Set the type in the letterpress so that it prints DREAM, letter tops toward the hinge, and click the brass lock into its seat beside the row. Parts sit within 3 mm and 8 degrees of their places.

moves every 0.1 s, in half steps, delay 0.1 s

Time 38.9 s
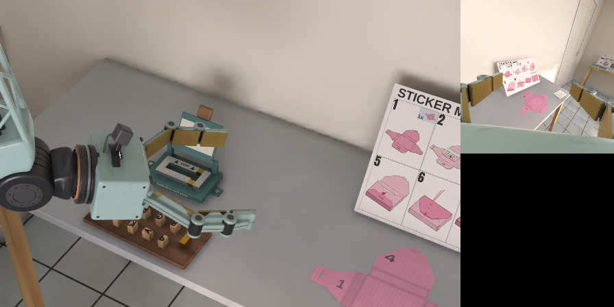C543 R502720471594525522523501403176e402584433

hold
R497504503501502501500
R494508509503506506500
R490518518507514510500
R485528527511526517500
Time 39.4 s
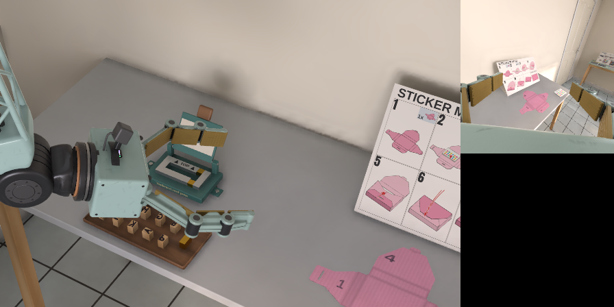C543 R501722472594528519518504402176e400584435

R476538538519534524500
R471544544528542531500
R468548547536546535500
R468550550541548538500
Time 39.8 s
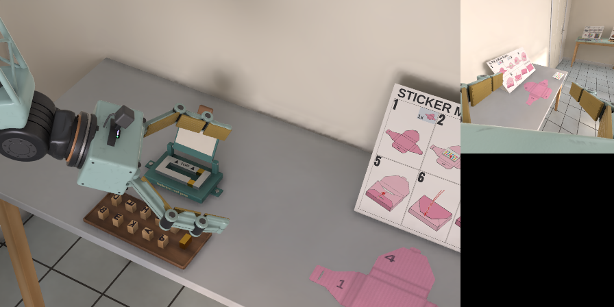C543 R496731481590544499487525404176e392585445

R468548547546548539500
R469548545550548541500
R472546545553548541500
R472546545557548542500
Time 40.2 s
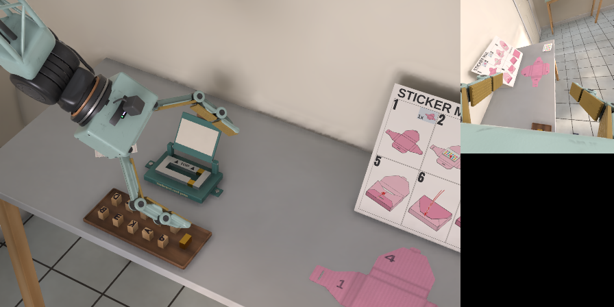C543 R489741491572568488446546430176e390586447

R472546545560548542500
R472546543560550539500
R471546544560550539500
R472546543557550536500
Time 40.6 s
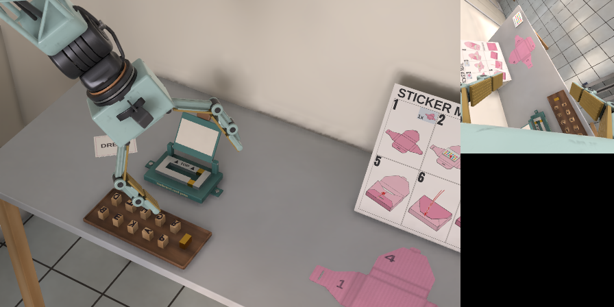C543 R483751502549587499415547479176e395586444

R475544540555550535500
R475542540551548531500
R476540536547546527500
R476538530540542522500
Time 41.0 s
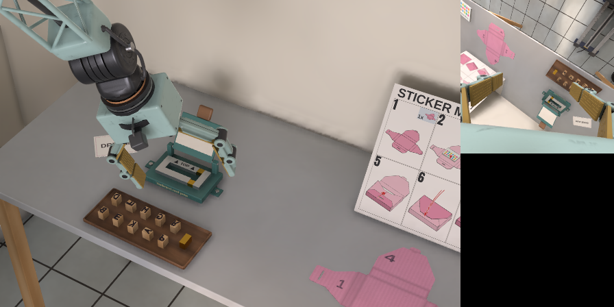C543 R477760511533593517408528527176e401588443

R480534523533536518500
R483530520526532514500
R480530520524530513500
R479534524521522510500
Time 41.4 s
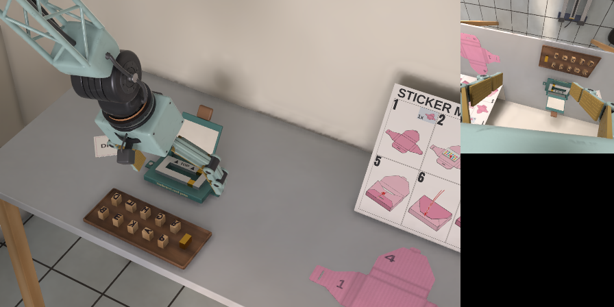C543 R474766517529592528417510554176e404591445

R478536528518514504500
R473538533516510501500
R471536536516510498500
R469544545516504496500
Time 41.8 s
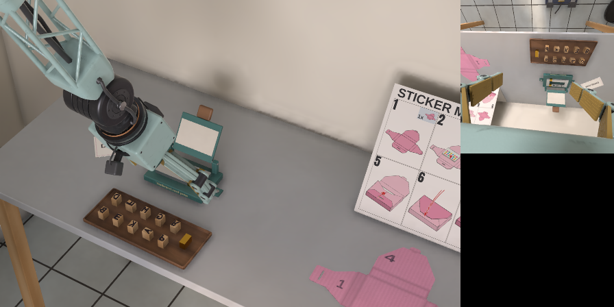C543 R470773524531588536422502563176e406595451

R458560562518496490500
R457570570518492487500
R458564565518490487500
R466548551517492491500
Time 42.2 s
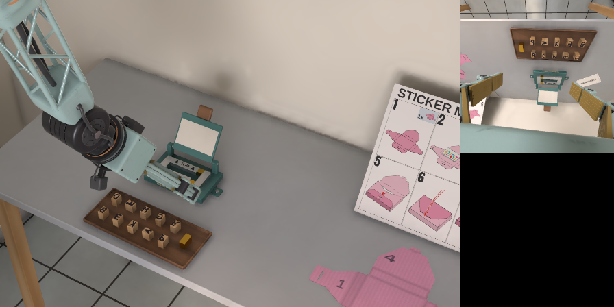C543 R462786537536581546420501560176e408606466

R478532534514494494500
R487518518508496497500
hold
hold
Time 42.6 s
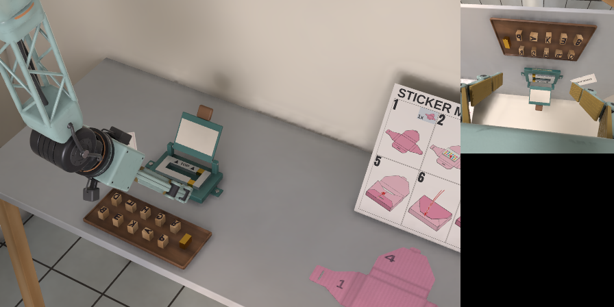C543 R458791542538577552419500558176e409612473

hold
hold
R500502500500504506460
R500506500500512511460
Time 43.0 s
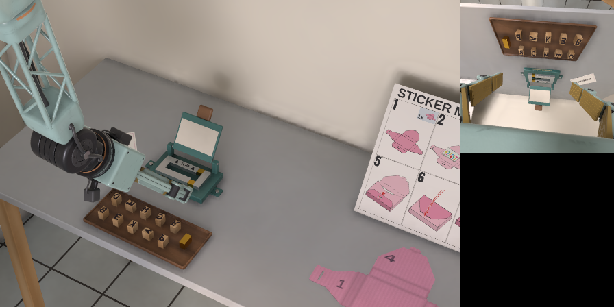C543 R458791542537577552419499559176e409612472

R499512499499522521460
R494516497497532531500
R494518497496540538460
R494518497495546540460
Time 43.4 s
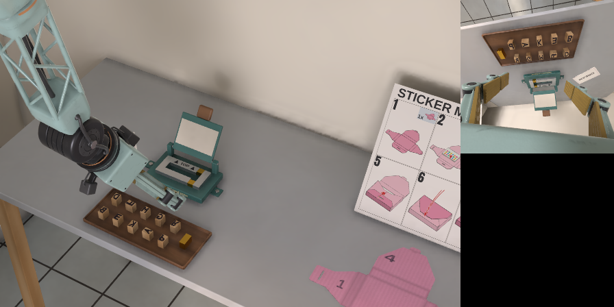C543 R458794542531584544436484575137e408612472

R497520497492548537460
R496518496492548534460
R496518499492546531460
R496518499492546528460
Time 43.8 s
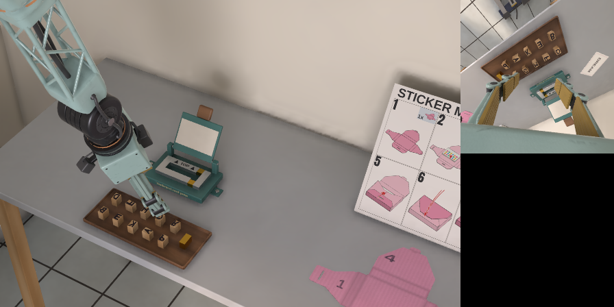C543 R457798541521593530472476593088e409613473

R496518499490548527460
R494520497486550526460
R494520497485552524469
R496520499486554523500
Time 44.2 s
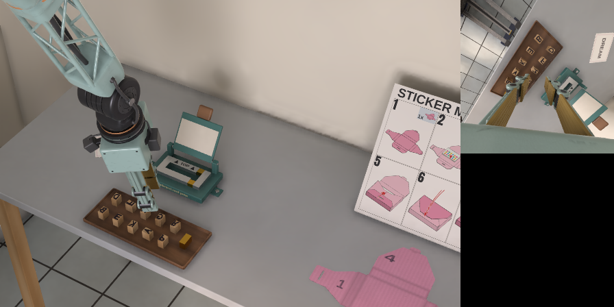C543 R456802540511598515512484598031e411618477

R496520496486552520500
R497518497485548516500
R496514499487538513500
R497510500490524507500
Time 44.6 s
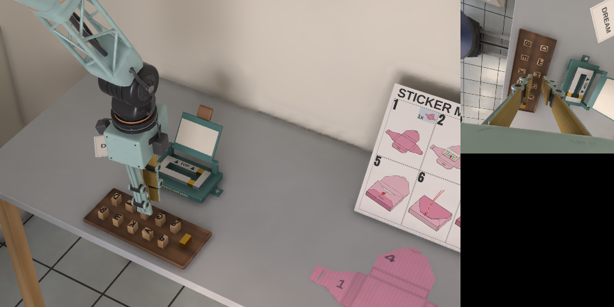C543 R455806540502600502547497588029e414625482

R499504499496512504500
R500502500499504501500
hold
R500500500
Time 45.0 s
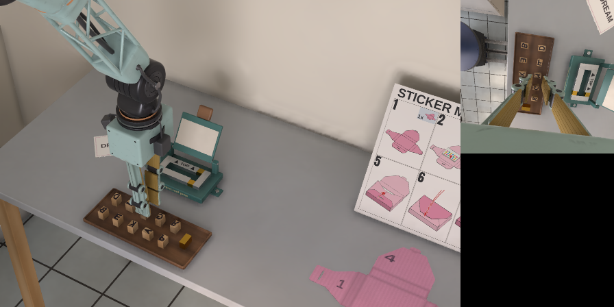C543 R455806540500600500552500586029e415627483

hold
R500508500500502500500
R499518501500504500500
R499524501500504500500
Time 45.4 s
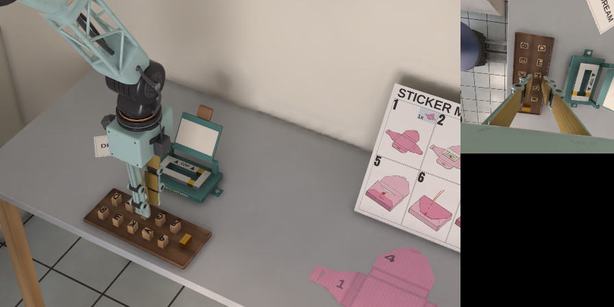C543 R455808540500600500553500585029e416628483

R499522499
R500516500
hold
R500502500
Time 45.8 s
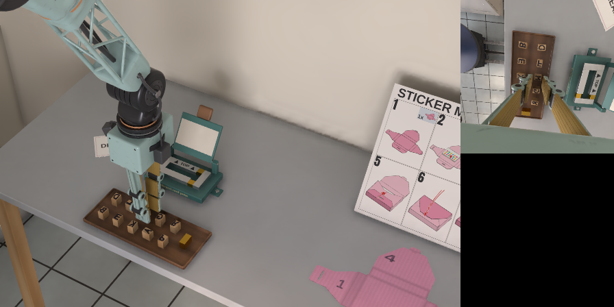C543 R455812540500600500554500584029e416630485

R500500500501500499484
R500502500
hold
hold
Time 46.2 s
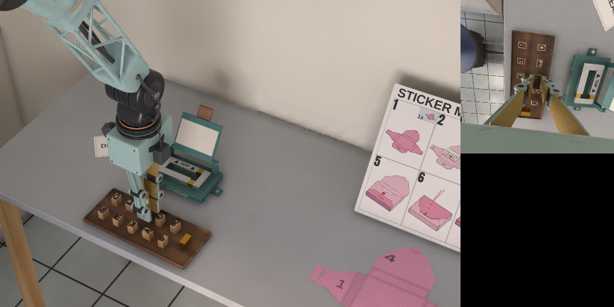C543 R455812540500600501554499584019e416630485

R500500500
R500500500500500500492
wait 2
R500488500
R501474501
R503458506
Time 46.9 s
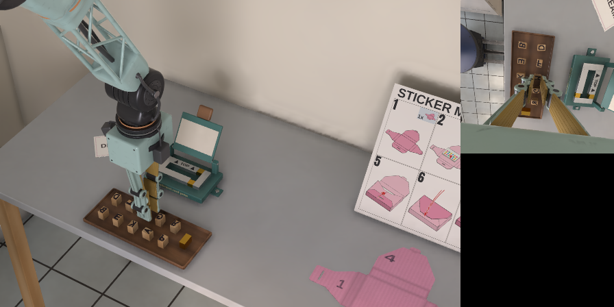C543 R455809540501600501554499584019e416628484

R506452514
R512458534
R519470555499498501500
R526486576
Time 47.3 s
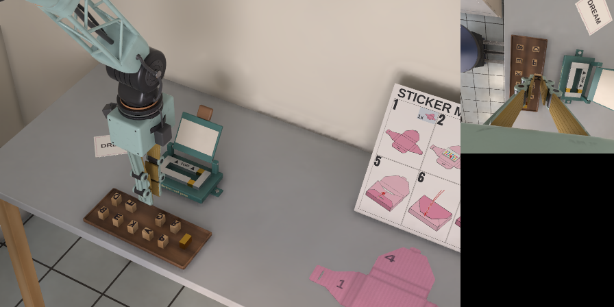C543 R457800546500600500553500585019e414626483

R530496586500496500500
R532504590
R532504587504496499500
R529502579
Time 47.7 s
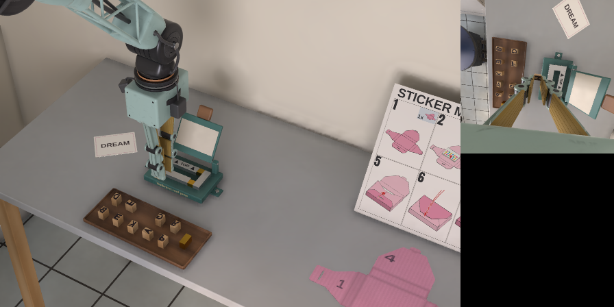C543 R464800565499600498551502586019e416638491

R523504565
R516514544
R509522523503498497500
R503524508
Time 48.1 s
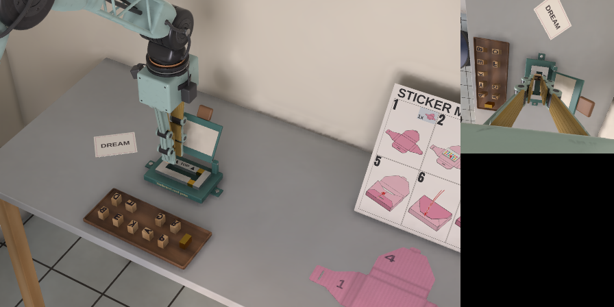C543 R467802574499600499550501586019e417646496

R500518503
R500510500
hold
hold
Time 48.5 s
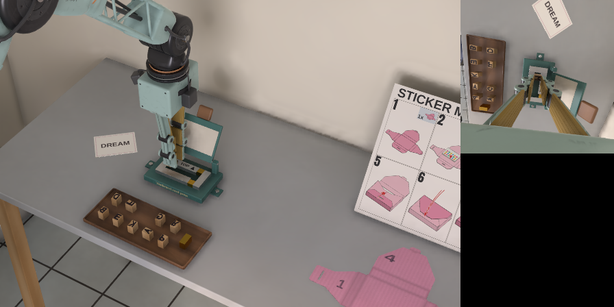C543 R467804575500600500550500587019e417647497

R500502500
R500506500
R500510500
R500512500
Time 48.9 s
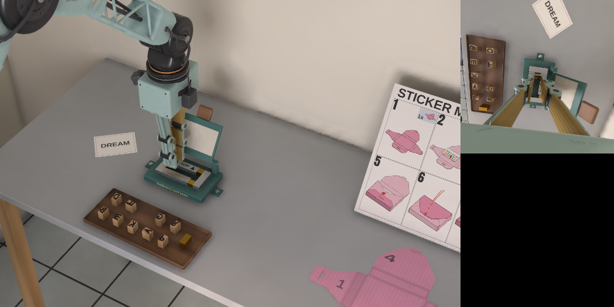C543 R467805575500600500550500587019e418648497

R500514500
R497512500
R496510501
R494506503
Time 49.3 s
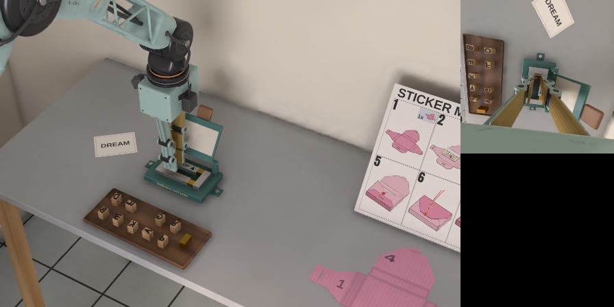C543 R467808575500600500550500587019e418649498

R497504503
R499504501
R500502500501500501500
hold
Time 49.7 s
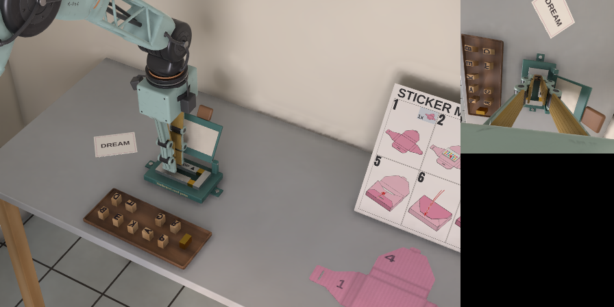C543 R467809575500600500550500587019e418649498

hold
hold
R499500501499500499510
hold
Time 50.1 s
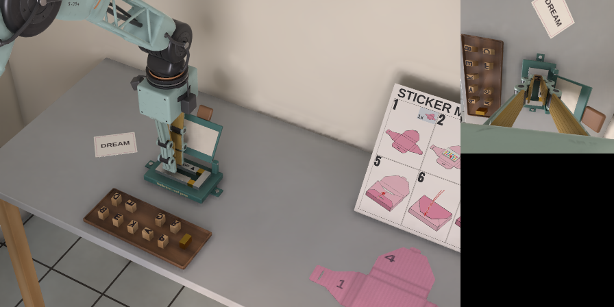C543 R467809575500600500550500586019e418649498

hold
hold
R501496499
R501486499
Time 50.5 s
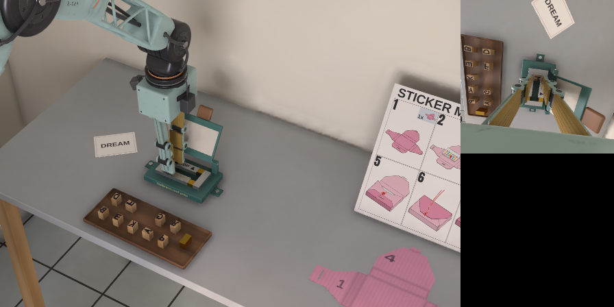C543 R467808575500600500550500586029e418649498

R499476496501498501500
R497470492501494501500
R496476479500480500500
R491486463500462500500
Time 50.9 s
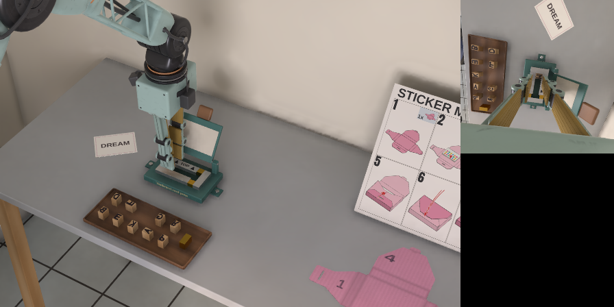C543 R466803573500600501544499590029e417644495

R487496445499444501500
R487500434497432500500
R485498427497426500500
R484498422499426501500
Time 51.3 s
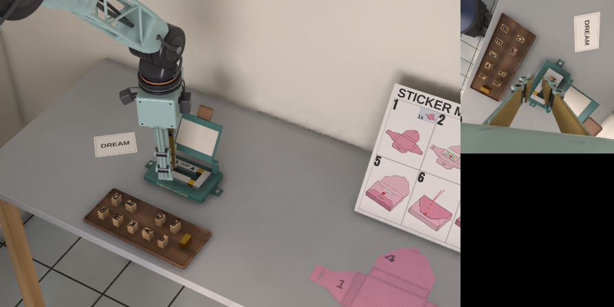C543 R463803560501600501499499600029e416635489

R484500422499424501500
R483500424497426500500
R483500424497426500500
R485498424496426501500
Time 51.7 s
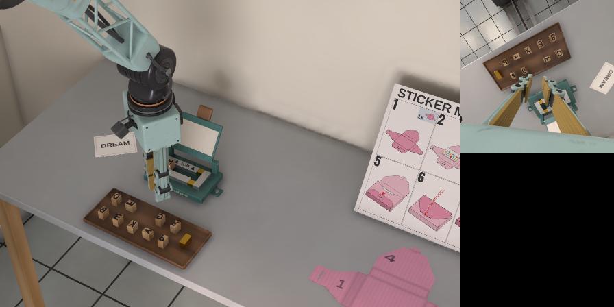C543 R459803544501600502446499584029e416626482

R487500428496436501500
R485500435497450500500
R488504449497468500500
R493512468496486501500
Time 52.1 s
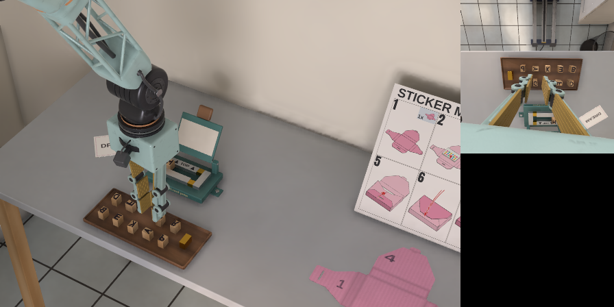C543 R457803530501600502418499558029e416620476

R496518484
R499518493
R500512500
R501506501
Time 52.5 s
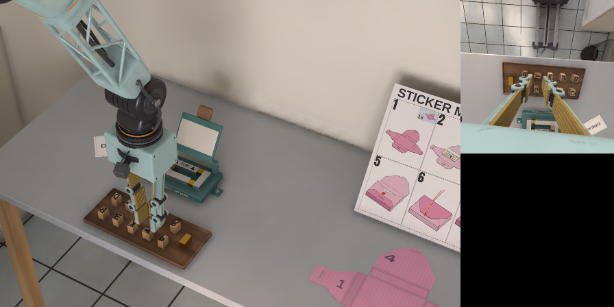C543 R456806528500600501418500557029e418622477

hold
hold
R500512500500498500500
R500520500
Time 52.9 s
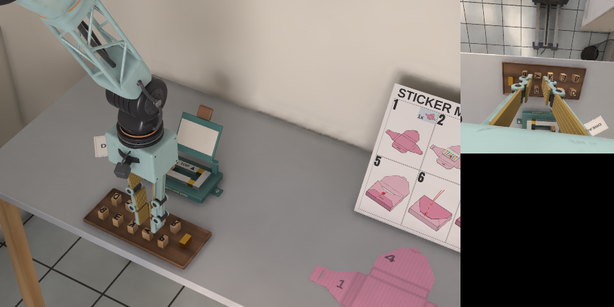C543 R456807528500600500417500557029e418623477

R500524500
R500518500
R500514500
hold
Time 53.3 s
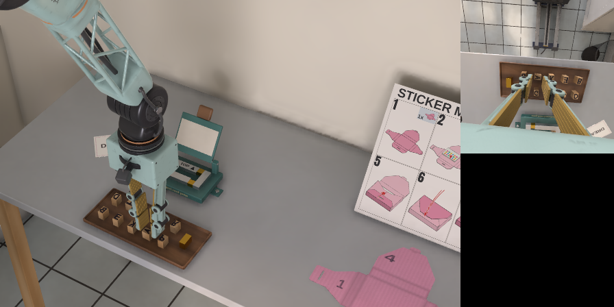C543 R456811528500600500417500556029e419626479

hold
R500500500500500500484
hold
hold
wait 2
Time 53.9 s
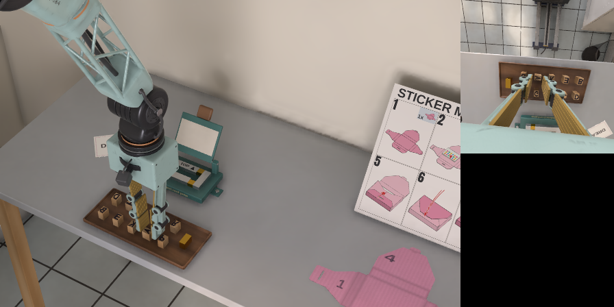C543 R456812528500600500417500556029e419626479

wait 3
R500500500500500500492
hold
hold
R500488500
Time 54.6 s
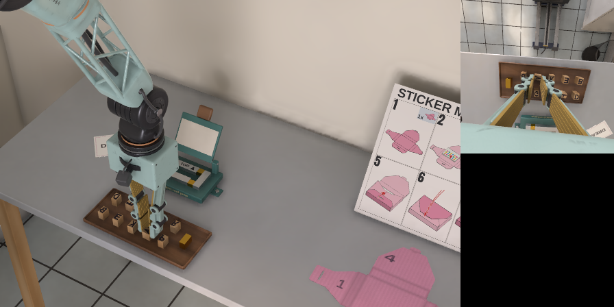C543 R456812528500600500417500556019e419626479

R500474500
R501458504500504500500
R504454513500514500500
R509458528499530501500
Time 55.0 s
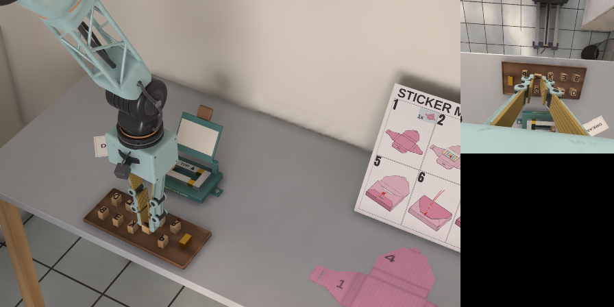C543 R457804529500600501420500560019e417621476

R513470547499548501500
R520484562500562500500
R523496571501572499500
R525502575501576499500
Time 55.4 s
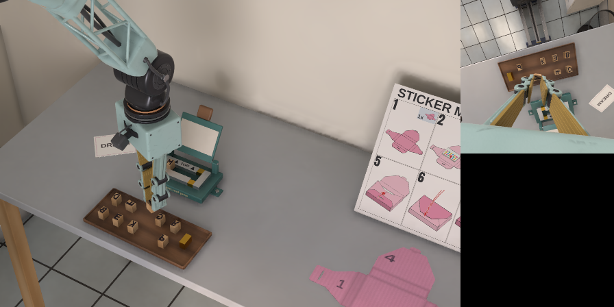C543 R460800541499600499452500588019e416625480

R523502576501578499500
R523500576503578497500
R525502575504576499500
R523502573504574499500
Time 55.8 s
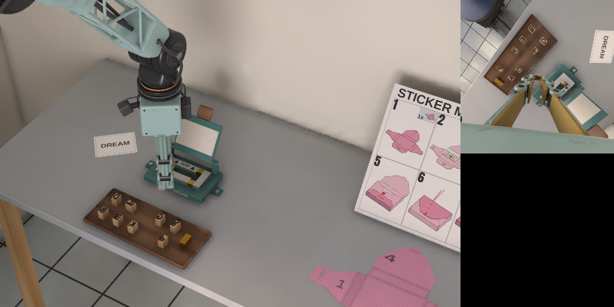C543 R465800557499600499508502600019e418634487

R522502572504570499500
R519502566503556497500
R516502555503538497500
R512512537503520497500
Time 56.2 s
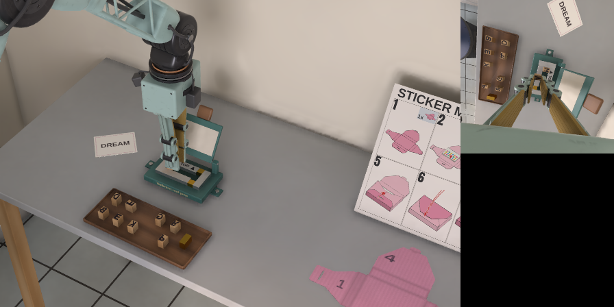C543 R470800570499600499548502588019e419643493

R507520518
R503524506
R501518501
R500510500
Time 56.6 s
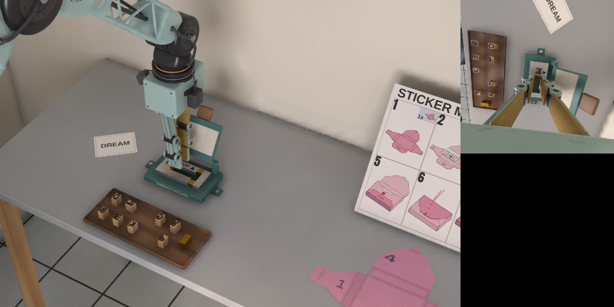C543 R471804573500600500551500586019e419647495

hold
hold
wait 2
R500504500
R500510500
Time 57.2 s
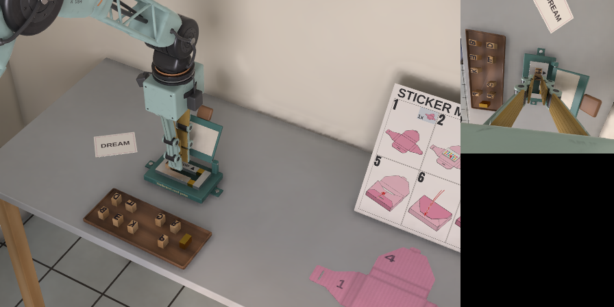C543 R471805573500600500550500586019e419647496

R500512500
R500512500
R499510501
R496510501
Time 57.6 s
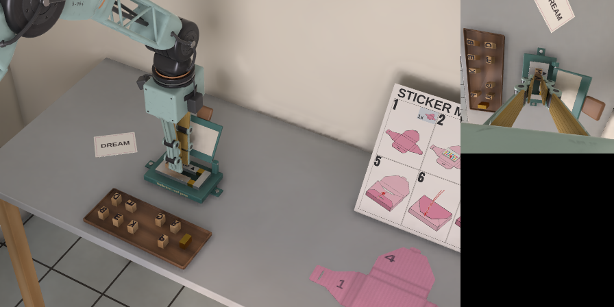C543 R470807573500600500550500586019e420649496

R496508501
hold
R500504500
hold
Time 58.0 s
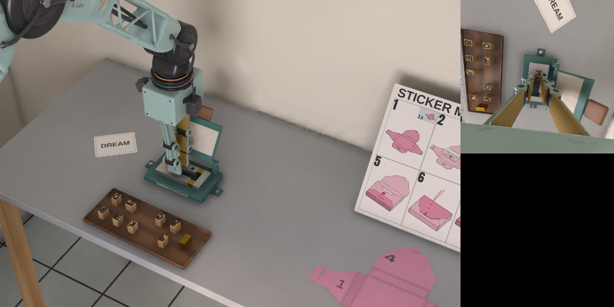C543 R470809573500600500550500586019e420649497

hold
R500500500501500501510
hold
R500500500500500500500
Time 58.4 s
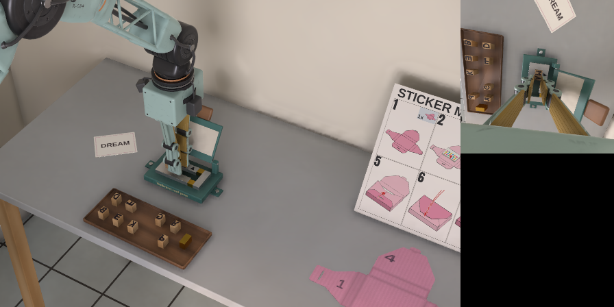C543 R470809573500600501550500586025e420649496

hold
hold
R500494500
R500484500
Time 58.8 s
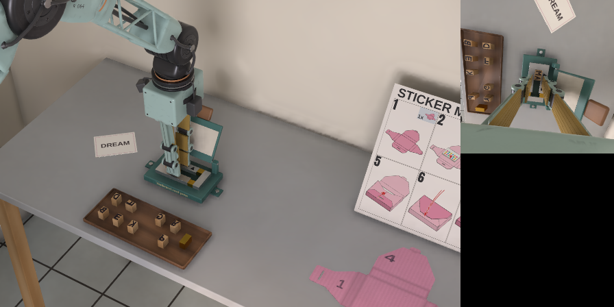C543 R470809573500600500550500586029e420649496

R497474497
R494470492
R481478479
R466488463
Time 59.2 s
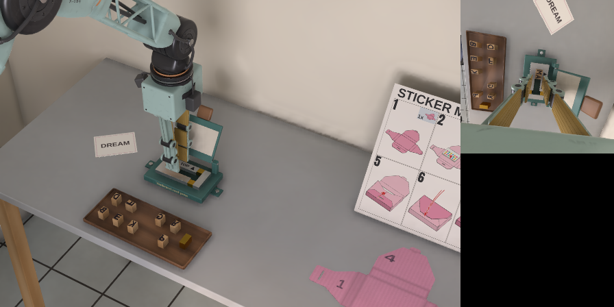C543 R469803572500600501550499586029e418644494

R449496447499502501500
R439498437
R435498433499502501500
R433498431499502501500
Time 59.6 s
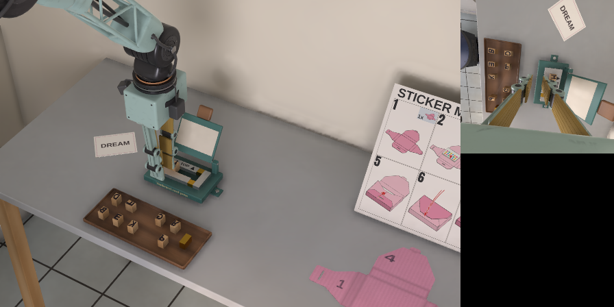C543 R458803561500600501551499586029e412632489

R432500430
R432500430496502501500
R439500434
R446500441
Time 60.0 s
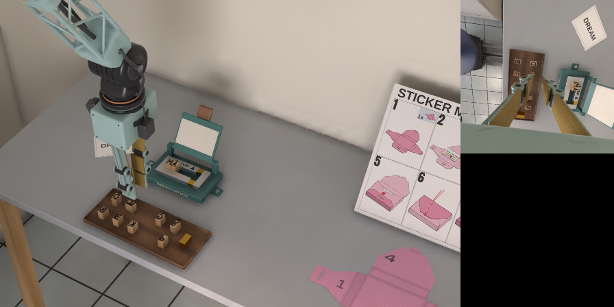C543 R444803546501600502553498585029e406622484

R457506455
R473512473
R487518487
R496518496
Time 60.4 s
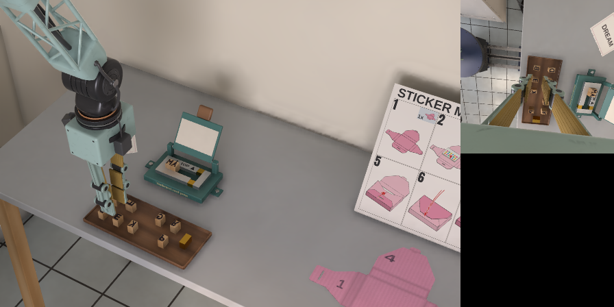C543 R436804537501600501553498585029e404619483

R500514500
hold
hold
hold
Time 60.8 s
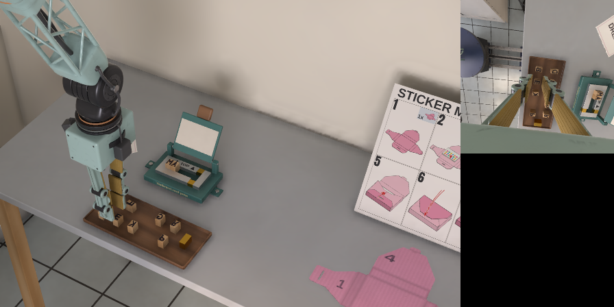C543 R436806537500600500553500585029e404621484

R499502501
R499510501
R499518501500502500500
R499522501
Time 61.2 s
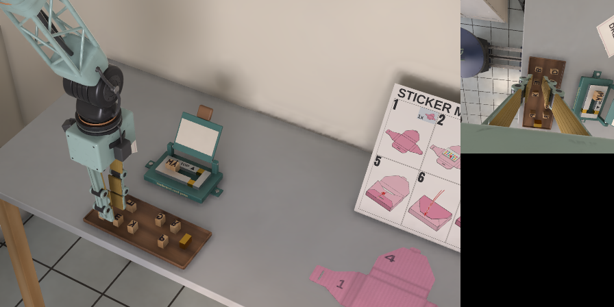C543 R435808537500600500553500585029e405622485

R500520500
R500514500
R500508500
hold
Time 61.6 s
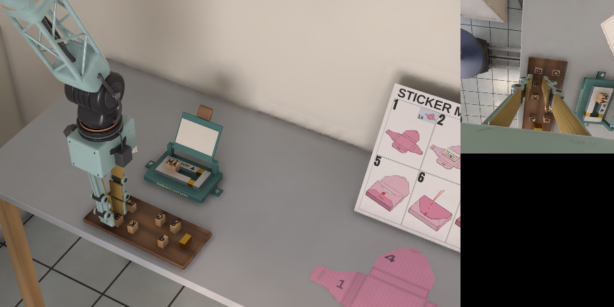C543 R435812538500600500553500585029e406625487

hold
hold
R500500500500500500484
hold
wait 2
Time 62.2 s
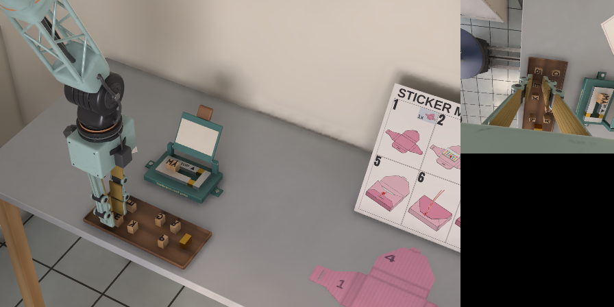C543 R435812538500600500553500585020e406625487

hold
hold
R500500500500500500492
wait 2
R500488500
R501474501
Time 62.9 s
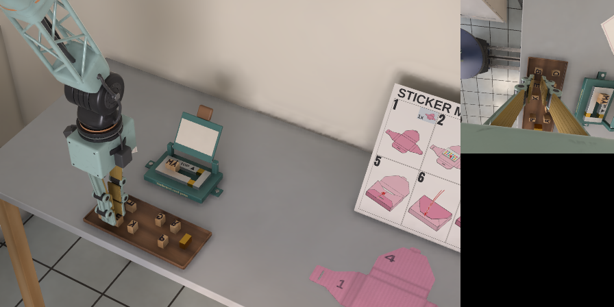C543 R435811538500600500553500585019e405624487

R503458503500494500500
R506452503500486500500
R513458510499468501500
R521468518499450501500
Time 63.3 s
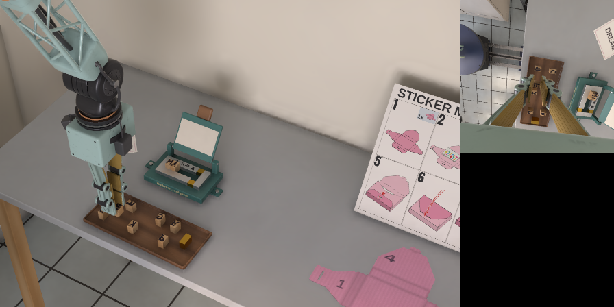C543 R437802539500600501543499590019e404619482

R527486524499434501500
R530496527500424500500
R533502529501420499500
R533502529501420499500
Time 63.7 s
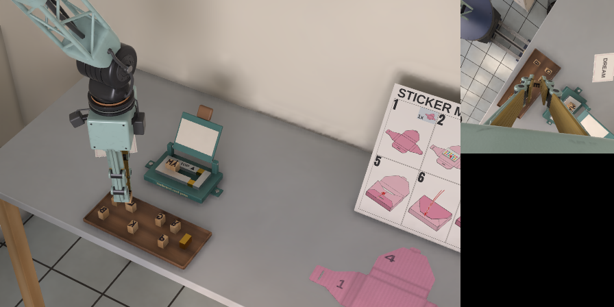C543 R443800544499600499490500600019e406621484

R533500527501422499500
R533502527503422500500
R531500528503422500500
R531500528501420499500
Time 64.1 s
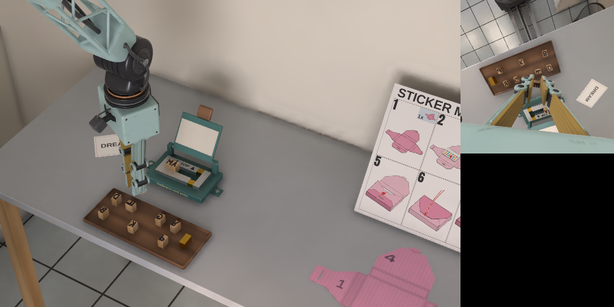C543 R450800550499600500437499578019e410626485

R531500528501420499500
R533502529503420497500
R533500529501420499500
R531500528501420499500
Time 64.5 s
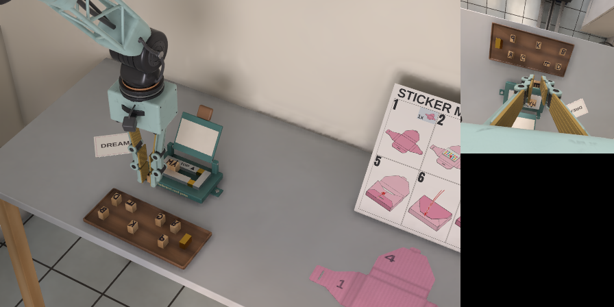C543 R457800556499600499404499529019e413630488

R531502528501420499500
R531500528503420500500
R531498528503422500500
R533502527503422500500
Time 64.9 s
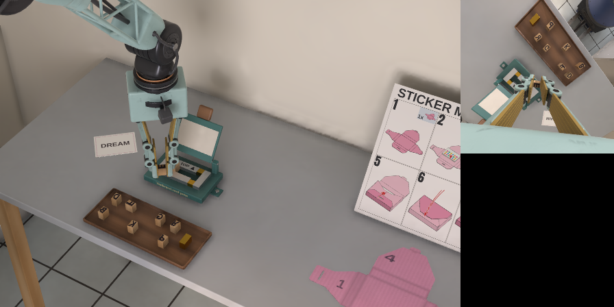C543 R463800562499600499404499470019e416636490

R533502527501422499500
R533500529503422497500
R531500528503426497500
R528502525501444499500
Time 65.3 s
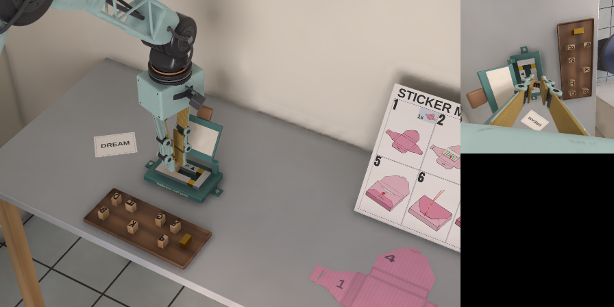C543 R470800568499600499436499424019e419642492

R524504521501464499500
R514514514501482499500
R506522506
R501520501
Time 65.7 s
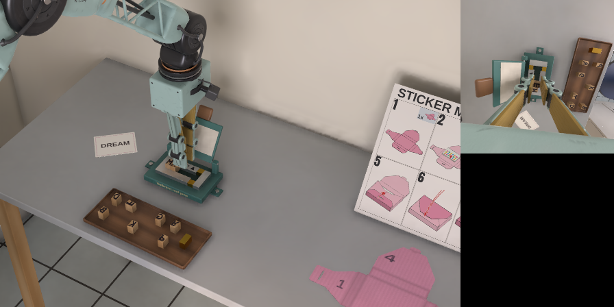C543 R474803571499600499450499414019e421647494

R500516500
hold
hold
hold
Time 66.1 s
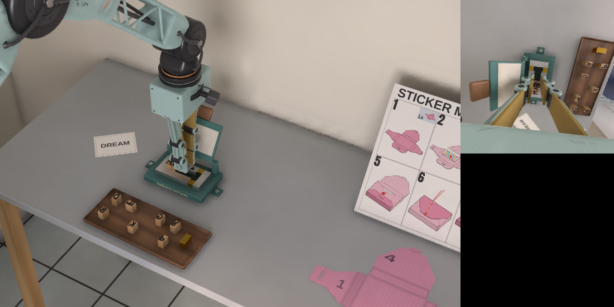C543 R474805571500600500449500414019e421647494

R500502500
R500506500
R501510501
R500512503
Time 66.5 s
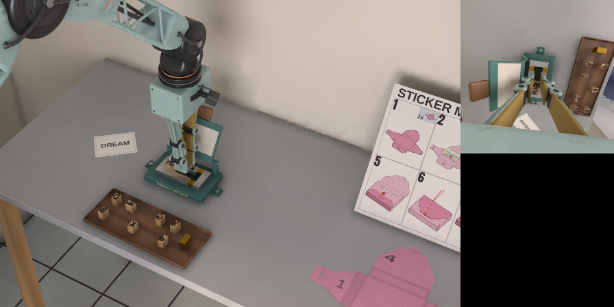C543 R474806571500600500449500414019e422648495

R499512501
R497510500
R496508501503498500500
R496506501
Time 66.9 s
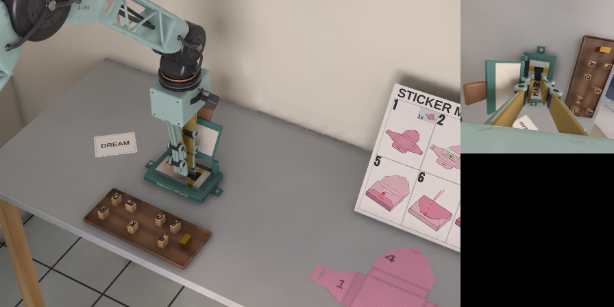C543 R473808571500600501450500414019e422649495

R499504501500500500500
hold
hold
hold
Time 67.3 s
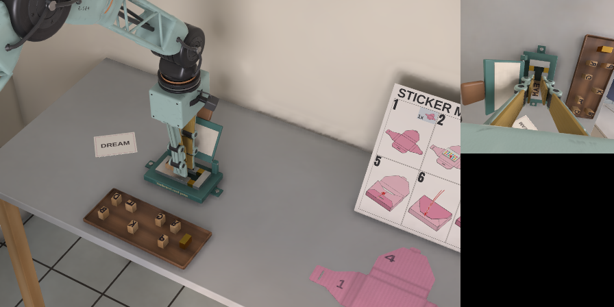C543 R473809571500600500450500413019e422650495

R500500500500500500510
hold
hold
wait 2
R500492500
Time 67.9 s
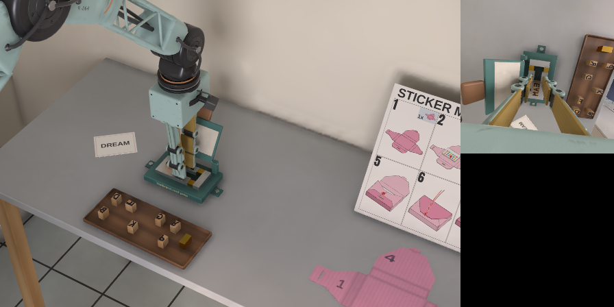C543 R473809572500600500450500413029e422650495

R500482500
R499474496
R499472487
R496480468500502500500
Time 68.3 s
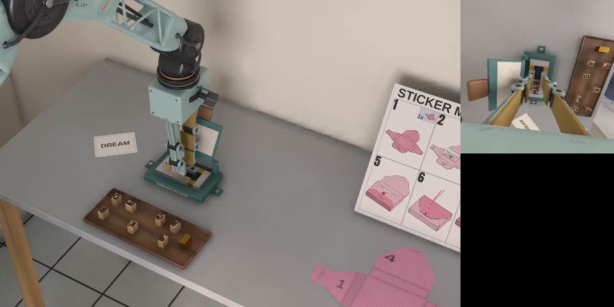C543 R473805571500600501450501413029e421646494

R493488445
R490498422499502501500
R488500410499504501500
R488500404499504501500
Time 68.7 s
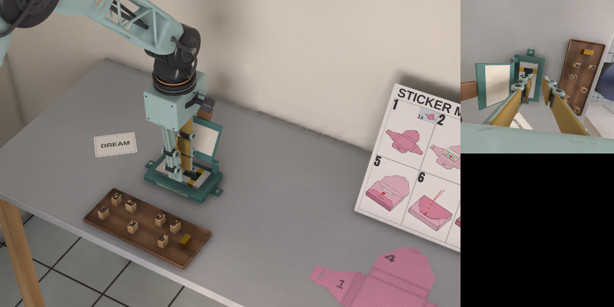C543 R471803558501600501449501414029e421636486

R487498405499504501500
R487500411497504503500
R490500419496504501500
R494506443496504501500
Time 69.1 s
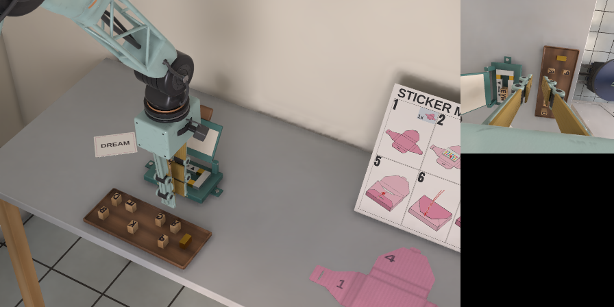C543 R468803539500600502446502416029e422626477

R496514465
R500518486
R499518496
hold
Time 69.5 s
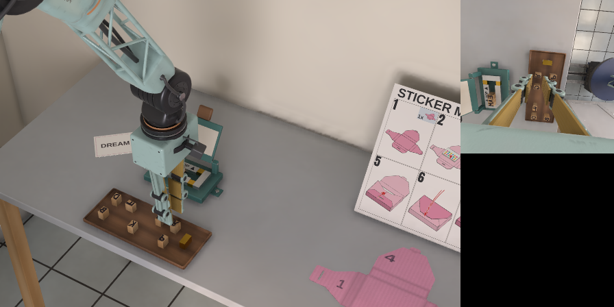C543 R468805532500600501445501417029e423626477

R500506500
hold
hold
R499510501500504500500
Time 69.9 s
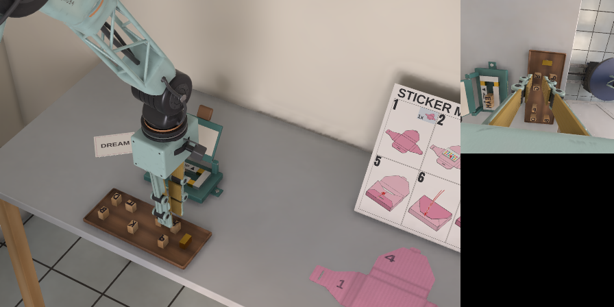C543 R468806532500600501445500417029e423627477

R499520501500508500500
R500524503
R500520500
R500512500
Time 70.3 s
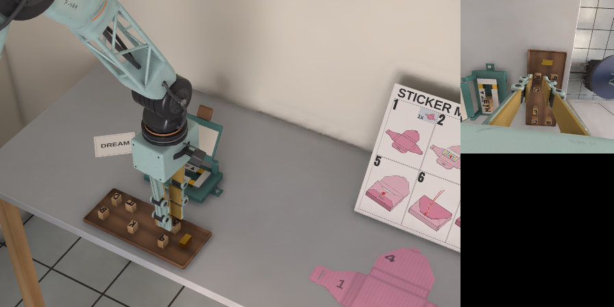C543 R468810532500600500442500419029e424630479

R500508500
hold
R500502500500500500484
hold
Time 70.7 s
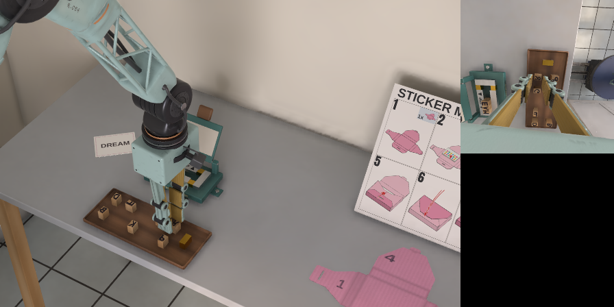C543 R467812532500600500442500419029e425631479

hold
hold
hold
hold
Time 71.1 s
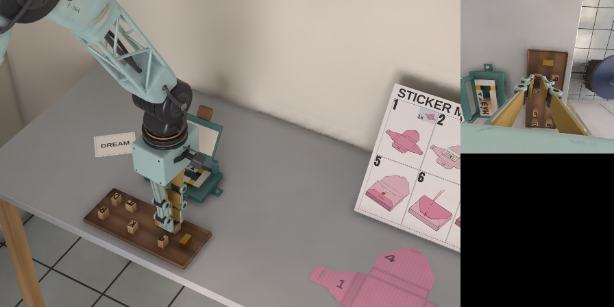C543 R467812532500600500442500419019e425631479

R500500500500500500492
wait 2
R500488500
R500474500500502500500
R501458501500506500500
R501452504500512500500
R503456511499530501500
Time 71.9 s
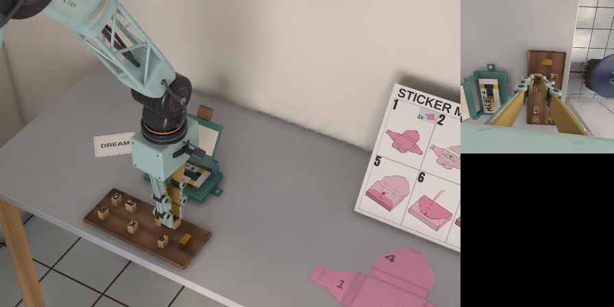C543 R468806533500600501439501421019e422626476

R504470521499550501500
R507486530499566501500
R509494531500574500500
R510500532501578499500
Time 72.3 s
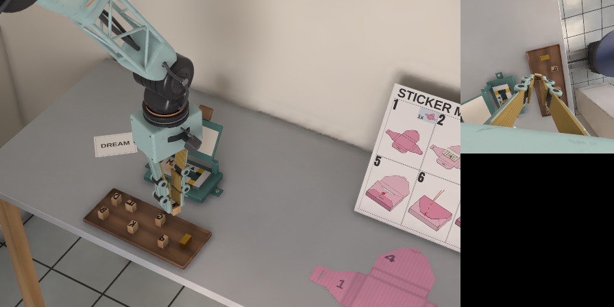C543 R469800537499600500413499450019e421626478

R507502532500580500500
R507502532500580500500
R509500534501580499500
R507500532501580499500
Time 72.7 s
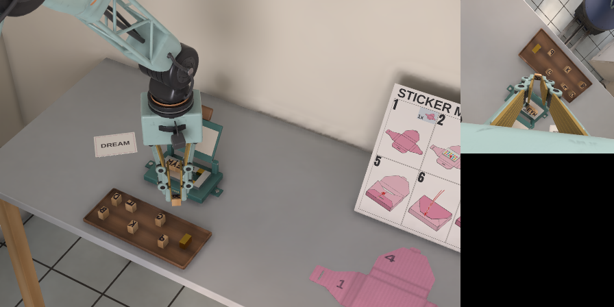C543 R471800544499600499400499507019e422630481

R507500532501580499500
R507502532501580499500
R509500534501580499500
R509500534503580500500
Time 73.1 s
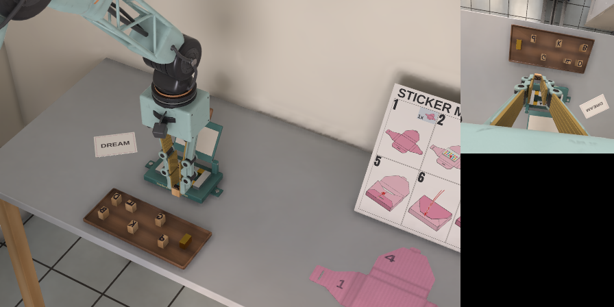C543 R472800551500600499421500562019e422634484

R509500531501580501500
R509500531500580500500
R507500532501580499500
R507500532501580499500
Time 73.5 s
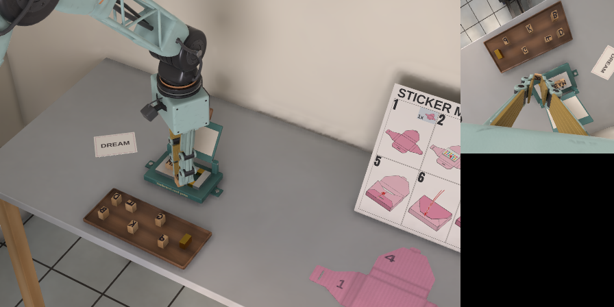C543 R474800558499600499470500595019e422638487

R507500532501580499500
R507502532500578500500
R507502532501572499500
R507500530501556499500
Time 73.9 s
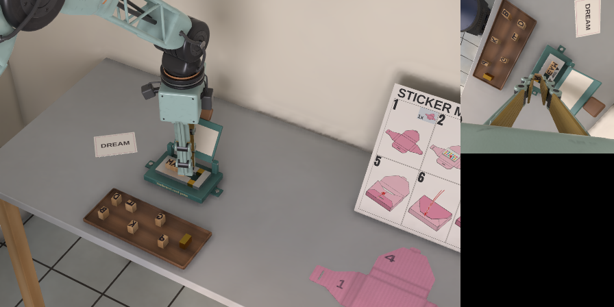C543 R476800565499600499528501596019e422643491

R507502524503538500500
R504512516503520500500
R501520507
R500522503
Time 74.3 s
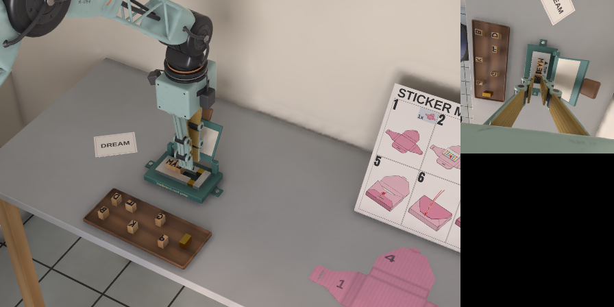C543 R477802569499600500550500586019e423646492

R501518501
hold
R501504499
hold
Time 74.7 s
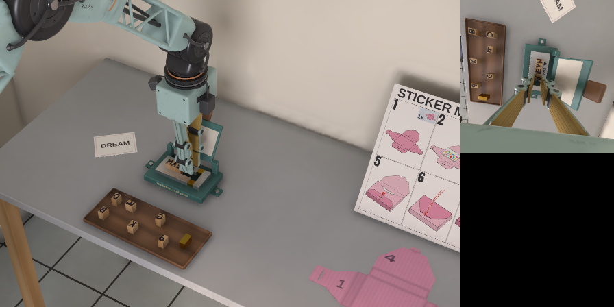C543 R477805570500600501550500587019e423648493

hold
hold
R499504501
R497510500
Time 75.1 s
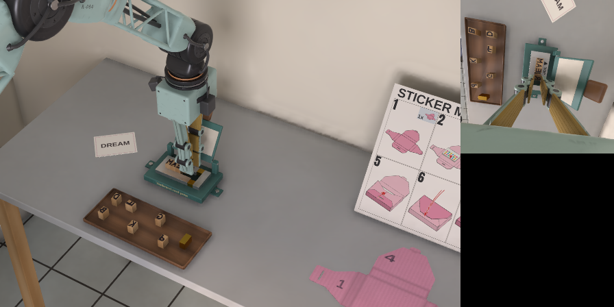C543 R477805569500600501550500587019e424648493

R499512499
R500512500
R499510501
R497510503
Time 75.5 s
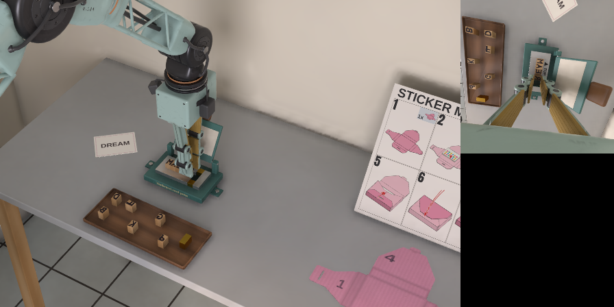C543 R477808569500600500550500587019e424649494

R497506503
R499504501
R500504500
R500502500
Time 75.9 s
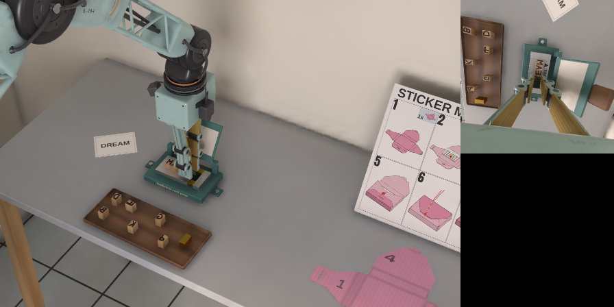C543 R476809570500600500550500587019e424650494

hold
hold
R500500500499500499510
hold
hold
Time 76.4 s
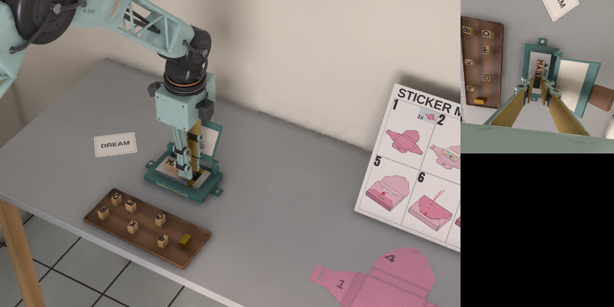C543 R476809570500600500550500587024e423650494

hold
R500496500
R500486500
R496476499
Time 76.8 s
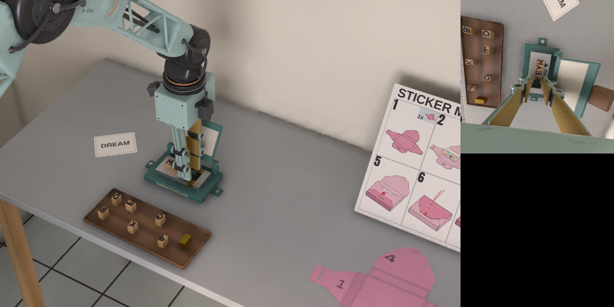C543 R476808570500600500550500587029e423649494

R490470496
R476476487
R456486476
R435494466
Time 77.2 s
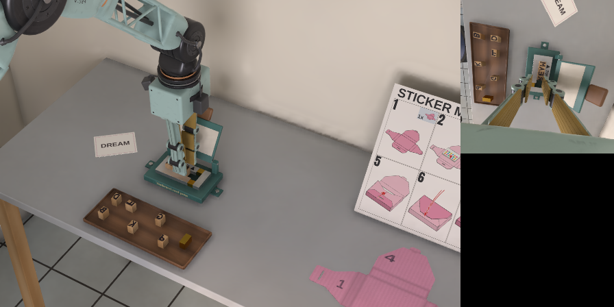C543 R471803567501600500550499587029e420642492

R416498460499498501500
R408498454
R406500453499498501500
R409500452
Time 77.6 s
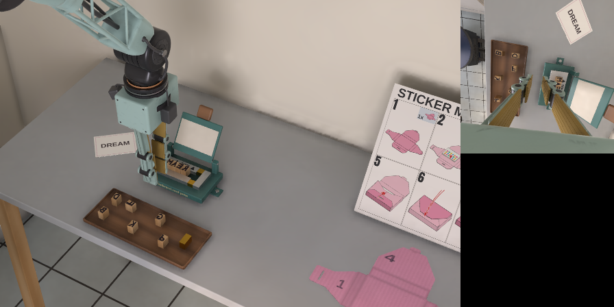C543 R453803558501600501549498587029e410631489

R421500458497496503500
R438502466
R457510478496496504500
R479518490
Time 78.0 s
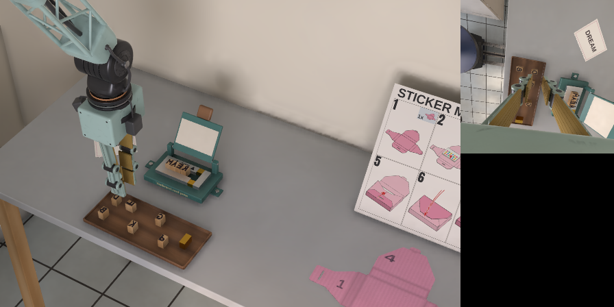C543 R439803551501600501547498588029e403624488

R493520496
R500514500
R500506500
hold
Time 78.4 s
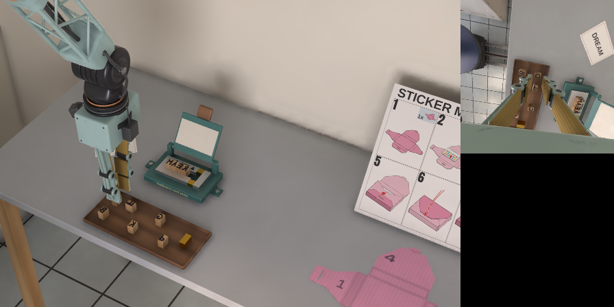C543 R438806550500600500547500588029e404627490

hold
hold
R501510501500494500500
R501520501500490500500
R500524500
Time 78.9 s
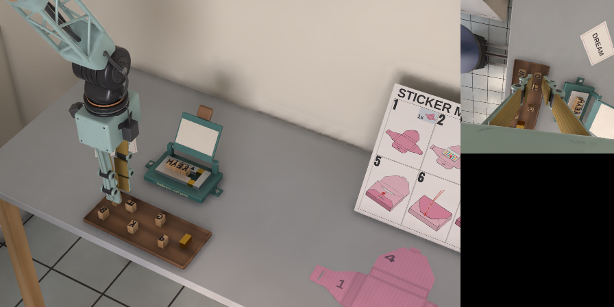C543 R438808550500600500544500590029e405628491

R500520500
R500512500
R500508500
hold
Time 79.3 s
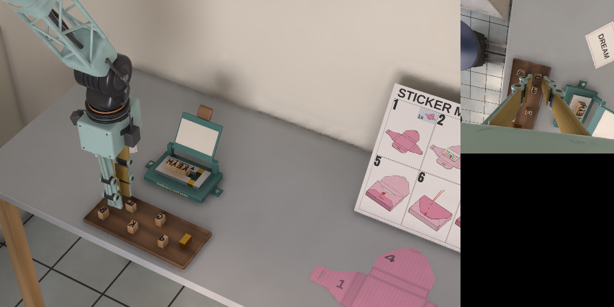C543 R438811550500600500543500590029e405630492

R500502500501498499484
hold
R499500501500500500500
hold
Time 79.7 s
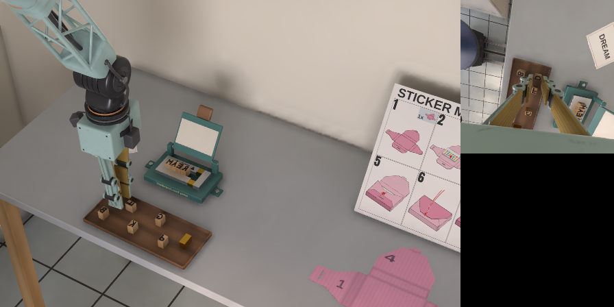C543 R438812550500600500542500591019e405630492

hold
R500500500500500500492
hold
hold
R500488500
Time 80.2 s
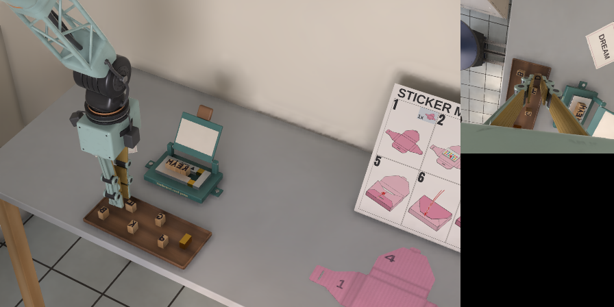C543 R438812551500600500542500591019e405630492

R503474500
R507458501
R518452507
R540456517499504501500
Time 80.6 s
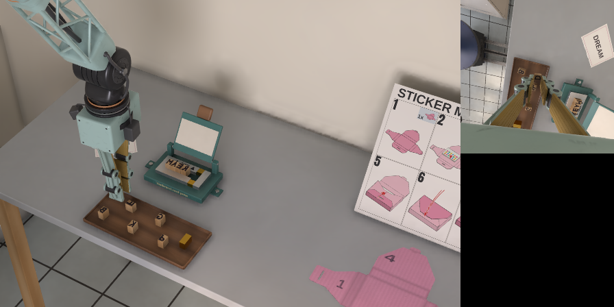C543 R439804551500600500542499591019e404626489

R565470528499506501500
R589486538500506500500
R602498542501506499500
R608502545501506499500
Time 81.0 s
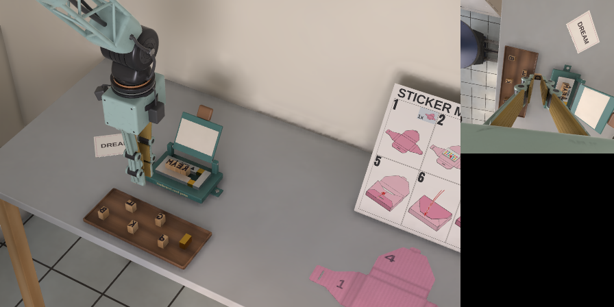C543 R456799558499600499546501589019e412631489

R606504543503506497500
R595502540504506496500
R578506532504506496500
R552514521
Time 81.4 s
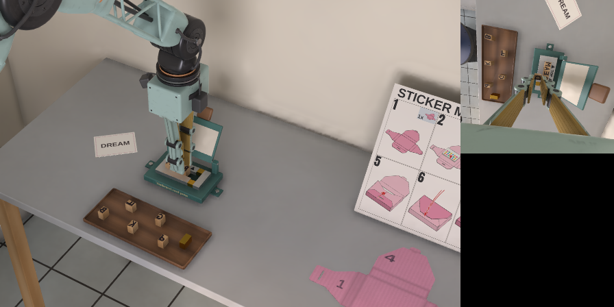C543 R476800566498600499550502587019e423644491

R528522511
R510524504
R501518501
R500512500
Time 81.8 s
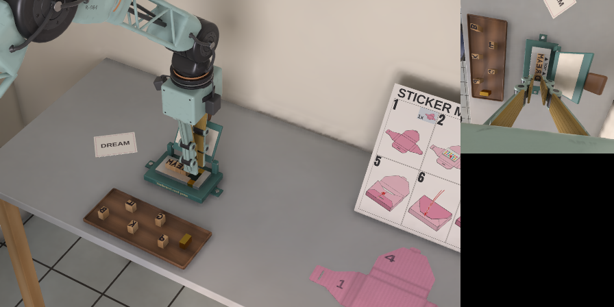C543 R480804568500600500550500586019e425648492

hold
hold
hold
R500506500
R501510499
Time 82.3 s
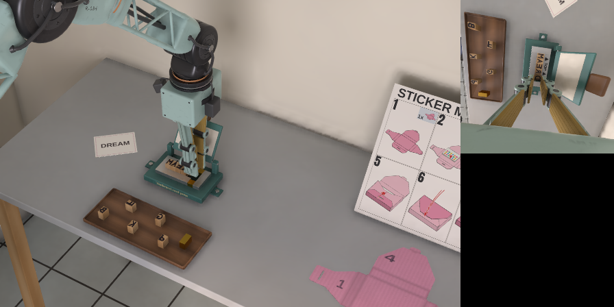C543 R480805568500600500550500586019e425648492

R501512499
R501510499
R499510501
R497510503
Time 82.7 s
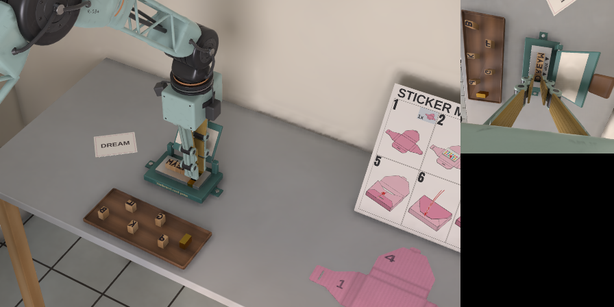C543 R480807568500600500550500586019e426649493

R497508503
R499506501
hold
hold
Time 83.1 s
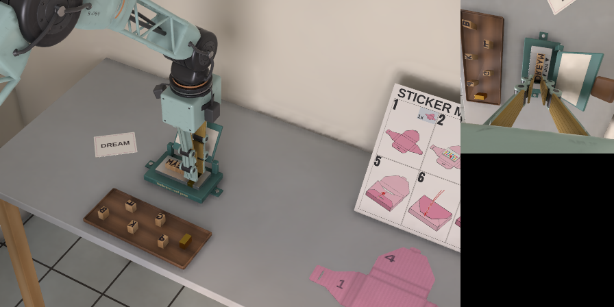C543 R479809568500600500550500586019e426650493

R500500500
hold
hold
R500500500500500500510
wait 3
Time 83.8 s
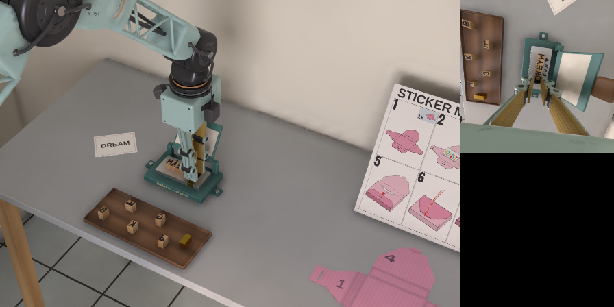C543 R479809568500600500550500586027e426650493

hold
hold
R500496500
R500486500
R500476497
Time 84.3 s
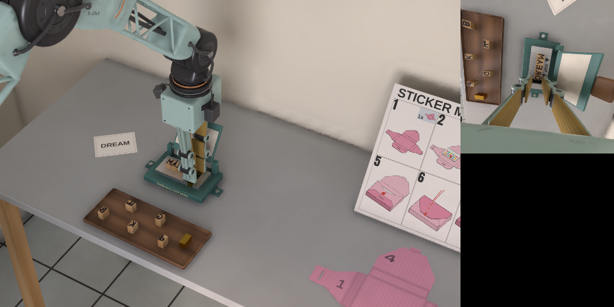C543 R479808568500600500550500586029e425650493

R500470492
R498476476500500500508
R498486453
R497494432
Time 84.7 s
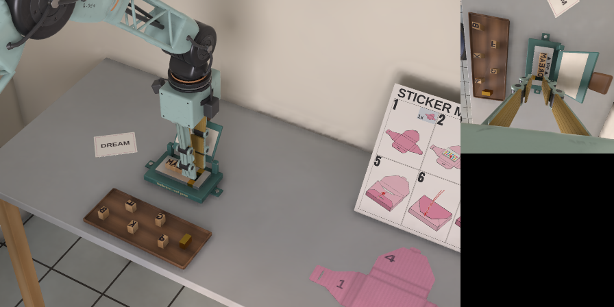C543 R479803563501600501550499586037e425643489

R497500415
R498500405
R498500402
R497498404
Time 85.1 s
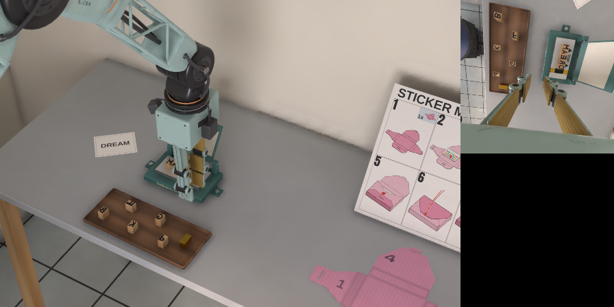C543 R479803544501600502550498586037e426633480

R497500404496502501500
R498500408
R498500417496504501500
R497504435
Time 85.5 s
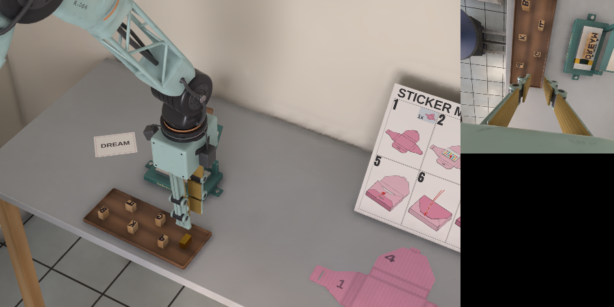C543 R478803525501600502552498586037e428625470

R498512459496502501500
R500518480
R500520494
R501514499
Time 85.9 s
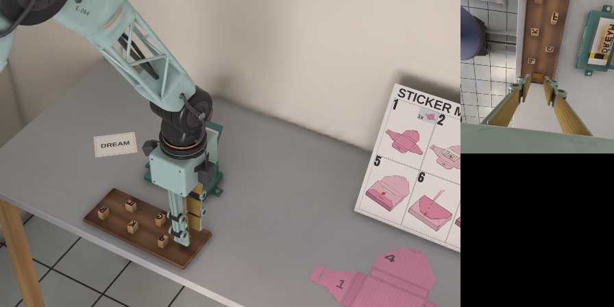C543 R477806519500600501552499585037e430625469

hold
R500502500
hold
hold
R499510501500498500500
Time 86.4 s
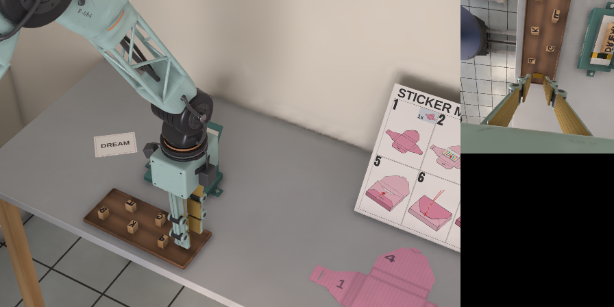C543 R478807519500600500552500585037e430626469

R499520501500496500500
R500526500
R500520500
R500512500
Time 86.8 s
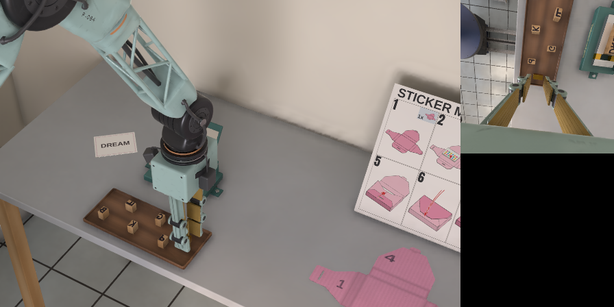C543 R477811519500600500551500586037e432629471

R500506500
hold
R499502499500500500479
hold
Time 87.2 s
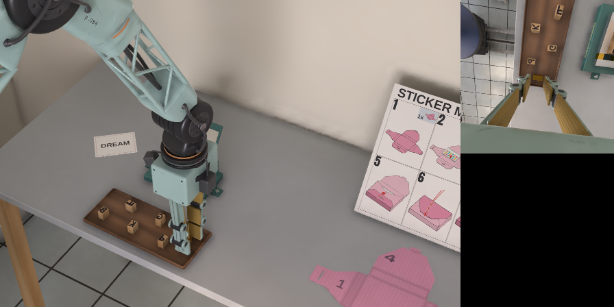C543 R477812519500600500551500586037e432629471

R500500500
hold
hold
hold
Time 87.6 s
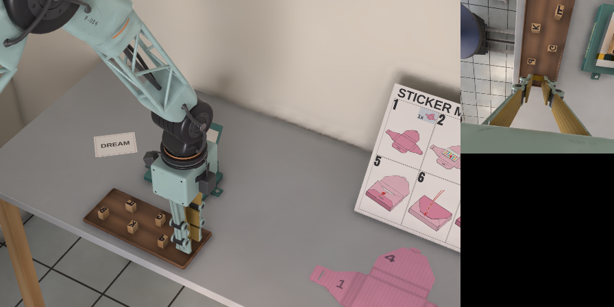C543 R477812519500600500551500586027e432629471

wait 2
R500488500
R500474500
R500458506
R502452516
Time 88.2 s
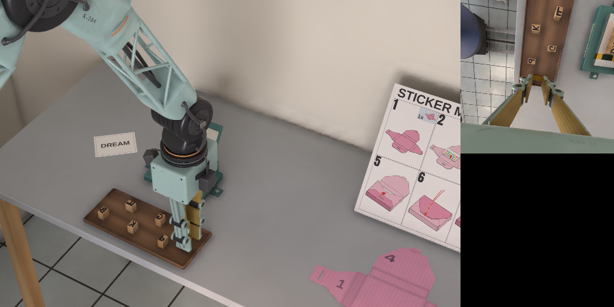C543 R477809519500600500551500586027e430626470

R503458537
R506468559
R509484579
R510494589
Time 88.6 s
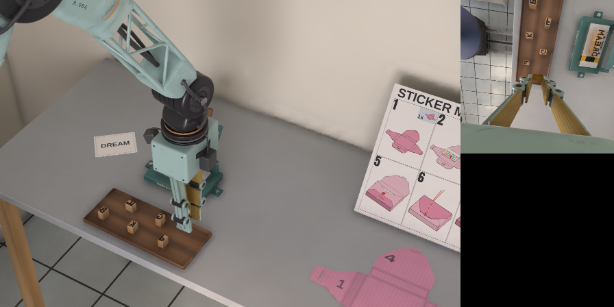C543 R478800528500600499551501586027e427627473

R512502593
R511502595504500499500
R511502595
R510502592
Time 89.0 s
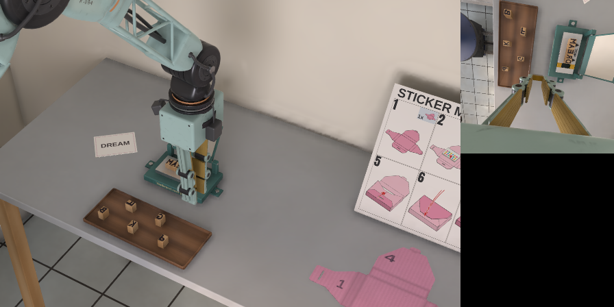C543 R481800548499600498551502586027e427637483

R510502583
R508504569
R505512547
R502520524
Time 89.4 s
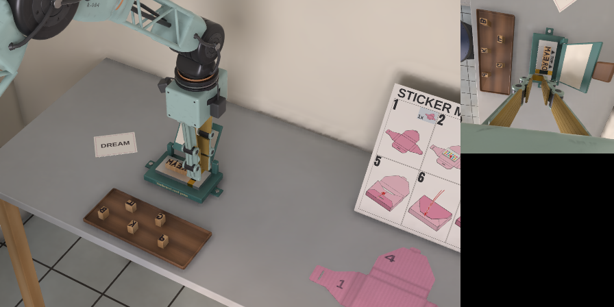C543 R482801564499600499551502586027e426646490

R503520508
R501516501
R500510500
hold
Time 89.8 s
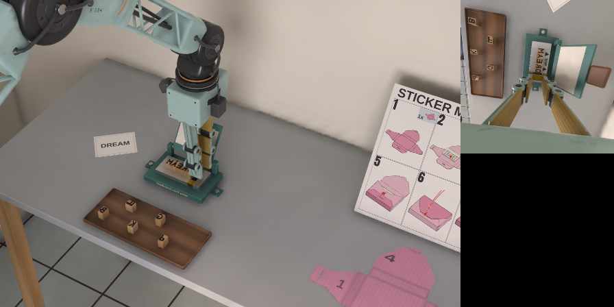C543 R483804566500600500551500586027e427648491

hold
hold
R499502499
R499506499500498500500
R499510499
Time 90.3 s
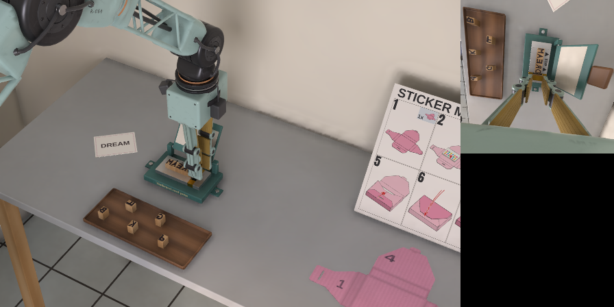C543 R483805566500600500551500586027e427648491

R499510501
R499510501
R500510500
R500512500
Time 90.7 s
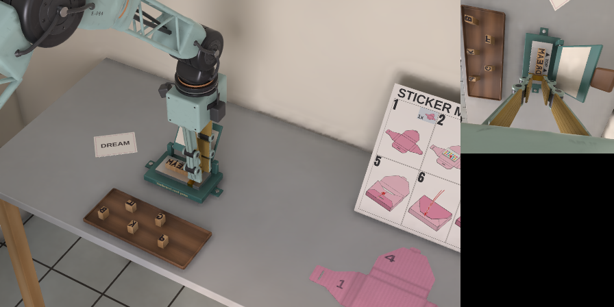C543 R482807566500600500550500586027e427650492

R500510500
hold
hold
R500508500
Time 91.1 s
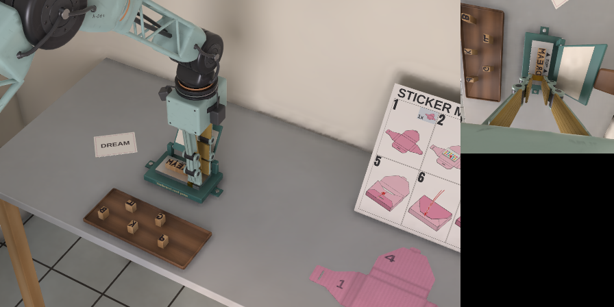C543 R482809566500600500550500586027e427651492

R500514500
R500520500
R500524500
hold
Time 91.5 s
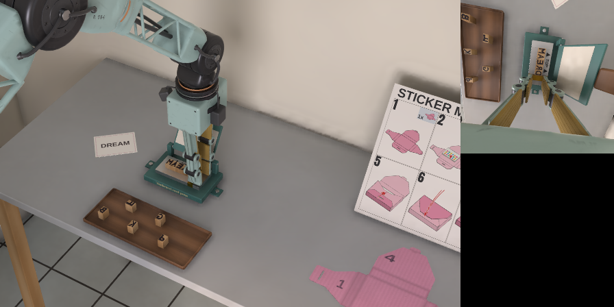C543 R482809566499600501550500586027e428651492

hold
R500510500
R500500500
R500498500
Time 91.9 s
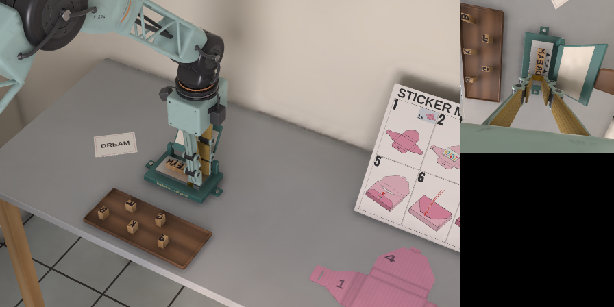C543 R482809566500600500550500586027e428651492

R501496499
hold
hold
R500498500500500500510
R500496500
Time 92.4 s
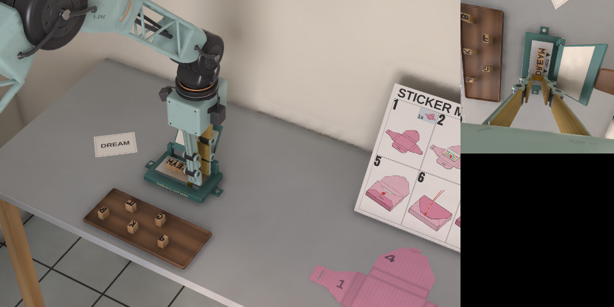C543 R482809566499600501550500586028e428651492

R500486500
R500472500
R494448497503500497500
R489432494507500493540
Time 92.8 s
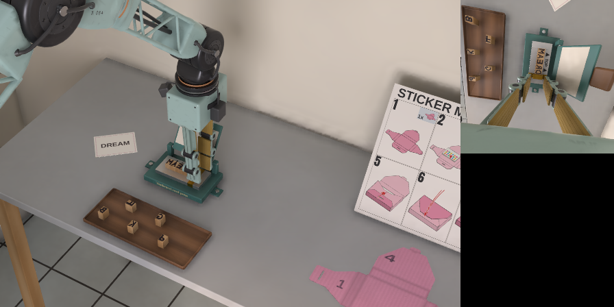C543 R482803566500600501550499586037e426646490

R479434487514498489540
R470448485521498484540
R463458480527498481540
R459458479530498479540
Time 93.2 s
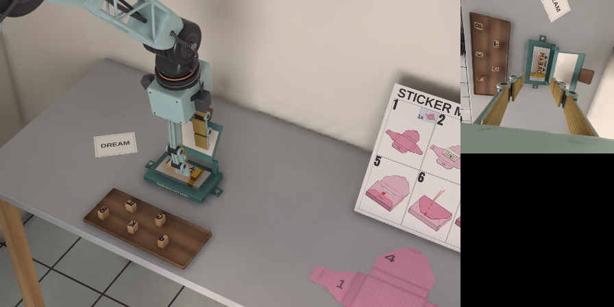C543 R476791563512598517548480585089e417626481

R457460478530498479540
R459462479528498480540
R460466480528498480540
R460470480530496481540
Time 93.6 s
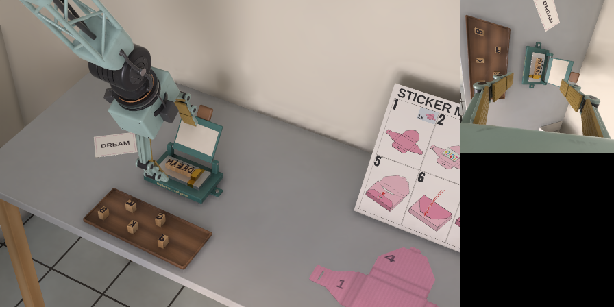C543 R468783558527588538541454578146e407611472

R462472482527496481530
R463478486524498484500
R474490492517498489500
R486500494511498494500
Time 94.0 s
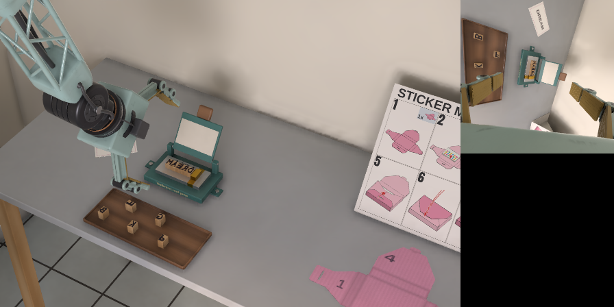C543 R460778555536576554533435569176e403606469

R494506500506498497500
hold
R500502500
hold
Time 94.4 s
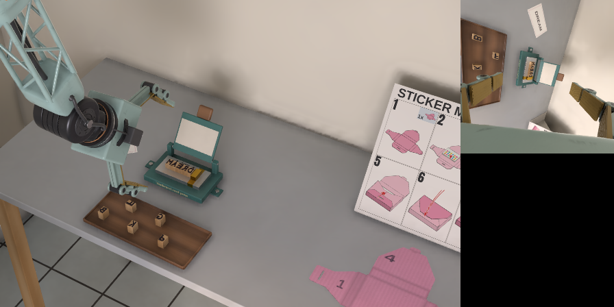C543 R460779554537574556531433567176e404607470

hold
hold
hold
hold
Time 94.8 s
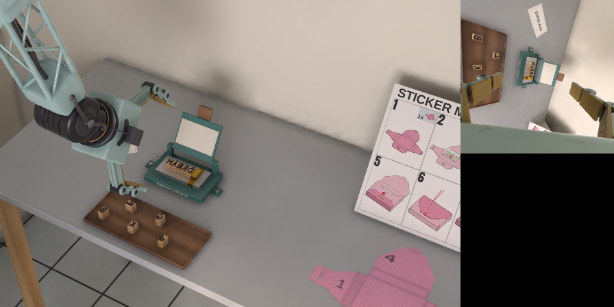C543 R460779554537574556531433568176e404607470

hold
hold
hold
hold
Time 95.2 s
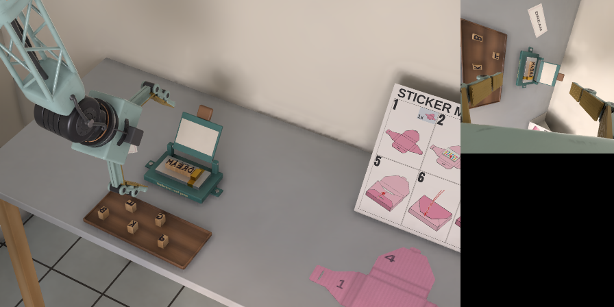C543 R460779554537574556531433568176e404607470

done
